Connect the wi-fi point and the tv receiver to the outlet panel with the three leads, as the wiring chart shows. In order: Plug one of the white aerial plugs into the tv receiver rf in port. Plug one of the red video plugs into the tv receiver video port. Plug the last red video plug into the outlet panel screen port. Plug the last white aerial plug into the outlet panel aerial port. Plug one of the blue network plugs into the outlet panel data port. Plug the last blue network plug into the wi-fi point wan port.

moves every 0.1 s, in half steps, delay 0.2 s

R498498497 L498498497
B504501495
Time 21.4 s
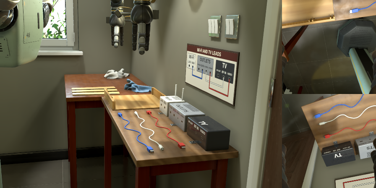C513 R502518523501600500498500600126t500425645i523574647m500574647r477574647e453433464 L473522643501600500502500400126t500576645i523426647m500426647r477426647e400436660

B515503484
B528506470
L509502499 B537508460
B541509456
B538508459
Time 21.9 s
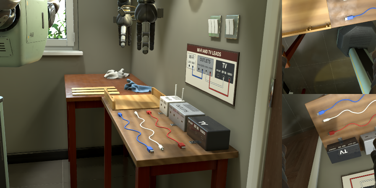C513 R507517517501600500504500600126t500425645i523574647m500574647r477574647e456433462 L486522638501600500496500400126t500576645i523426647m500426647r477426647e412436659

R490496497 B531507467
B517504481
hold
hold
hold
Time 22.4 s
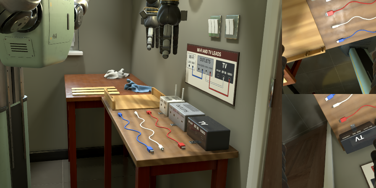C513 R523518504500600500515500599126t500425645i523574647m500574647r477574647e463433454 L516523627500600500484500401126t500576645i523426647m500426647r477426647e445436657

hold
hold
hold
hold
hold
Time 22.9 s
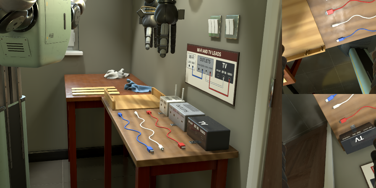C513 R522518504500600500515500599126t500425645i523574647m500574647r477574647e463433455 L514523627500600500484500401126t500576645i523426647m500426647r477426647e446436657

hold
hold
Li500498499r500498499
Li500491496r500491496
Li500483491r500483491
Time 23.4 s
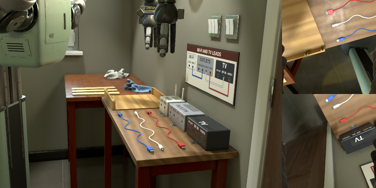C513 R521518504501600500515500599126t500425645i523574647m500574647r477574647e463433455 L514522627500600500484500401126t500576645i523426647m500426647r477426647e445436657

Li500481489r500481489
Li500480487r500480487
Li500485490r500485490
hold
hold
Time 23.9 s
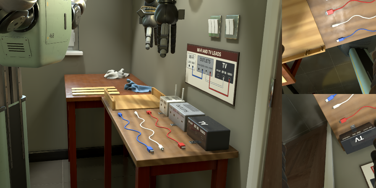C513 R521518504500600500515500599126t500425645i523574647m500574647r477574647e463433455 L514522627500600500484500401126t500576645i523403634m500426647r477403634e445436657

Li500499499r500499499
Ri500502499r500502499
Ri500510496r500510496
Ri500517491r500517491 Li500498498r500498498
Ri500516491r500516491
Ri500516490r500516490
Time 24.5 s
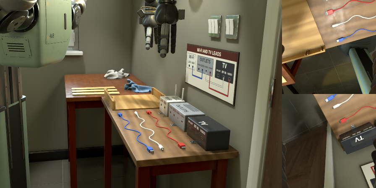C513 R521518504500600500515500599126t500425645i523576646m500574647r477576646e463433455 L514523627500600500484500401126t500576645i523399631m500426647r477399631e445436657

Ri500515489r500515489
hold
hold
hold
R490510480500492497500t500504500m500497500 L495502496498492501500t500497500i500498498m500504500r500498498e506492491
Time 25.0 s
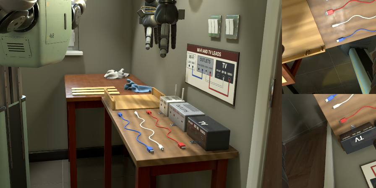C513 R521518504500600500515500599126t500424645i523600631m500574647r477600631e463433455 L514523627500600500484500401126t500576645i523399631m500426647r477399631e445436657

R481522460503484493500t500507500m500493500 L493508493496482505500t500493500m500507500e507486485
R470534438504476492500t500510500m500490500 L490512490494472509500t500490500m500510500
R465542424505472489500t500511500m500490500 L489514488493466510500t500489500i500498498m500510500r500498498
R464546420505470489500t500510500m500490500 L490518490493464510500t500490500m500511500
R462546421503468488500t500508500m500489500 L490520490493464510500t500492500m500511500
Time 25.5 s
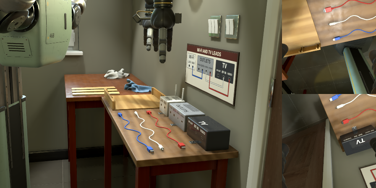C513 R518522497504600502504498600118t500431645i523602629m500567647r477602629e460435445 L513524626497600497497497400119t500569645i523399631m500433647r477399631e446435655

R464544423503468488500t500506499m500489499e449528416 L490520490493464510500t500494500m500511500
R464544423505468489500t500505499m500489499 L489518491491464509500t500494499m500511500
R462546421505468489500t500506500m500489500e445558411 L489518491491464509500t500494499m500511498
R464546423503468488500t500507500m500489500e443580408 L487518489493464510500t500493499m500511494
R465546421503468488500t500509500m500489501e436584415 L489518488493464510500t500492500m500511490
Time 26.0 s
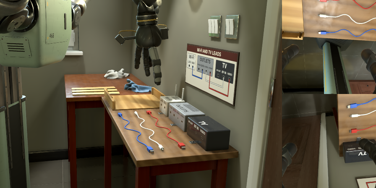C513 R509535475514599508475496597091t500442645i523602629m500551646r477602629e447442420 L511530623490599487531491405091t500558646i523400631m500449647r477400631e448441659

R465546421503468488500t500509500m500488500e428588424 L490518490493464510500t500491500m500511487
R464546420503468488500t500509500m500488500e421588436 L489518491493464510500t500491497m500510489
R465546424505470489500t500509500m500488500 L489518491493464510500t500491493m500510493
R468542432503472490500t500509500m500495500e425572461 L490520493493464510500t500491491m500510497
R474534440501476492500t500509500m500495500e436562473 L490520493493466510500t500491488m500506499
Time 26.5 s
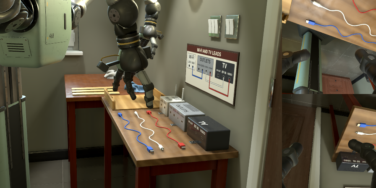C513 R501548454522596517447497585065t500452645i523602629m500535647r477602629e427465398 L508535621487596475562489422063t500548645i523400631m500467633r477400631e448449665

R480528452501480492500t500509500m500496500e449544485 L490520493493464510500t500490489m500505500e487526517
R485520469501486494500t500510500 L489520491493464510500t500490492m500504500e485524516
R490508483500492497500t500512500 L489518491491464509500t500492496e482536520
Rt500504499i500500501m500493498r500500501 L490518493491464509500t500493499e482548523
Rt500513496i500496503m500479493r500496503 L490518493493464510500t500494501e483558525
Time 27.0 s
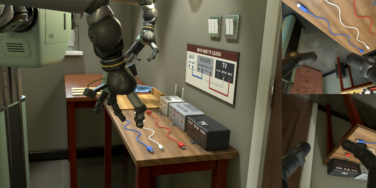C513 R494557439525594524430500572044t500464645i523602629m500526647r477602629e410480391 L506541618488592464585492449038t500532630i523400631m500477631r477400631e445458670

Rt500502499i500500501m500501500r500500501 L488520494493464510500t500497501e481556521
Rt500503501i500500499r500501499 L489520491493464510500t500495499i500499499m500507497r500499499e475536516
Rt500499501i500503498r500503498 L486518491493464510500t500499500i500498498m500501500r500498498e472530513
Rt500500501i500504496r500504496 L486518491493464510500e471516508
Rr500502498 L487518489491464509500t500498500i500496496r500496496
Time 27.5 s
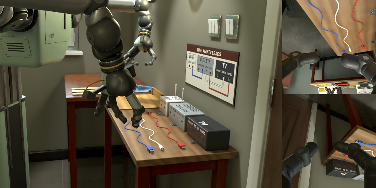C513 R494557439524594524429500571028t500473644i523599632m500519645r477599632e410480391 L504547616493588454598498481027t500525629i523400631m500480630r477400631e439472676

Ri500502498 L486520491491464511500
L486518491491464511500m500499500
L489520491491464509500t500499500
L489520491491464509500
L486518491493464510500
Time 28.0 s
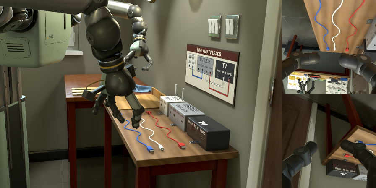C513 R494557438524594524429500571034t500473645i523603629m500525646r477603629e410480391 L501552613501584446598508515025t500522629i523400632m500480630r477400632e430470678

L488518484493468510500
L502516452496482505500
L517514418503498500500
L524516401507504500500
L526516402509506499500
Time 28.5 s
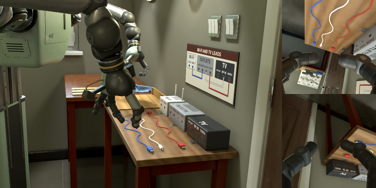C513 R494557439525594524429500571034t500473645i523602629m500525646r477603629e410480391 L500558607511581443589517542025t500522629i523400632m500480630r477400632e427470678

L524516404508506497500e601662466
L523516402508506497500e609640443
L522518400509508499500e614598429
L522518400509508499500e611556425
L522520400509506499500e606526421
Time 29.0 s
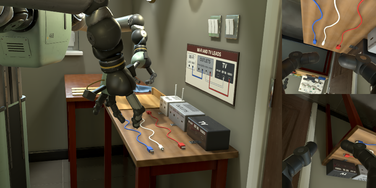C513 R494557439524594524429500571034t500473645i523602629m500525646r477603629e410480391 L507563580508585447591515538025t500522629i523400632m500480630r477400632e452507672

L523524402509508499500e600506420
L521528403509508499500e593492418
R498498501 L520532404512508499500e588482414
L519536407512510499500e582474406
L520540409512510499500e574480397
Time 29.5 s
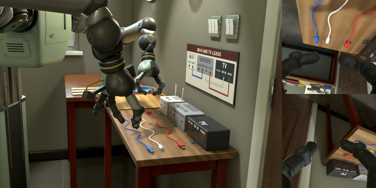C513 R494557438524594524429500571034t500473645i523602629m500525646r477603629e410480391 L513570552505589454594511532025t500522629i523400632m500480630r477400632e480514651

L521546413513512498500e563486393
L518554420515514497500e552492388
L515558435516514498500e538500399
L509560454514512499500e524508414
L506552474512510499500e513510436
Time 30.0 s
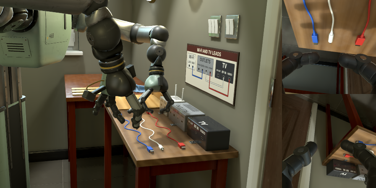C513 R494557438524594524429500571034t500473645i523602629m500525646r477603629e410480391 L519583528501594466597506522025t500522629i523400632m500480630r477400632e499509622

L502540489508508497500e505512459
L499522498505504496500e502508479
Le500506493
L497498502500500500500
hold
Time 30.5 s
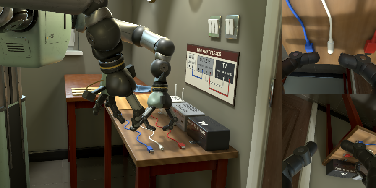C513 R494557438524594524429500571034t500473645i523602629m500525646r477603629e410480391 L521595521500597476599504514025t500522629i523400632m500480630r477400632e502511608

hold
L498498501
R498496504
L497496502
hold
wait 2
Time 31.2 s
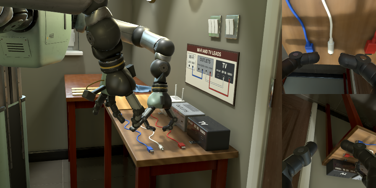C513 R494557438524594524429500571034t500473645i523602629m500525646r477603629e410480391 L521595521500597476599504514025t500522629i523400632m500480630r477400632e502512608

L503510490t500502500m500498500
L506522478
L505534476
L503542480
L502540489499500498500
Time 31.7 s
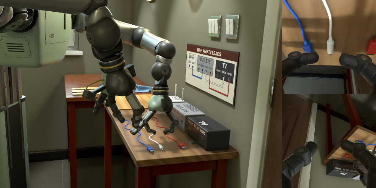C513 R494557438524594524429500571034t500473645i523602629m500525646r477603629e410480391 L522598517500597476599504514027t500523629i523400632m500478630r477400632e502513605

L500532497
L500522500
L498516501
hold
hold
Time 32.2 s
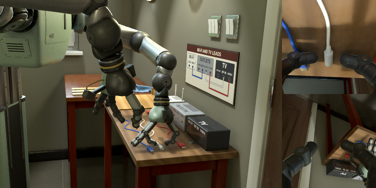C513 R494557438524594524429500571034t500473645i523602629m500525646r477603629e410480391 L523607515500597476599503514029t500524629i523400632m500478631r477400632e501518601

R497498502 L498498501
hold
Lt500497500i500497497m500502500r500497497
L497502502t500494500m500505500
L498506501
L500506503m500505500
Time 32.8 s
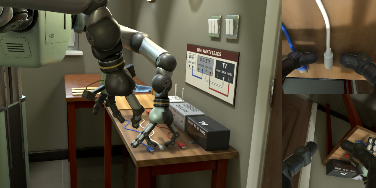C513 R494557438524594524429500571034t500473645i523602629m500525646r477603629e409480391 L523608515500597476599503514027t500523629i523401632m500479630r477401632e501518600

Lt500497500m500505500
Lm500505500
Lt500497500m500505500
Lt500497500m500505500
Lt500496500m500505500
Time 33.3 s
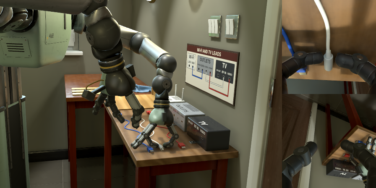C513 R494557438525594524429500571034t500473645i523602629m500525646r477603629e409480391 L523609515500597476599504514014t500518629i523400631m500486631r477401632e501519600

Lt500496500m500502500
Lt500498498i500498498m500505497r500497497
Lt500492494i500501500m500516489r500499499
Lt500486490i500503503m500525481r500502502
Lt500484489i500506505m500525480r500505504
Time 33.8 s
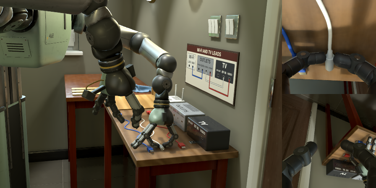C513 R494557438524594524429500571034t500473645i523602629m500525646r477603629e409480391 L523609515500597476599504514008t500515629i523400632m500489631r477401633e501519600

Lt500483489i500508506m500526481r500506504
Lr500506504
Lr500505504
Li500496496r500493494
Li500493494r500488490
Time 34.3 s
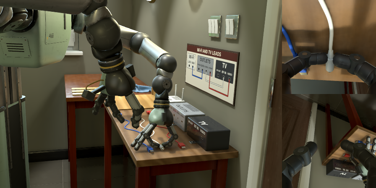C513 R494557438525594524429500571034t500473645i523602629m500525646r477603629e409480391 L522609515499597476599504514006t500514628i523402633m500491630r477409638e501519600

Lr500489491
Li500498498m500526480r500492493
hold
Li500502502
hold
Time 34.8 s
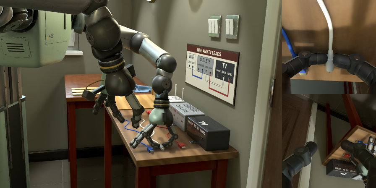C513 R494557438524594524429500571034t500473645i523602629m500525646r477603629e409480391 L522609515500597476599504514006t500514628i523396628m500491630r477398629e501519600

hold
hold
hold
L500486503500494500500
L501472504498488501500
L504466505498478501500
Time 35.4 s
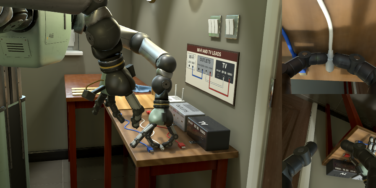C513 R494557438524594524429500571034t500473645i523602629m500525646r477603629e409480391 L522609515500597476599503515006t500514628i523398630m500491630r477397628e501519600

L505470506498468501500
L505474506498464501500
L507476507498462501500
L510478507500462500500
L513482511500464500500
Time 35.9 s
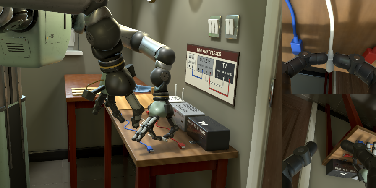C513 R494557438524594524429500571034t500473645i523602629m500525646r477603629e409480391 L524602516506597475592505540006t500514628i523398630m500491630r477397628e501518603

L513484511497464500500
L514486512498464501500
L517488513500462500500
L517490513500462500500
L517492513498464501500e504488499
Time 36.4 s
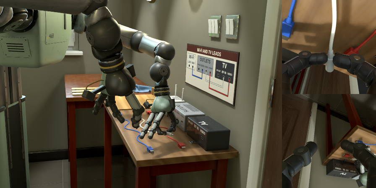C513 R494557438524594524429500571034t500473645i523602629m500525646r477603629e409480391 L528598519513597478572506569006t500514628i523398630m500491630r477397628e501518605

L518494511498464501500e508476497
L519494513500462500500e507482493
L518496511499462498500e503494490
L517500513498464501500
L517502513498464501500e503494488
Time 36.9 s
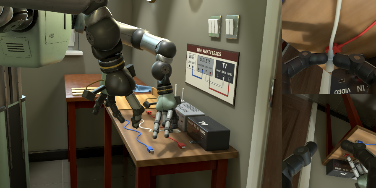C513 R494557438524594524429500571034t500473645i523602629m500525646r477603629e409480391 L534596522520596483544506590006t500514628i523398630m500491630r477397628e502515604

L518504511498462501500e507484485
L520504510498462501500
L517506510500464500500
L514508509500464500500
L513508508497468500500e503494480
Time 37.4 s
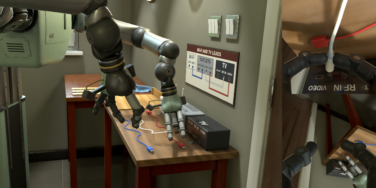C513 R494557438524594524429500571034t500473645i523602629m500525646r477603629e409480391 L539597525524597490510508599006t500514628i523398630m500491630r477397628e503513601

L512508506497472500500e504488482
L513510508500480500500e502494486
L512512506500488500500e501502487
L509506506
hold
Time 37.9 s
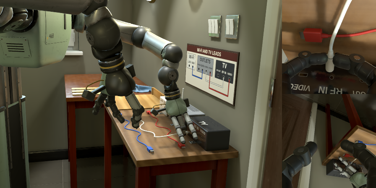C513 R494557438524594524429500571034t500473645i523602629m500525646r477603629e409480391 L543600526526597496485508598006t500514628i523398630m500491630r477397628e503512597

hold
hold
L506498505498498504500
L515496507499498508500
L517496507497498510500
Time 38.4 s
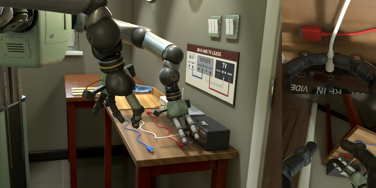C513 R494557438524594524429500571034t500473645i523602629m500525646r477603629e409481391 L544601527526597496484509598006t500514628i523398630m500491630r477397628e503512597

L514496505496498508500
L512498506
L512498506
L512498506500500500500
L512498506
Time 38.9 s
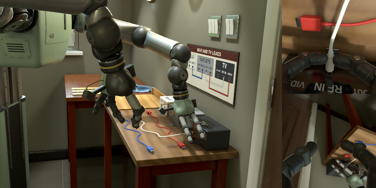C513 R494557438524594524429500571034t500473645i523602629m500525646r477603629e409481391 L549601528520598494481510598006t500514628i523398630m500491630r477397628e503512596

L514498505
L516498505
L520496508
L523496508
hold
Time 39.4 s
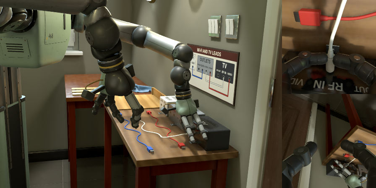C513 R494557438525594524429500571034t500473645i523602629m500525646r477603629e409480391 L551601528519598494481509598005t500514628i523398630m500491630r477397628e503511595

hold
L508498504
L502498503
L497498502
L494498502
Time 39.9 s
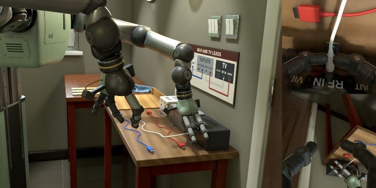C513 R494557438525594524429500571034t500473645i523602629m500525646r477603629e410480391 L552601529519598494481510598005t500514628i523398630m500491630r477397628e503511595

hold
hold
hold
hold
Lt500491495m500515491
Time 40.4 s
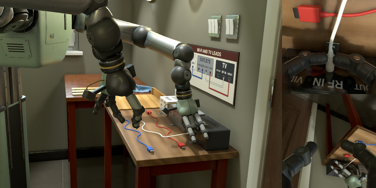C513 R494557438524594524429500571034t500473645i523602629m500525646r477603629e409481391 L552601529520598494481510598005t500514628i523398630m500491630r477397628e503511595

L498498501t500501500m500501500
Lm500500501
Lm500499500
Lt500500499
Lt500501499m500499499
Lt500505499m500495499
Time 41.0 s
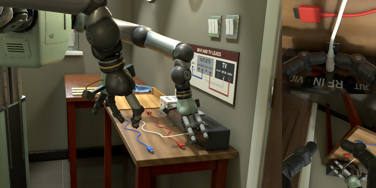C513 R494557438524594524429500571034t500473645i523602629m500525646r477603629e409481391 L552601529519598494481510598009t500516629i523398630m500489631r477397628e503511595

Lt500506500m500492499r500500501
Lm500492500
Lt500502501m500496501r500501501
L494490502t500499501m500499501
L487468499
L479448498t500498500m500501500e508464504
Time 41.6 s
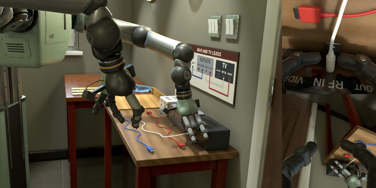C513 R494557438524594524429500571034t500473645i523602629m500525646r477603629e409481391 L551601529519598494481510598022t500521628i523398630m500482630r477397629e503511595

L469444498e511446502
L469452498e510444500
L480472500501500502500
hold
hold
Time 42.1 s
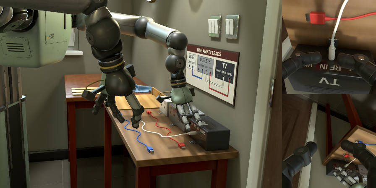C513 R494557438524594524429500571034t500473645i523602629m500525646r477603629e409480391 L546589527520598494481510598020t500519629i523398630m500482631r477397629e505501597

hold
hold
hold
hold
L497498502
hold
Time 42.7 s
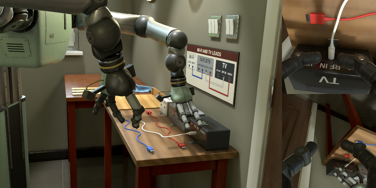C513 R494557438524594524429500571034t500473645i523602629m500525646r477603629e409480391 L545589527519598495481509598019t500519629i523398630m500482631r477397629e505500597

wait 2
Lt500503504m500497503
Lt500517514m500483513
Lt500535518m500462517
Lt500547514m500450513
Lt500540506m500463505
Lt500528499m500477498
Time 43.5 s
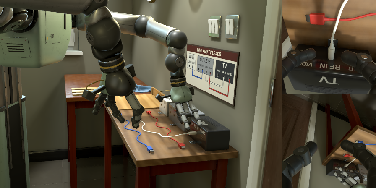C513 R494557438524594524429500571034t500473645i523602629m500525646r477603629e409480391 L545589527519598495481509598047t500532640i523398630m500467643r477397629e505500597

Lt500514497
hold
Lm500499500
L496488501500502500500t500498499m500504500e500488500
L490476500499506498500t500494499m500508500e502470503
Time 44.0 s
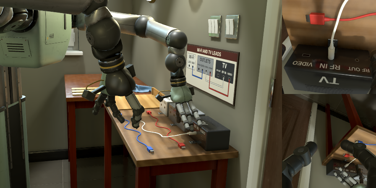C513 R494557438524594524429500571034t500473645i523602629m500525646r477603629e409480391 L545589527519598495481509598126t500574646i523398630m500427647r477397629e505500597

L489472498500516497500t500491499m500510499e502468506
L489478498499528496500t500489499m500510499e501480512
L490484497499536496500t500490500m500510500
L492488499499536496500t500492500m500511500
L492488496499536496500t500494500m500511500
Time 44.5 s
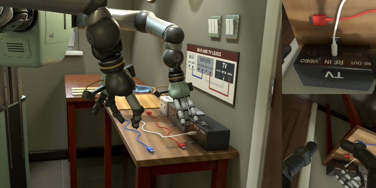C513 R494557438524594524429500571034t500473645i523602629m500525646r477603629e409480391 L543584526520598492493510599110t500566645i523398630m500438647r477397629e506495599

L490490497499536496500t500494500m500512500
L489492495498536494500t500493500m500512500
L489494495498536494500t500492500m500512500
L492494496499536496500t500492500m500512500
L492496496501536494500t500491500m500512500
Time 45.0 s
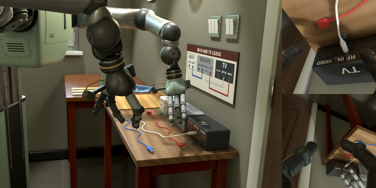C513 R494557438524594524429500571034t500473645i523602629m500525646r477603629e409480391 L542581525521597484528509596084t500556645i523398630m500454647r477397629e505493604

L491498494500536493500t500491500m500512500
L491500494498536494500t500491500m500511500
L492502496499536496500t500491500m500505500
L493504497499536496500t500491500m500504500
L495504496499536496500t500490500
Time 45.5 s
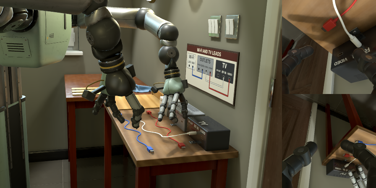C513 R494557438524594524429500571034t500473645i523602629m500525646r477603629e409480391 L540581522519595477559507580056t500545645i523398630m500471647r477397629e505492607

L493506497499536496500t500489500
L495508496498536494500t500498499m500503499
L495510496498536494500t500490497i500501501m500516495r500503503
L496512498499536496500t500498499i500500499m500501500r500500501
L497514500499536496500t500495500m500497501
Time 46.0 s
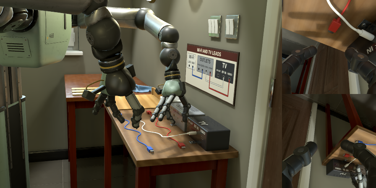C513 R494557438524594524429500571034t500473645i523602629m500525646r477603629e409480391 L538583521515595471583504556040t500532645i523398630m500475647r477397629e505492609

L498514501499534496500t500499501i500499499r500499499
L500512500499528496500t500497501i500496496
L500512500499522496500i500496496r500498498
L500514503499516498500
L500510503499508498500i500496496
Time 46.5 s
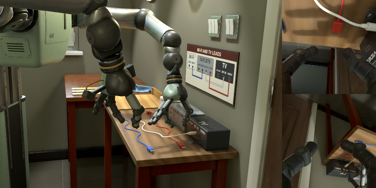C513 R494557438524594524429500571034t500473645i523602629m500525646r477603629e409480391 L538587520509594467596500527035t500528645i523400632m500476646r477399631e505493608

Li500496496
L497498502500500500500i500496496
hold
L500498503
L506510501
L512526499500502500500
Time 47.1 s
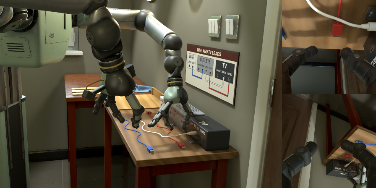C513 R494557438524594524429500571034t500473645i523602629m500525646r477603629e409480391 L538589520507594467598499519033t500526645i523400632m500475646r477399631e505494608

L513540498500504500500
L513546501
L508544501
L504536502
L501528502
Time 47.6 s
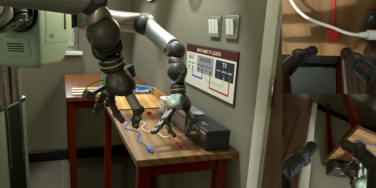C513 R494557438524594524429500571034t500473645i523602629m500525646r477603629e409480391 L541597519506594467598500517033t500526645i523400632m500475646r477399631e505498605

L498518501499502498500
L498510501
hold
hold
hold
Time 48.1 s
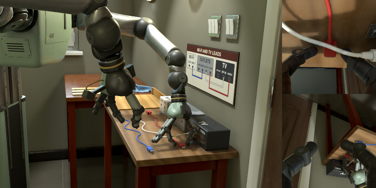C513 R494557438524594524429500571034t500473645i523602629m500525646r477603629e409480391 L542604519507594466599499517033t500526645i523400632m500475646r477399631e505503603

L497502502t500497500i500497497m500502500r500498498
L497506502t500495500m500505500
Lt500495500
L497504502t500495500m500505500
Lt500495500m500505500
Lt500494500m500505500
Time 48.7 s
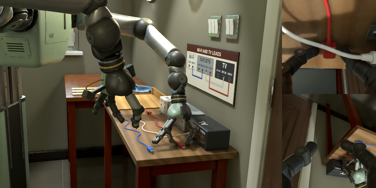C513 R494557438525594524429500571034t500473645i523602629m500525646r477603629e409480391 L542605519507594466599498517028t500524645i523401632m500479646r477400631e505503603

Lm500505500
Lt500494500m500505500
Lt500494499m500505500
Lt500494498m500507497r500498498
Lt500482493i500499499m500524488r500501500
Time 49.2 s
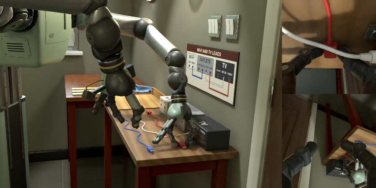C513 R494557438524594524429500571034t500473645i523602629m500525646r477603629e409480391 L543605519508594466599498517018t500521646i523401633m500485647r477400631e505503603

Lt500472486i500502502m500538476r500503503
Lt500469483i500505504m500541472r500505504
Li500506504r500505504
Li500494495r500493494
Li500491492r500492493
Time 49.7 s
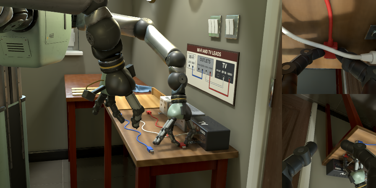C513 R494557438524594524429500571034t500473645i523602629m500525646r477603629e409480391 L543605519507594466599498517013t500518644i523405636m500487646r477405635e505503603

Lt500471485i500490492r500493494
Lr500496496
Li500495496
Li500497497m500541472
Li500499499
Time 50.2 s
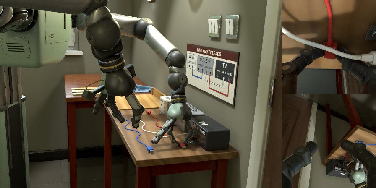C513 R494557438524594524429500571034t500473645i523602629m500525646r477603629e409480391 L543605519507594466599498517013t500518644i523398630m500487646r477398630e505503603

hold
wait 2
L496492501501494502500
L496480501501486502500e502488499
L499472498500476500500e501486504
L497476500500468500500e501494502
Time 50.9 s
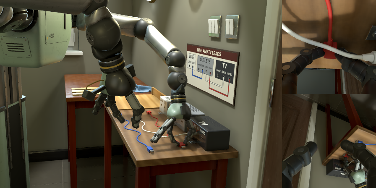C513 R494557438524594524429500571034t500473645i523602629m500525646r477603629e409480391 L542604519508594467598499520013t500518644i523396628m500487646r477397628e505503603

L499480498498466501500
L500480497500466500500
L499484498500464500500
L498484494500464500500
L499488496500464500500
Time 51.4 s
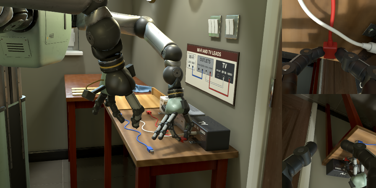C513 R494557438524594524429500571034t500473645i523602629m500525646r477603629e409480391 L542598518517594470588499548013t500518644i523396628m500487646r477397628e505501604

L500488493500464500500
L500490493500464500500
L501490494500464500500
L502494496500464500500
L504494495500464500500
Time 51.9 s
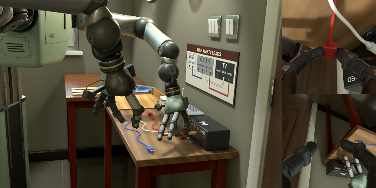C513 R494557438524594524429500571034t500473645i523602629m500525646r477603629e409480391 L543596516526594478566500575013t500518644i523396628m500487646r477397628e505502601

L504496495502464499500
L503498493500464500500
L503498493500464500500
L505498496500466500500e499500461
L505500496500466500500
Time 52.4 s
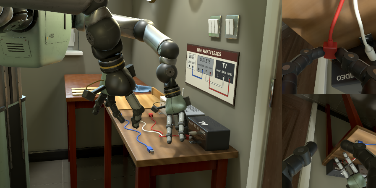C513 R494557438524594524429500571034t500473645i523602629m500525646r477603629e409480391 L544595515531594488537500593013t500518644i523396628m500487646r477397628e505504593

L508500497500464500500
L506504495500464500500
L508502497502464499500
L507504500502468499500
L506504501500472500500
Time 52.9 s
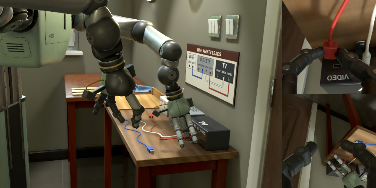C513 R494557438524594524429500571034t500473645i523602629m500525646r477603629e409480391 L546596513534594499505500600013t500518644i523396628m500487646r477397628e504506583

L507506503500480500500
L510506503500488500500
L508504504
hold
L498498501499500498500
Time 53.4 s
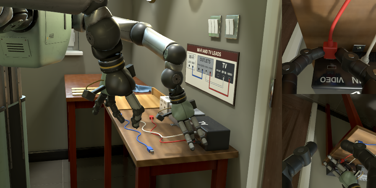C513 R494557438524594524429500571034t500473645i523602629m500525646r477603629e409480391 L549598513533594506485499599013t500518644i523396628m500487646r477397628e502508576

hold
hold
hold
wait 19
L506494508498500501500
L515490514496500501500
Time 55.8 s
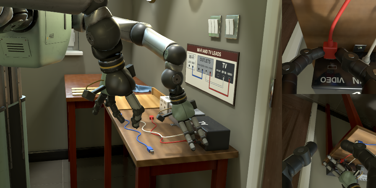C513 R494557438524594524429500571034t500473645i523602629m500525646r477603629e409480391 L549598513534594505485500599013t500518644i523396628m500487646r477397628e502508576

L521490515494498502500
L518494511494498502500
L513496508
L511498505
L511498505
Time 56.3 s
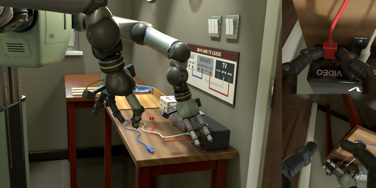C513 R494557439524594524429500571034t500473645i523602629m500525646r477603629e409480391 L554596516532595502484503599013t500518644i523396628m500487646r477397628e503507579

L511498505
L515498507
L517498507
L520500508
L523500508
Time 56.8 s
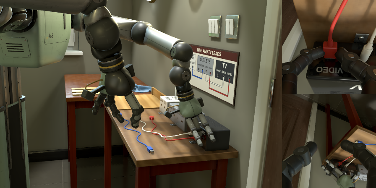C513 R494557438525594524429500571034t500473645i523602629m500525646r477603629e409480391 L556596516532595502484503599013t500518644i523396628m500487646r477397628e503507578

hold
hold
L509498506
L504498505
L498498504
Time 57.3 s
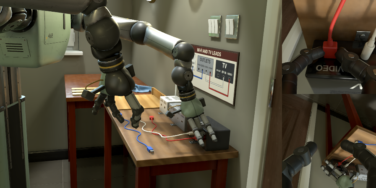C513 R494557438525594524429500571034t500473645i523602629m500525646r477603629e410480391 L557596516531595502484503599013t500518644i523396628m500487646r477397628e503507577

L494498502
hold
hold
hold
Lt500485494m500523489
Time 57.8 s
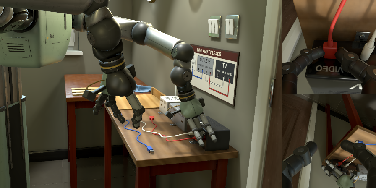C513 R494557438524594524429500571034t500473645i523602629m500525646r477603629e410480391 L557596516532595502484503599013t500518644i523396628m500487646r477397628e503507578

Lt500499500m500501500
Lt500501500m500499500
L498498501
Lt500501499
Lm500500499
Lt500504499m500497499
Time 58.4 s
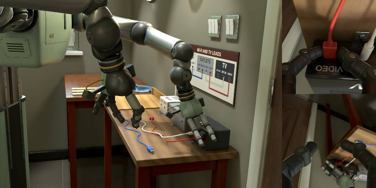C513 R494557438525594524429500571034t500473645i523602629m500525646r477603629e409480391 L557596516532595502484503599018t500520645i523396628m500484646r477397628e503507578

Lt500504500m500496500
Lm500497500
L497494502m500496501
L494474502t500500501i500501501
L490452503r500500501
L481428501e509450509
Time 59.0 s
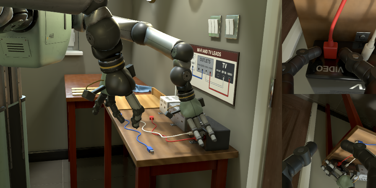C513 R494557438524594524429500571034t500473645i523602629m500525646r477603629e409480391 L556596516532595502484503599025t500524644i523396628m500481646r477397628e503507578

L473416497m500499500e509422499
L461414494e508408497
L447428492e500412493
L438456493e496430488
L437482491e494450485
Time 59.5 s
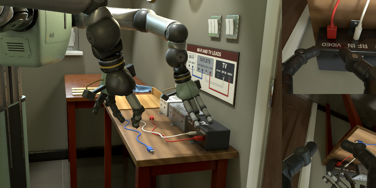C513 R494557438524594524429500571034t500473645i523602629m500525646r477603629e409480391 L551578514533594501484504599027t500523645i523397629m500479647r477398630e505491581

L448502493501500502500e494470477
L462510495e494480482
L480506500e497490485
L493502500
hold
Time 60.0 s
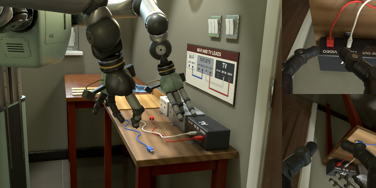C513 R494557438524594524429500571034t500473645i523602629m500525646r477603629e410480391 L537573512533594502484503599028t500523645i523397629m500478647r477399630e504478578

hold
hold
hold
B501500504
B501501515
B502501529
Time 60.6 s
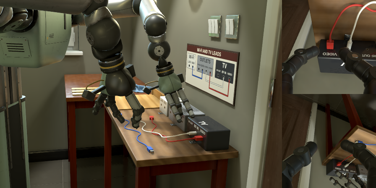C513 R494557438524594524429500571034t500473645i523602629m500525646r477603629e410480391 L536574512532595502484503599028t500523645i523397629m500478647r477399630e504478577

B502502543
L499498506 B503503555
B504503564
B504503570
B504504573
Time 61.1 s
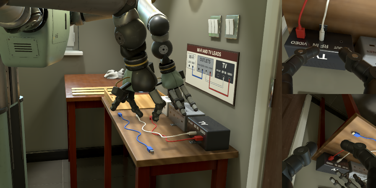C513 R509557456521594527420500559034t500473645i523602629m500525646r477603629e429480395 L540574534532595507470503595028t500523645i523397629m500478647r477399630e499478592

B504504572
B504503567
B504503561
B503502550
B502502538
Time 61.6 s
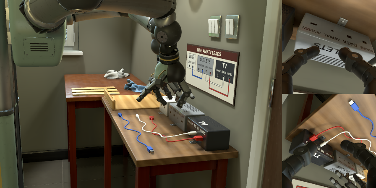C513 R529557491513594532407500536034t500473645i523602629m500525646r477603629e468480411 L538574575529595515446503584028t500523645i523397629m500478647r477399630e484478619

B501501524
B501500509
hold
hold
hold
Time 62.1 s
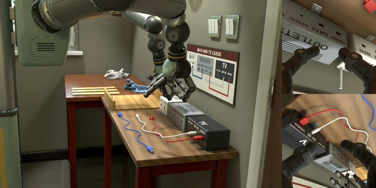C513 R534557505510594533404500527034t500473645i523602629m500525646r477603629e484480422 L535573589527595518438504578028t500523645i523397629m500478647r477399630e474478630

hold
hold
hold
hold
R496498505 L495498504
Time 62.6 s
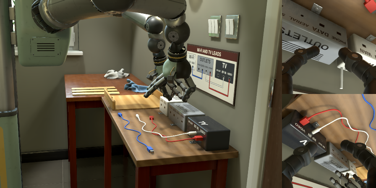C513 R534557505510594533404500527034t500473645i523602629m500525646r477603629e484480422 L535574589527595518438503578028t500523645i523397629m500478647r477399630e474478630

R493502525500498500500 L481494521e491488519
R489508550500496500500 L463488541e481470536
R484514576499494498500 L447482560500508500500e467462561
R478518592499492498500 L438482572500516500500e454470580
R477520601500492500500 L437482573500526500500e443478591
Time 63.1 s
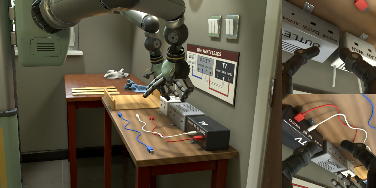C513 R533559512509594533403500525034t500473645i523602629m500525646r477603629e487478424 L530572594528594518438503579028t500523645i523397629m500478647r477399630e472474635

R477520601500492500500 L442482567500534500500
R477520598502492499500 L446480562500536500500e432498587
R476524596502492499500 L446482562503538500500
R476524596500492500500 L446484562502540499500
R476524596500490500500e548498601 L446482562500538500500
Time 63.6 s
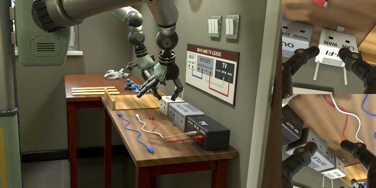C513 R527565539507594533402501518034t500473645i523602629m500525646r477603629e504472444 L515567613532594510463503593028t500523645i523397629m500478647r477399630e456469659

R477526598502490499500e541502601 L444482563500538500500
R477528598502492499500e535510603 L445484564502538499500
R479530597502492499500e528518600 L446484562502538499500
R480532596502490499500e522524602 L447482560503538500500
R484536593502488499500e515524603 L447482560503540500500
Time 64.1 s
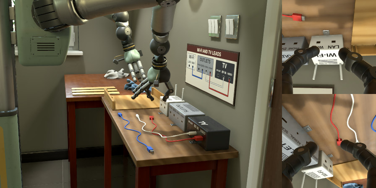C513 R521573566504594534400500509034t500473645i523602629m500525646r477603629e517473471 L501563630534594499499502600028t500523645i523397629m500478647r477399630e430469679

R487540588502488499500e509528597 L449482559502540499500
R492542577500488500500e504534584 L447484560500538500500
R499542563502488499500 L447484560503538500500
R505540541502490499500 L454484553503534500500
R511532519502494499500 L463484544503530500500
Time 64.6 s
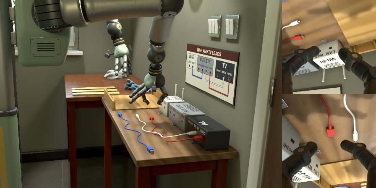C513 R518584590500594534400500498034t500473645i523602629m500525646r477603629e520480497 L486559647532594487535501594028t500523645i523397629m500478647r477399630e401475688

R509518506 L470488534502524499500
L478492524500518500500
L487494512
L495496504
hold
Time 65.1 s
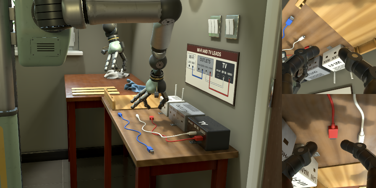C513 R520590595499594535400501494034t500473645i523602629m500525646r477603629e520485504 L478556658529594481555500583028t500523645i523397629m500478647r477399630e386480689

hold
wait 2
R499498496 L499498496
hold
R499498496 L499498496
hold
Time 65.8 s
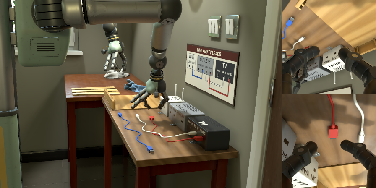C513 R520590595499594535400501495034t500473645i523602629m500525646r477603629e520485504 L478556658529594481555500583028t500523645i523397629m500478647r477399630e385480689

hold
hold
R494510512500498500500
R488522524
R486536528499498498500
R489542523499498498500
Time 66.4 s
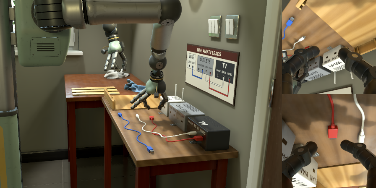C513 R519591597499594535400501494034t500473645i523602629m500525646r477603629e520486505 L478556658529594481555500583028t500523645i523397629m500478647r477399630e386480689

R492540513
R496534505
R497526500
R499516498
R499508498
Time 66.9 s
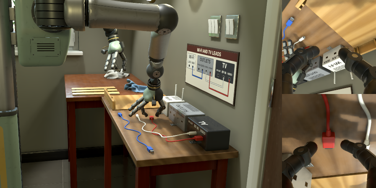C513 R517602601498594534400501493034t500473645i523602629m500525646r477603629e519493512 L478556658529594481555500583028t500523645i523397629m500478647r477399630e386480689

hold
hold
hold
R498502497t500503500m500497500
R499504498t500505500m500495500
R499504498
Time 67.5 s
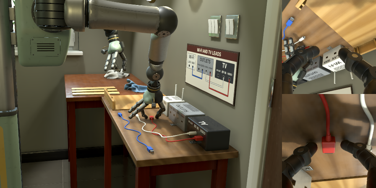C513 R517603601499594534400501493034t500473645i523602629m500525646r477603629e518495513 L478556658529594481555500583028t500523645i523397629m500478647r477399630e386480689

Rt500505500m500495500
R498504497t500505500m500496500
Rt500505500m500496500
Rt500505500m500496500
Rt500506500m500496500
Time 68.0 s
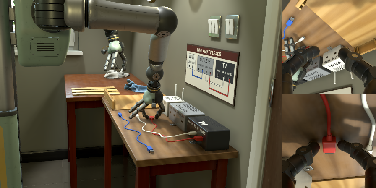C513 R517604602499594534400502493025t500477645i523602629m500520646r477603629e518495513 L478556658529594481555500583028t500523645i523397629m500478647r477399630e386480689

Rm500495500
R495504496500498503500t500506499m500495500
Rt500506498m500493498r500499501e498498511
Rt500518492i500495504m500477488r500495504
Rt500528486i500494505m500463476r500494505
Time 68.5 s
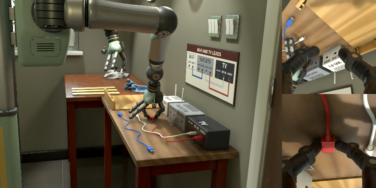C513 R518603602499594534400502493018t500480646i523602629m500515647r477603629e518495513 L478556658529594481555500583028t500523645i523397629m500478647r477399630e386480689

Rt500531483i500494505m500459472r500494505
Rt500530484i500494505r500494505
Ri500494505r500494505
Rt500529485i500506495r500506495
Ri500509492r500509492
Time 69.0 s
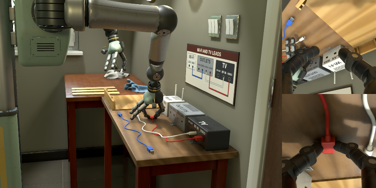C513 R517604602499594534400501492013t500483644i523596634m500514646r477596634e518494514 L478556658529594481555500583028t500523645i523397629m500478647r477399630e386480689

hold
hold
hold
hold
hold
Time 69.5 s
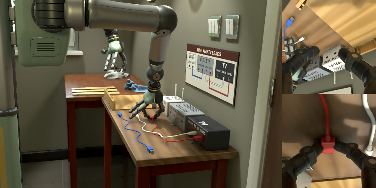C513 R517604602499594534400501492013t500483644i523603629m500514646r477603629e518494514 L478556658529594481555500583028t500523645i523397629m500478647r477399630e386480689

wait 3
R497482492500502500500
R497460490500506500500
R501446487500518500500
R503446480500530500500
R504452475500534500500
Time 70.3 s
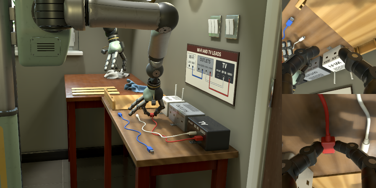C513 R517598600500594534400501496013t500483644i523603628m500514646r477604628e519492512 L478556658529594481555500583028t500523645i523397629m500478647r477399630e386480689

R508456470500536500500
R510462463500536500500
R511466460500536500500
R513474456500536500500
R513480453500536500500e502486472
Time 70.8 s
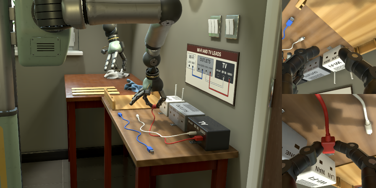C513 R520587593511594532404501529013t500483644i523603628m500514646r477604628e520486504 L478556658529594481555500583028t500523645i523397629m500478647r477399630e386480689

R515484452498536501500
R515488452498536501500
R516494451500536500500
R516500451500536500500
R518504453500536500500
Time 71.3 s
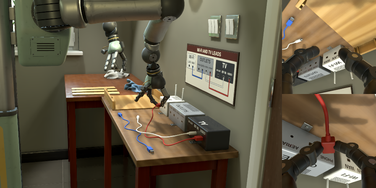C513 R524582581521594527419501559013t500483644i523603628m500514646r477604628e521483495 L478556658529594481555500583028t500523645i523397629m500478647r477399630e386480689

R517510455499536498500
R517514458499536498500
R517518463500534500500e500506497
R517524465500536500500
R516526471500536500500
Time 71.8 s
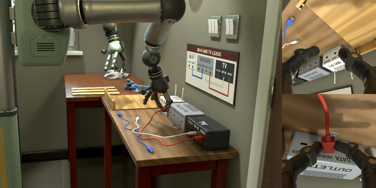C513 R529585569528594519443501582013t500483644i523603628m500514646r477604628e521485490 L478556658529594481555500583028t500523645i523397629m500478647r477399630e386480689

R515528479500532500500
R514528485499526498500
R510530490499516498500
R510530493
R506520495
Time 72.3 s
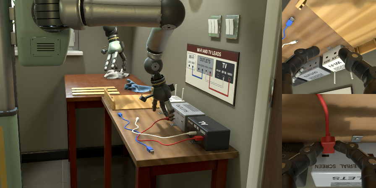C513 R534593563533594510469501595013t500483644i523603628m500514646r477604628e521489492 L478556658529594481555500583028t500523645i523397629m500478647r477399630e386480689

hold
hold
hold
R510496500503500500500
R524492502505500504500
R527492503505502504500
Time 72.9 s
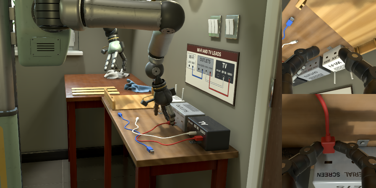C513 R535596563533594509470501595013t500483644i523603628m500514646r477604628e521492492 L478556658529594481555500583028t500523645i523397629m500478647r477399630e385480689

R521496502505502504500
R516498501
R513498501
R511498502
R511498502
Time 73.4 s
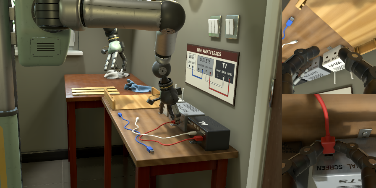C513 R541595564530595512471497596013t500483644i523603628m500514646r477604628e521492489 L478556658529594481555500583028t500523645i523397629m500478647r477399630e386480689

R514498502
R517498503
R520498503
R522498504e501492509
R522500504e500494510
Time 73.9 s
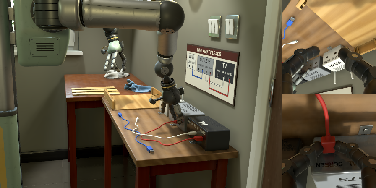C513 R543595564530595512471497596013t500483644i523603628m500514645r477604628e521492490 L477556658529594481555500583028t500523645i523397629m500478647r477399630e386480689

R517498503r500499501
R510498500r500498502
R504498499r500497503
R499498498
R496498498r500496504
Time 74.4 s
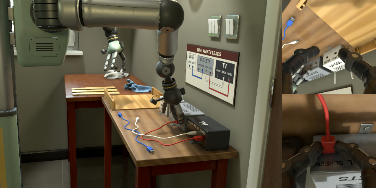C513 R544595564530595513470497595013t500483644i523603628m500514646r477604627e521491490 L477556658529594481555500583028t500523645i523397629m500478647r477399630e386480689

R496498498
R496498498
hold
hold
Rt500522490m500468482r500501499
R499498498t500508497m500488495r500500499
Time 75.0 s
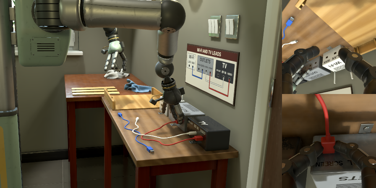C513 R544595564530594513470496595013t500483644i523603628m500514646r477603628e521491490 L478556658529594481555500583028t500523645i523397629m500478647r477399630e386480689

Rt500499500m500500501r500499500
Rm500501500r500499501
hold
Rt500500499m500500499
Rt500498499m500502499
Rt500496499m500503499
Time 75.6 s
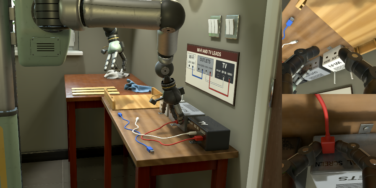C513 R544595564530594513471497596018t500480645i523603628m500516646r477604628e521491490 L478556658529594481555500583028t500523645i523397629m500478647r477399630e385480689

Rm500503500
R498492497t500498500
R489476495t500501500
R480464492
R469466491m500502500
R470476490t500499501i500500501
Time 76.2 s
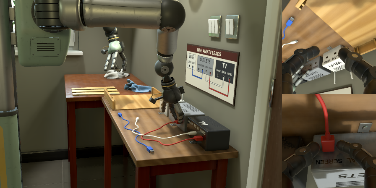C513 R543593564530594513471497596024t500477644i523603628m500519646r477603629e521490489 L478556658529594481555500583028t500523645i523397629m500478647r477399630e385480689

R483488493
Ri500499501m500502501
hold
hold
hold
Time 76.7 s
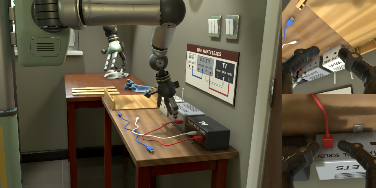C513 R538588563530594513471497596026t500477644i523603628m500521646r477603629e521487488 L478556658529594481555500583028t500523645i523397629m500478647r477399630e385480689

Rt500499500
Rt500494502m500505501
Rt500479505m500520504
Rt500462504m500538503
Rt500456500m500544499
Rt500465497m500535496
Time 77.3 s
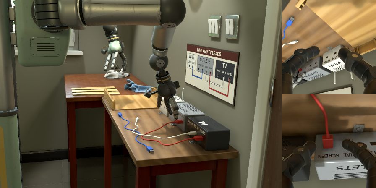C513 R538588563530594512471497596047t500467648i523603629m500532650r477603629e521487488 L478556658529594481555500583028t500523645i523397629m500478647r477399630e385480689

Rt500480496
Rt500488496
hold
R498498497t500497498m500500499
R487488499t500502499m500496500
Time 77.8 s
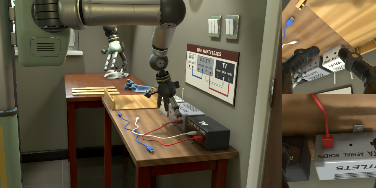C513 R538588563530594512471497596126t500428646i523603629m500573647r477603629e521487488 L478556658529594481555500583028t500523645i523397629m500478647r477399630e385480689

R471476501500498500500t500506500m500492500
R462474505500488500500t500509500m500490500
R463478510498476501500t500511500m500489500
R462484513497470502500t500509499m500490499e499482506
R460488517498468501500t500508499m500489499
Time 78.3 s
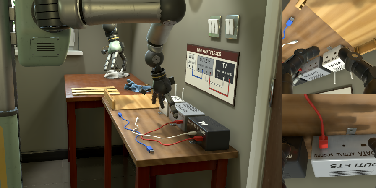C513 R532584564530595514465497594113t500433646i523603629m500564647r477603629e521485488 L478556658529594481555500583028t500523645i523397629m500478647r477399630e385480689

R457488519498468501500t500506500m500489500
R454492521500468503500t500506500m500489500
R453494524500468503500t500507500m500489497
R453498524497468502500t500508500m500488492
R454500526497468502500t500509500m500488488
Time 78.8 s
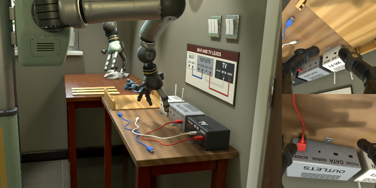C513 R520581570523595520439498579087t500443645i523603629m500548647r477603629e521482490 L478556658529594481555500583028t500523645i523397629m500478647r477399630e386480689

R456504527500470503500t500509499m500489487
R456506527500468503500t500509496m500490491
R459508525498468501500t500509492m500490495
R463512527498468501500t500509490m500490499e498502531
R464516526500468503500t500509487m500494500 Le504494499
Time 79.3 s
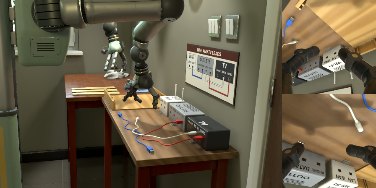C513 R508582578514596524418498557057t500455644i523603629m500530631r477603629e521483496 L478556658529594481555500583028t500523645i523397629m500478647r477399630e386480689

R470518524500468503500t500510490m500495500
R475520520498470501500t500509494
R480526520498470501500t500508498
R485528516500468503500t500506500
R492528513500470503500t500506500
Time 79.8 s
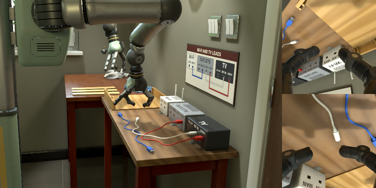C513 R500588585506597525405498531033t500470629i523603629m500521631r477603629e520485504 L478556658529594481555500583028t500523645i523397629m500478647r477399630e386479689

R499528508498474501500t500504499i500499501m500497498r500499501
R502526506500482500500t500501500i500500501m500499500
R504524502500490500500t500502500m500501500
R502514499t500503499i500499501m500495498
R500504497t500502500i500499500m500501500
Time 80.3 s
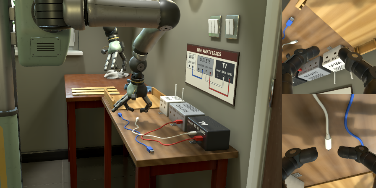C513 R499596589499597524400497509026t500476629i523603629m500519630r477602629e520490508 L478556658529594481555500583028t500523645i523397629m500478647r477399630e386479689

Ri500501498r500500499
Ri500503497
R500498500r500501499
R499508513i500504496r500504496
R498522528501498502500r500504496
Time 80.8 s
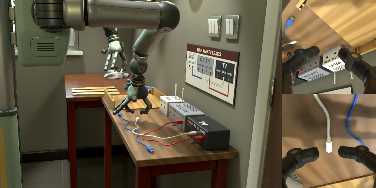C513 R499597589499597524400497508025t500477629i523599632m500520630r477600632e520491509 L478556658529594481555500583028t500523645i523397629m500478647r477399630e386479689

R499532526i500504496
R499538516i500504496r500504497e494520522
R499532506502500499500i500504496e495516516
R499524498r500503497e495518511
R500512497r500501499
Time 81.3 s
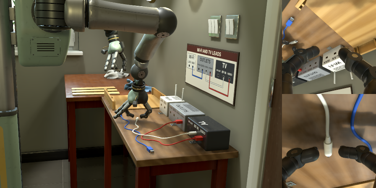C513 R500605594498597524400496507025t500478629i523599632m500520630r477601631e518496514 L478556658529594481555500583028t500523645i523397629m500478647r477399630e386480689

hold
hold
R498502497t500501500i500504497m500499500
R498506497t500505500m500496500
R498506497
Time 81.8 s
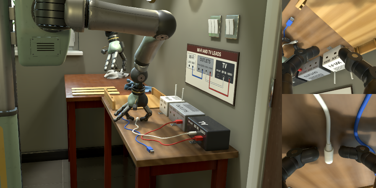C513 R500607594498597525400496507025t500478629i523599632m500520630r477603629e518498515 L478556658529594481555500583028t500523645i523397629m500478647r477399630e386479689

Rm500496500
Rt500503501m500496501
Rm500496501
Rt500502501m500495501
Rt500503501m500495500
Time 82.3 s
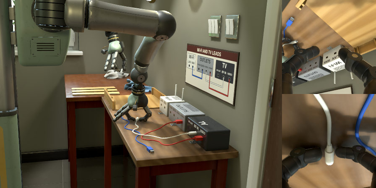C513 R500608594499597525400497507015t500482628i523603629m500515631r477603629e518498515 L478556658529594481555500583028t500523645i523397629m500478647r477399630e386479689

Rt500503501m500495500
Rt500504501m500497500
Rt500505497i500498502m500490494r500497503
Rt500511493i500495504m500480486r500494505
Rt500515489i500494505m500473478r500494505
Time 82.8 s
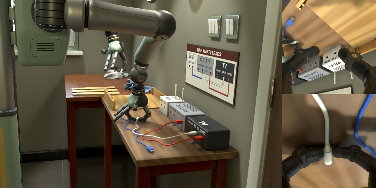C513 R500608594498597525400497507009t500485629i523603629m500511631r477603629e518498515 L478556658529594481555500583028t500523645i523397629m500478647r477399630e386479689

Ri500494505m500475480r500494505
Rt500516490i500502498m500474481r500505495
Ri500505496
Ri500506494
Ri500504497m500474480
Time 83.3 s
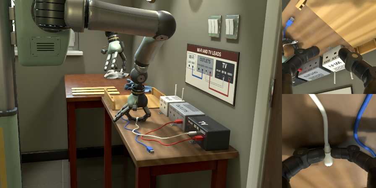C513 R499608594498597525400496507005t500486628i523601630m500509630r477599632e518499515 L478556658529594481555500583028t500523645i523397629m500478647r477399630e386479689

Ri500499501
hold
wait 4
R501482494500502500500
R504460492499506498500
R509446491498518497500
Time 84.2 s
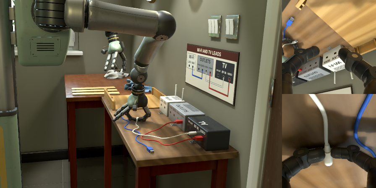C513 R499608594498597525400496507005t500486628i523604628m500509630r477603628e518499515 L478556658529594481555500583028t500523645i523397629m500478647r477399630e386479689

R512446489496530495500
R517450483495534494500
R522456479493534493500
R528464477493536493500
R531472475494536495500
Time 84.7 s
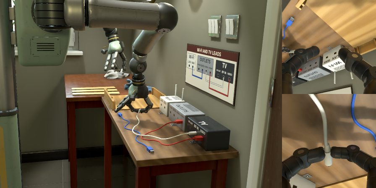C513 R503596592506597522403500526005t500486628i523604628m500509630r477603628e519491513 L478556658529594481555500583028t500523645i523397629m500478647r477399630e386479689

R534476473495536494500e500482503
R536480471494534492500e497480507
R538488470493534493500
R538494470494534495500
R539498472495534494500
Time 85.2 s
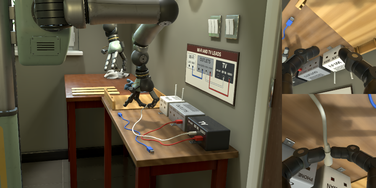C513 R512589585517598513418507556005t500486628i523604628m500509630r477603628e519486513 L478556658529594481555500583028t500523645i523397629m500478647r477399630e386479689

R539504472494534492500
R538510475493536493500
R537516476494536495500e493500527
R535522480495534494500e490494534
R533522484494534492500e491504531
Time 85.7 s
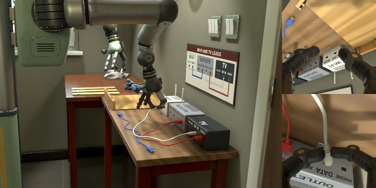C513 R523589578525597500441515579005t500486628i523604628m500509630r477603628e518487514 L478556658529594481555500583028t500523645i523397629m500478647r477399630e386480689

R527524486495530494500
R522528489496526495500
R518530494498516497500
R514528495
R506518498
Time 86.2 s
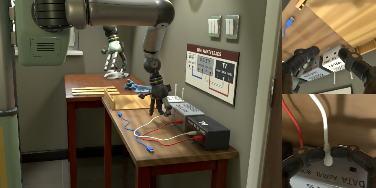C513 R531596574527595487468522592005t500486628i523604628m500509630r477603628e516489521 L478556658529594481555500583028t500523645i523397629m500478647r477399630e386479689

hold
R499498498
hold
R500498497500502500500
R505496504500504503500
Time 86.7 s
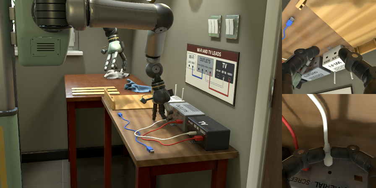C513 R533601573528595486470522593005t500486628i523604628m500509630r477603628e516492522 L478556658529594481555500583028t500523645i523397629m500478647r477399630e386479689

R510494507500506503500
R512494506500506503500
R512496503500506503500
R513498501500504503500
R512498499
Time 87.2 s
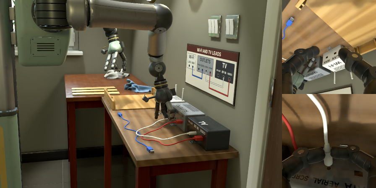C513 R536600575525596484474522594005t500486628i523604628m500509630r477603628e515493524 L478556658529594481555500583028t500523645i523397629m500478647r477399630e386479689

R513498501
R513498501
R516498501
R518498501
R521498502
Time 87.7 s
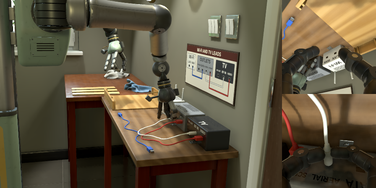C513 R538600576523596483475522594005t500486628i523604628m500509630r477603628e515493525 L477556658529594481555500583028t500523645i523397629m500478647r477399630e386479689

R524496502
R521498502i500499501
Rr500498502
R510496500r500495505
R504496499r500494506
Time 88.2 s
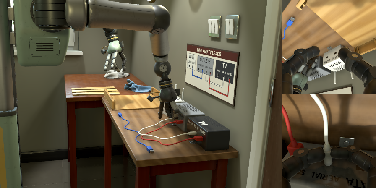C513 R540600576523596484473523594005t500486628i523603629m500509630r477604628e514494526 L477556658529594481555500583028t500523645i523397629m500478647r477399630e386479689

R500498497
R498498497r500495504
hold
hold
R500498497t500512493m500480486r500501499
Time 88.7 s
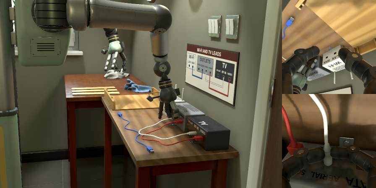C513 R540600576524596484473522594005t500486628i523603629m500509630r477602629e515493525 L478556658529594481555500583028t500523645i523397629m500478647r477399630e386479689

Rt500504498m500492496r500500501
Rt500499500m500499500r500499501
Rm500501500r500499501
Rt500499500
Rr500498502
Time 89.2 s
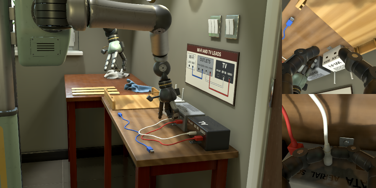C513 R539600576524596484473522594008t500484629i523603629m500510631r477602629e515493525 L478556658529594481555500583028t500523645i523397629m500478647r477399630e386479689

Rt500497499m500502499
Rt500494500m500507499
Rt500494500m500509499r500499501
Rt500497500m500506500
R501492494t500500501m500502501 L500500490502502499500t500501500m500499500
R499470491t500502501r500499500 L504502468502504499500
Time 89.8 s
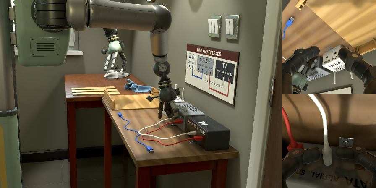C513 R539600576524596484473522594020t500479628i523603629m500517630r477602630e515493525 L478556658529594481555500583028t500523645i523397629m500478647r477399630e386479689

R497446482500500500500e509458479 L509504441500506500500
R495430466504488502500r500499501 L515508415500508500500
R494428450507476503500t500501500r500504496 L516510397500512500500
R496436436510470503500r500504496 L516512389500512500500e585470491
R499442424511466502500 L516512389500512500500
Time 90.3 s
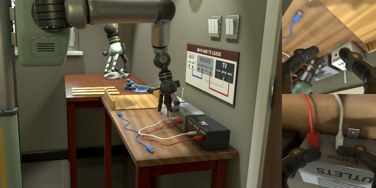C513 R539588571524596487468521592020t500480629i523603629m500518631r477598633e517485519 L481558644528594480560499580029t500524645i523397629m500477647r477399630e393477689

R501444413511464502500r500504496 L516514392500512500500
R502450404510464503500r500504496 L515514395500510500500
R506452399510464503500r500504496 L515514395500510500500e601484466
R506458396510468503500 L514514393499512498500e602486456
R507464394508470501500 L514514393499512498500e601492449
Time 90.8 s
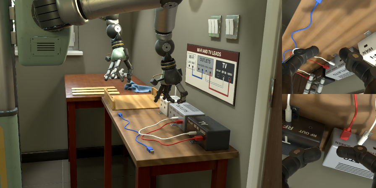C513 R540573549525597505439512578019t500481629i523603629m500518631r477598633e519473484 L486562615525594478568499574029t500524645i523397629m500477647r477399630e418471684

R507466391507472503500 L514514393500512500500e604498439
R509470393507474503500r500506494 L516514397500512500500e598502431
R511472393507474503500 L516516397500512500500e594506425
R510474394506476501500 L516516397499510498500e586510421
R511476393506478501500r500504496 L515518395499510498500e579514418
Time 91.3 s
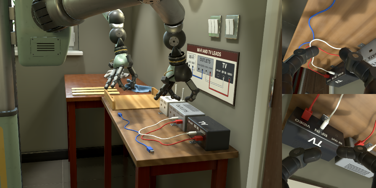C513 R542564520520596518420506560019t500481629i523603629m500518631r477598633e505473444 L490567585523594475576499565029t500524645i523397629m500477647r477399630e446468668

R510480391506478501500 L514518396499512498500e571516414
R511480393506478501500 L516518399500514500500e563518413
R513480395506480501500 L517520401500514500500e556524410
R512482397506480501500 L518522398499514498500e549526408
R512484407503482500500r500504496 L516524399499514498500e541524406
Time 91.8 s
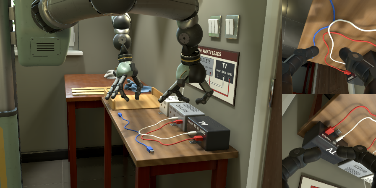C513 R546558490515595528409502542019t500481629i523603629m500518631r477599633e484481421 L495572556520594473583499556029t500524645i523397629m500477647r477399630e467472645

R510486421502486499500 L517526401499514498500e534524404
R505490439502490499500 L520528402499516498500
R502492459500494500500 L522530408499518498500
R500496480r500504496 L523534419500520500500
L523534436500520500500
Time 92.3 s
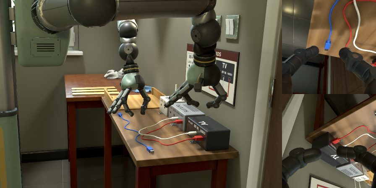C513 R549555468511594533404501529019t500481629i523603629m500518631r477598633e474487415 L501580528516594470590499544029t500524645i523397629m500477647r477399630e477478619

L520532463499516498500
R498496504500498500500 L515526484499510498500
Rr500504496
L500500500
L498498501499500498500
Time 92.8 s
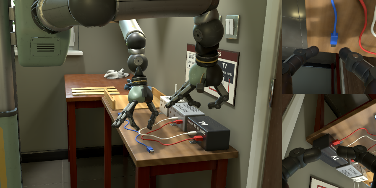C513 R549555467510594533404500528019t500481629i523603629m500518631r477598633e474487415 L507588516511594469595499531029t500524645i523397629m500477647r477399630e480486604

hold
Rr500504496
hold
R496498505 L496498505
hold
L498498504
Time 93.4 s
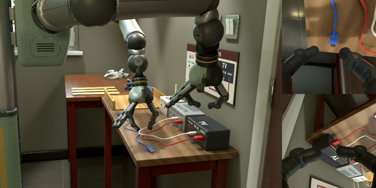C513 R549555467510594533404500528019t500481629i523603629m500518631r477597634e474487415 L507588516512594468595498531029t500524645i523397629m500477647r477399630e480486604

Rr500504496
hold
hold
L503506493500502500500
L512520479
Rr500504497 L519534469498504501500
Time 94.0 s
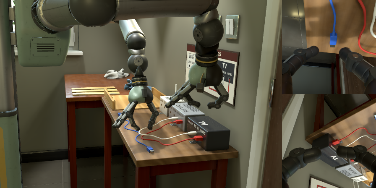C513 R549555467510594533404500528019t500481629i523603629m500518631r477597634e474487415 L507589516512594468595498531029t500524645i523397629m500477647r477399630e480486604

L520544466e497546458
L516546474500504500500e496554461
Rr500504496 L508542487e494550477
L502532496e495542489
Rr500504497 L499524498e494534495
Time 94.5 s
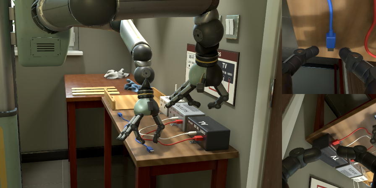C513 R549555467510594533404500528019t500481629i523603629m500518631r477599632e474487415 L512599509510594468596500527029t500524645i523397629m500477647r477399630e479496595

L497514500
hold
hold
hold
L498498501
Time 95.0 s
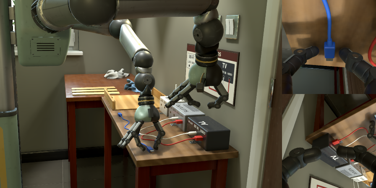C513 R549555467510594533404500528019t500481629i523603629m500518631r477603629e474487415 L512604508510594468596499527029t500524645i523397629m500477647r477399630e478503594

L498502501t500496500m500504500
L497504500t500495500m500505500e496518501
L497504500m500505500e496518501
Lt500495500m500505500e498510494
Lt500495500m500505500
Lt500495500m500505500
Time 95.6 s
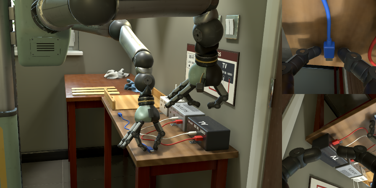C513 R549555467510594533404500528019t500481629i523603629m500518631r477603629e474487415 L513605508510594467596499527023t500522645i523397629m500481647r477399630e478505594

Lt500495500m500505500
Lt500494500m500505500
Lm500505500
Lt500493497m500509496r500499499
Lt500482492i500503503m500526486r500502501
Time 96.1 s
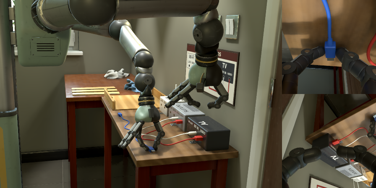C513 R549555467510594533404500528019t500481629i523603629m500518631r477603629e474487415 L513604508511594468596498527014t500519646i523397629m500487647r477399630e478504594

Lt500472484i500506505m500539473r500505504
Lt500470483i500507506m500540471r500507505
Lt500470484i500506505m500541471r500506504
Li500494495r500494495
Lr500493495
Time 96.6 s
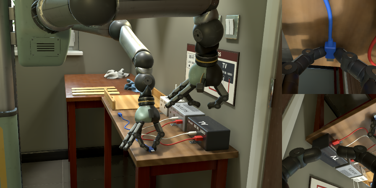C513 R549555467510594533404500528019t500481629i523603629m500518631r477603629e474487415 L513605508511594468596499527009t500516644i523403634m500489646r477408638e478505594

Li500494495r500493495
Li500496496r500494495
Lr500494495
Lr500494495
Li500499499r500494495
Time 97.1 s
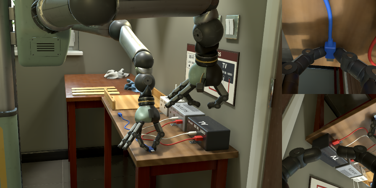C513 R549555467510594533404500528019t500481629i523603629m500518631r477603629e474487415 L513605508510594468596499527009t500516644i523397629m500489646r477403635e478505594

hold
hold
hold
L496476505e500502510
L497452510498496501500e502496526
L502436523498482501500
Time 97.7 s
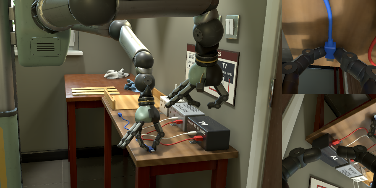C513 R549555467510594533404500528019t500481629i523603629m500518631r477603629e474487415 L513605508510594468596499527009t500516644i523396628m500489646r477398629e478505594

L503432535500468500500
L506436545502462499500
L509444553500460500500
L511452563500462500500
L514460571500462500500
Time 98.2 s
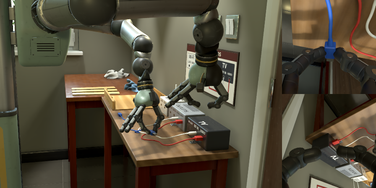C513 R549555467510594533404500528019t500481629i523603629m500518631r477603629e474487415 L514590515516594470589499546009t500516644i523396628m500489646r477398629e479500605

L515468578500462500500
L515472583500460500500e493474552
L517480584501462502500e492472550
L519488588501462502500e489486550
L519496588500462500500e486498549
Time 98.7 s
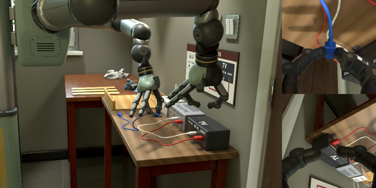C513 R549555467510594533404500528019t500481629i523603629m500518631r477603629e474487415 L518579535526594477566500575009t500516644i523396628m500489646r477398629e478495620

L520502589500462500500
L521508586500462500500
L520514582502462499500
L519520578503462500500
L520526572500460500500
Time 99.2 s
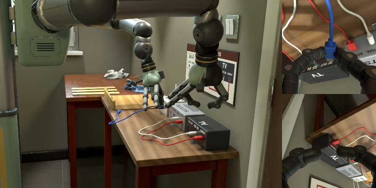C513 R549555467510594533404500528019t500481629i523603629m500518631r477603629e474487415 L524579559532594488535500594009t500516644i523396628m500489646r477398629e474494634

L520534562500460500500
L518538556500462500500
L516540543500468500500
L514540529502472499500
L510540517502484499500
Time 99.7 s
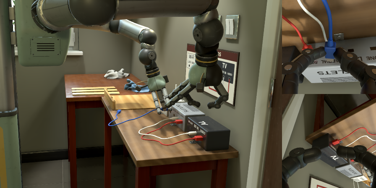C513 R549555467510594533404500528019t500481629i523603629m500518631r477603629e474487415 L530587577534594500499500600009t500516644i523396628m500489646r477398629e471499639

L508538511
L503522508
L500504503
hold
L498498501
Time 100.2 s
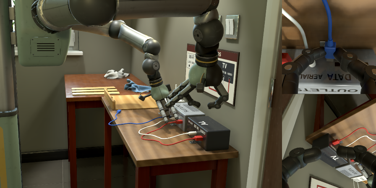C513 R549555467510594533404500528019t500481629i523603629m500518631r477603629e474487415 L533597582534594506486499599009t500516644i523396628m500489646r477398629e471505637

Le502496499
hold
hold
hold
hold
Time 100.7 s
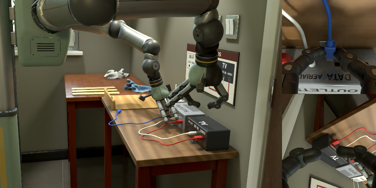C513 R549555467510594533404500528019t500481629i523603629m500518631r477603629e474487415 L534597583534594505486499599009t500516644i523396628m500489646r477398629e471504637

L494498509
L493498517
L494498519
L495498514
L496498508
hold
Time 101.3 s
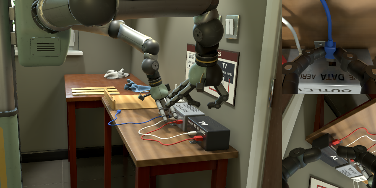C513 R549555467510594533404500528019t500481629i523603629m500518631r477603629e474487415 L533597586534594505486499599009t500516644i523396628m500489646r477398629e470504640

L497498502
hold
hold
L502496503496500501500
L506496505491500501500
L506496505491500501500
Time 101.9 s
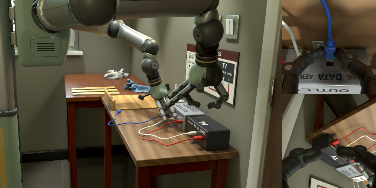C513 R549555467510594533404500528019t500481629i523603629m500518631r477603629e474487415 L533597586534594505486499599009t500516644i523396628m500489646r477398629e470504641

L508496504491500501500
L508498504
L510498503
L508498501
L510498503
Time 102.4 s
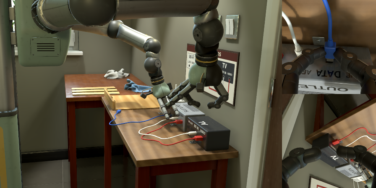C513 R549555467510594533404500528019t500481629i523603629m500518631r477603629e474487415 L535597587532595499486506599009t500516644i523396628m500489646r477398629e468504643

L512498503
L514498505
L515500507
L517500507
L522500506
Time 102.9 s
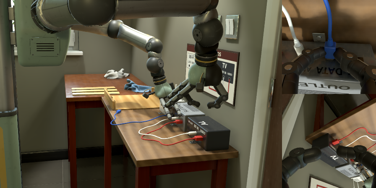C513 R549555467510594533404500528019t500481629i523603629m500518631r477603629e474487415 L538597588532595499486506599009t500516644i523396628m500489646r477398629e469504642

L522500506
L516498505500500497500
hold
L511498505
L505498504
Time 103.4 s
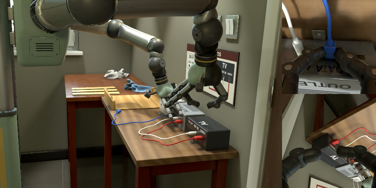C513 R548555467510594533404500528019t500481629i523603629m500518631r477603629e474487415 L539597588532595499487506599009t500515644i523396628m500489646r477397629e470504641

L500500503
L497500502
L497498502
hold
hold
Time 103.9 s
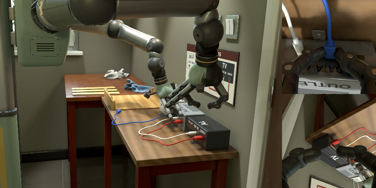C513 R549555467510594533404500528019t500481629i523603629m500518631r477603629e474487415 L539597588533595499487506599009t500515644i523396628m500489646r477397629e469504642

Lt500485494m500524489
L500500503t500501500m500501500
Lm500499500
Lt500501500
hold
Lt500501500m500501499
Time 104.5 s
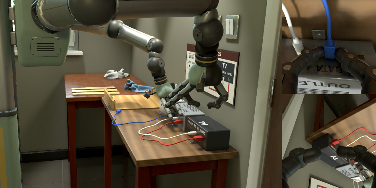C513 R549555467510594533404500528019t500481629i523603629m500518631r477603629e474487415 L539597588533594499487506599013t500517644i523396628m500486647r477397629e469504642

Lt500505500m500497499
Lt500507500i500501501m500493499
Lm500492499
L496494501t500503500m500496500
L484480502t500504501m500496501e499482508
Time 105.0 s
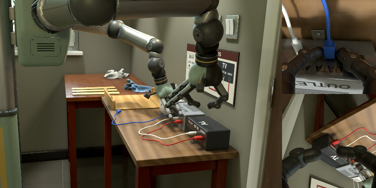C513 R549555467510594533404500528019t500481629i523603629m500518631r477603629e474487415 L539597588533594499487506599022t500522644i523396628m500482646r477397629e469504642

L469462505500498500500t500502501
L448456513500488500500t500501501
L431458520501476502500m500499500
L418466527503468500500e489472523
L415470532503466500500e493444517
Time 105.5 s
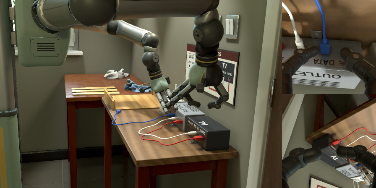C513 R549555467510594533404500528019t500481629i523603629m500518631r477603629e474487415 L531590590533594501481506598030t500525645i523397629m500477647r477397629e467500646

L410478536502466503500e495430514
L406484541502466503500e496424505
L405490542502466503500e494422502
L404494545502466503500e493438500
L407498545502466503500e493446497
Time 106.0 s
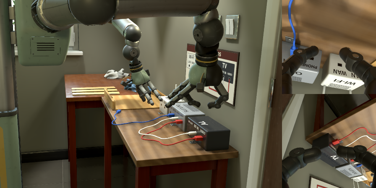C513 R549555467510594533404500528019t500481629i523603629m500518631r477603629e474487415 L508583599530594513452504587030t500525645i523397629m500477647r477397629e465486652

L408506547502466503500e493468500
L414510545504466502500e493492510
L423514544504464502500e498496501
L434520538502464503500e505490489
L449524532501466502500e506500491
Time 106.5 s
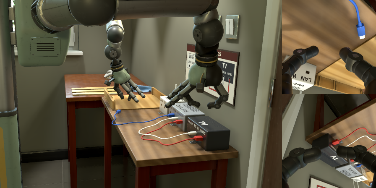C513 R549555467510594533404500528019t500481629i523603629m500518631r477603629e474487415 L484585611523594523426501568030t500525645i523397629m500477647r477397629e462475653

L466524525503468500500
L480526517503474500500
L492524513501482502500
L499522508501488502500
L501512504500494500500
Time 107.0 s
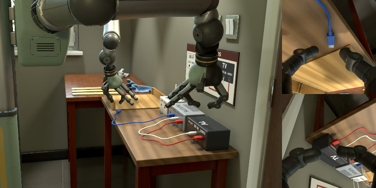C513 R549555467510594533404500528019t500481629i523603629m500518631r477603629e474487415 L474591618515594531410500544030t500525645i523397629m500477647r477397629e463476652

hold
hold
hold
hold
L505506514500498500500
L510512525
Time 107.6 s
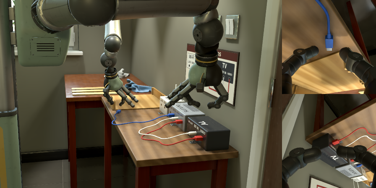C513 R549555467510594533404500528019t500481629i523603629m500518631r477603629e474487415 L474594619513594531409499541030t500525645i523397629m500477647r477397629e464479652

L509524526500498500500
L507534520
L504534512
L500528507
L498520504
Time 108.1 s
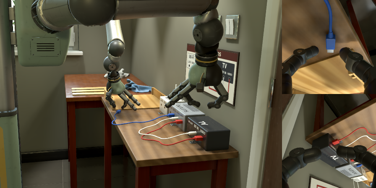C513 R549555467510594533404500528019t500481629i523603629m500518631r477603629e474487415 L477600624512594532408499539030t500525645i523397629m500477647r477397629e462482655

L496514501
L498508501
hold
hold
L497498500
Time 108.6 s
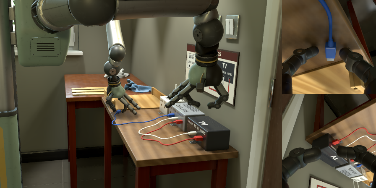C513 R549555467510594533404500528019t500481629i523603629m500518631r477603629e474487415 L477604625513594532408499539030t500525645i523397629m500477647r477397629e462487655

Lt500497500m500502500
L497502500t500494500m500505500
L497506500
L497506500t500494500m500505500
Lt500494500m500505500
Lm500505500
Lt500494499m500505500
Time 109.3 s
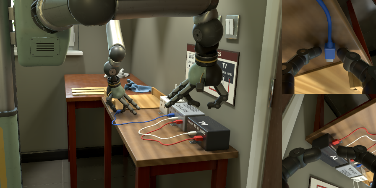C513 R549555467510594533404500528019t500481629i523603629m500518631r477603629e474487415 L477605625512594532408498539021t500521645i523397629m500482647r477397629e462487655

Lt500493499m500505500
Lm500505500
Lt500498499m500503500
Lt500488495i500503503m500517492r500501501
Lt500477489i500506505m500532481r500504504
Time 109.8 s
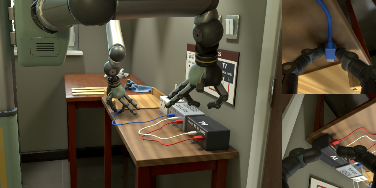C513 R549555467510594533404500528019t500481629i523603629m500518631r477603629e474487415 L477605625512594532408498539013t500518646i523397629m500487647r477397629e462487655

Lt500468482i500506505m500541470r500507506
Lt500469483i500506505m500539471r500508506
Li500506505m500539472r500507505
Li500494494r500493494
Lt500471485
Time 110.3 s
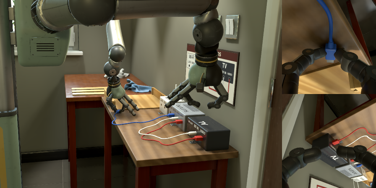C513 R549555467510594533404500528019t500481629i523603629m500518631r477603629e474487415 L477605625512594532408498539009t500516644i523403634m500490646r477405635e462487655

Li500494495
Li500494495
Li500494494
Li500496496
hold
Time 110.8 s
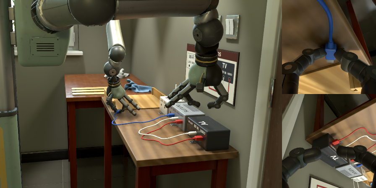C513 R549555467510594533404500528019t500481629i523603629m500518631r477603629e474487415 L477605625512594532408498539009t500516644i523399630m500490646r477397629e462487655

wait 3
L502478499e500478497
L506452498499506498500
L516434498499520498500
L525428497500530500500
L535434494500536500500
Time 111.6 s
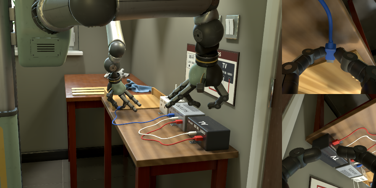C513 R549555467510594533404500528019t500481629i523603629m500518631r477603629e474487415 L478598624514594531410499543009t500516644i523398630m500490646r477397628e462483655

L547446490500538500500
R498498501 L559458489500538500500e490466503
L566470489499538498500e493474500
L568482488499538498500
L569492490499538498500
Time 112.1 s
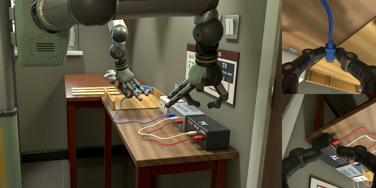C513 R549555467510594533404500528019t500481629i523603629m500518631r477603629e474487415 L491583621523594525429499571009t500516644i523399630m500490646r477397628e457470658

L569504490499538498500
L569514490499538498500e504526505
L565526490499540498500e506542505
L557536493499538498500e506544505
L546540499499534498500e505538504
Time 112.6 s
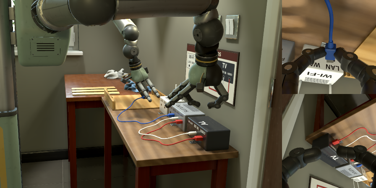C513 R549555467510594533404500528019t500481629i523603629m500518631r477603629e474487415 L511584618531594514459500591009t500516644i523399630m500490646r477397628e457471659

L534540500499530498500e504544505
L524540500499518498500e502552506
L516536501
L507522503
hold
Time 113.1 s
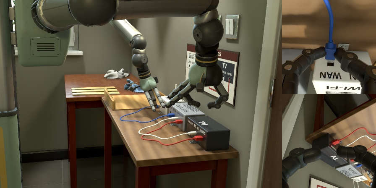C513 R549555467510594533404500528019t500481629i523603629m500518631r477603629e474487415 L522596617533594506482500598009t500516644i523398630m500490646r477397628e458483660

hold
hold
L504494505497500500500
L511490509496500501500
L514492509494498502500
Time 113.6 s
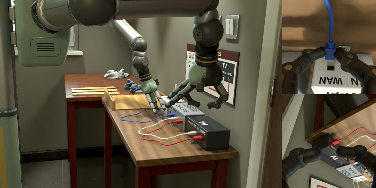C513 R549555467510594533404500528019t500481629i523603629m500518631r477603629e474487415 L523597617533594506482500598009t500516644i523398630m500490646r477397628e459485660

L514494505
L510496503497500500500
L510498503
L510500503
L510498503
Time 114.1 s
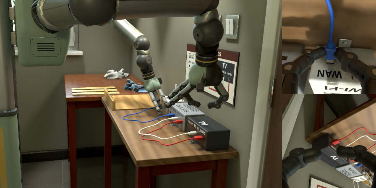C513 R549555467510594533404500528019t500481629i523603629m500518631r477603629e474487415 L527596619533594502482504598009t500516644i523398630m500490646r477397628e458485660

L511498505
L514498505500500500500
L515498507
L516498505
L519498506
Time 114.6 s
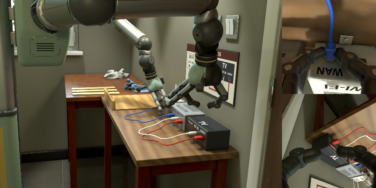C513 R549555467510594533404500528019t500481629i523603629m500518631r477603629e474487415 L529596620532595502482504598009t500516644i523398630m500490646r477397628e459486659

L520498508
L519498506
Li500497497r500498498
L508496504r500497497
L501496502
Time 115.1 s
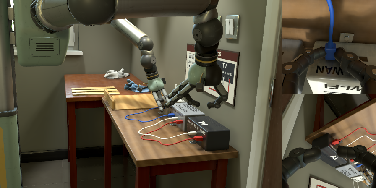C513 R549555467510594533404500528019t500481629i523603629m500518631r477603629e474487415 L530596620531595502482504598009t500516644i523398630m500489646r477396628e460486658

L498496501
L494496499
L494496499r500501501
hold
hold
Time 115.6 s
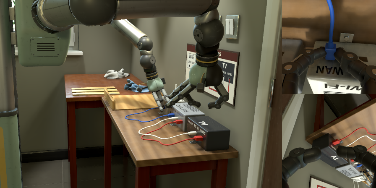C513 R549555467510594533404500528019t500481629i523603629m500518631r477603629e474487415 L530596620532595502482504598009t500516644i523398630m500490646r477393625e459486659

Lt500485494i500498499m500522489r500501501
L498498501t500499500i500499500m500501500r500499499
Lt500501500m500499500
hold
Lt500500499i500501501m500500499
Lt500500499
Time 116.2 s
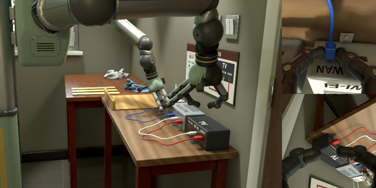C513 R549555467510594533404500528019t500481629i523603629m500518631r477603629e474487415 L530596620532595502482504598013t500518645i523397629m500487647r477394626e459486659

Lt500504499m500497499
Lm500496500
Lt500504500
L496490501m500495501r500501501
L490470500t500506501m500492501r500502502e497480502
L484446499t500509501m500490500r500503503e490462507
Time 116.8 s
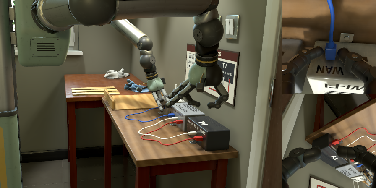C513 R549555467510594533404500528019t500481629i523603629m500518631r477603629e474487415 L530596620532595502482504598021t500522644i523398630m500484646r477394626e459486659

L476424498t500512501m500488500e482452513
L465410493t500511500m500489500r500502502e476444515
L453408490t500507500
L442416488t500503500
L429428484
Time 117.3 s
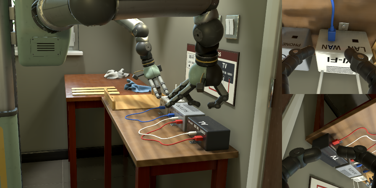C513 R549555467510594533404500528019t500481629i523603629m500518631r477603629e474487415 L524578618533594502482504598046t500534645i523398630m500470647r477397628e455476662

L421442483
L422460485e473468510
L429474484
L442486488
L459492491
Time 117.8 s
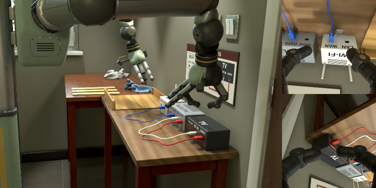C513 R549555467510594533404500528019t500481629i523603629m500518631r477603629e474487415 L505562614533594502482504598050t500535645i523398630m500467647r477397629e445464668

L479496495
hold
L497500502
hold
hold
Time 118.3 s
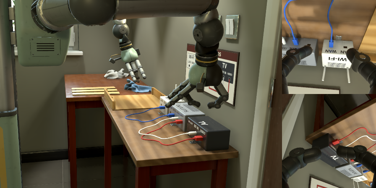C513 R549555467510594533404500528019t500481629i523603629m500518631r477603629e474487415 L499561612533595502481504598050t500535645i523398630m500467647r477397629e442462669

hold
hold
hold
hold
hold
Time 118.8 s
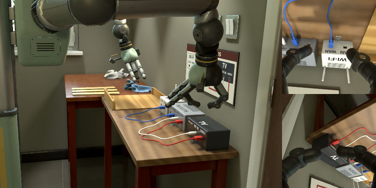C513 R549555467510594533404500528019t500481629i523603629m500518631r477603629e474487415 L498561612532595502481504598050t500535645i523398630m500467647r477397629e442463669

done
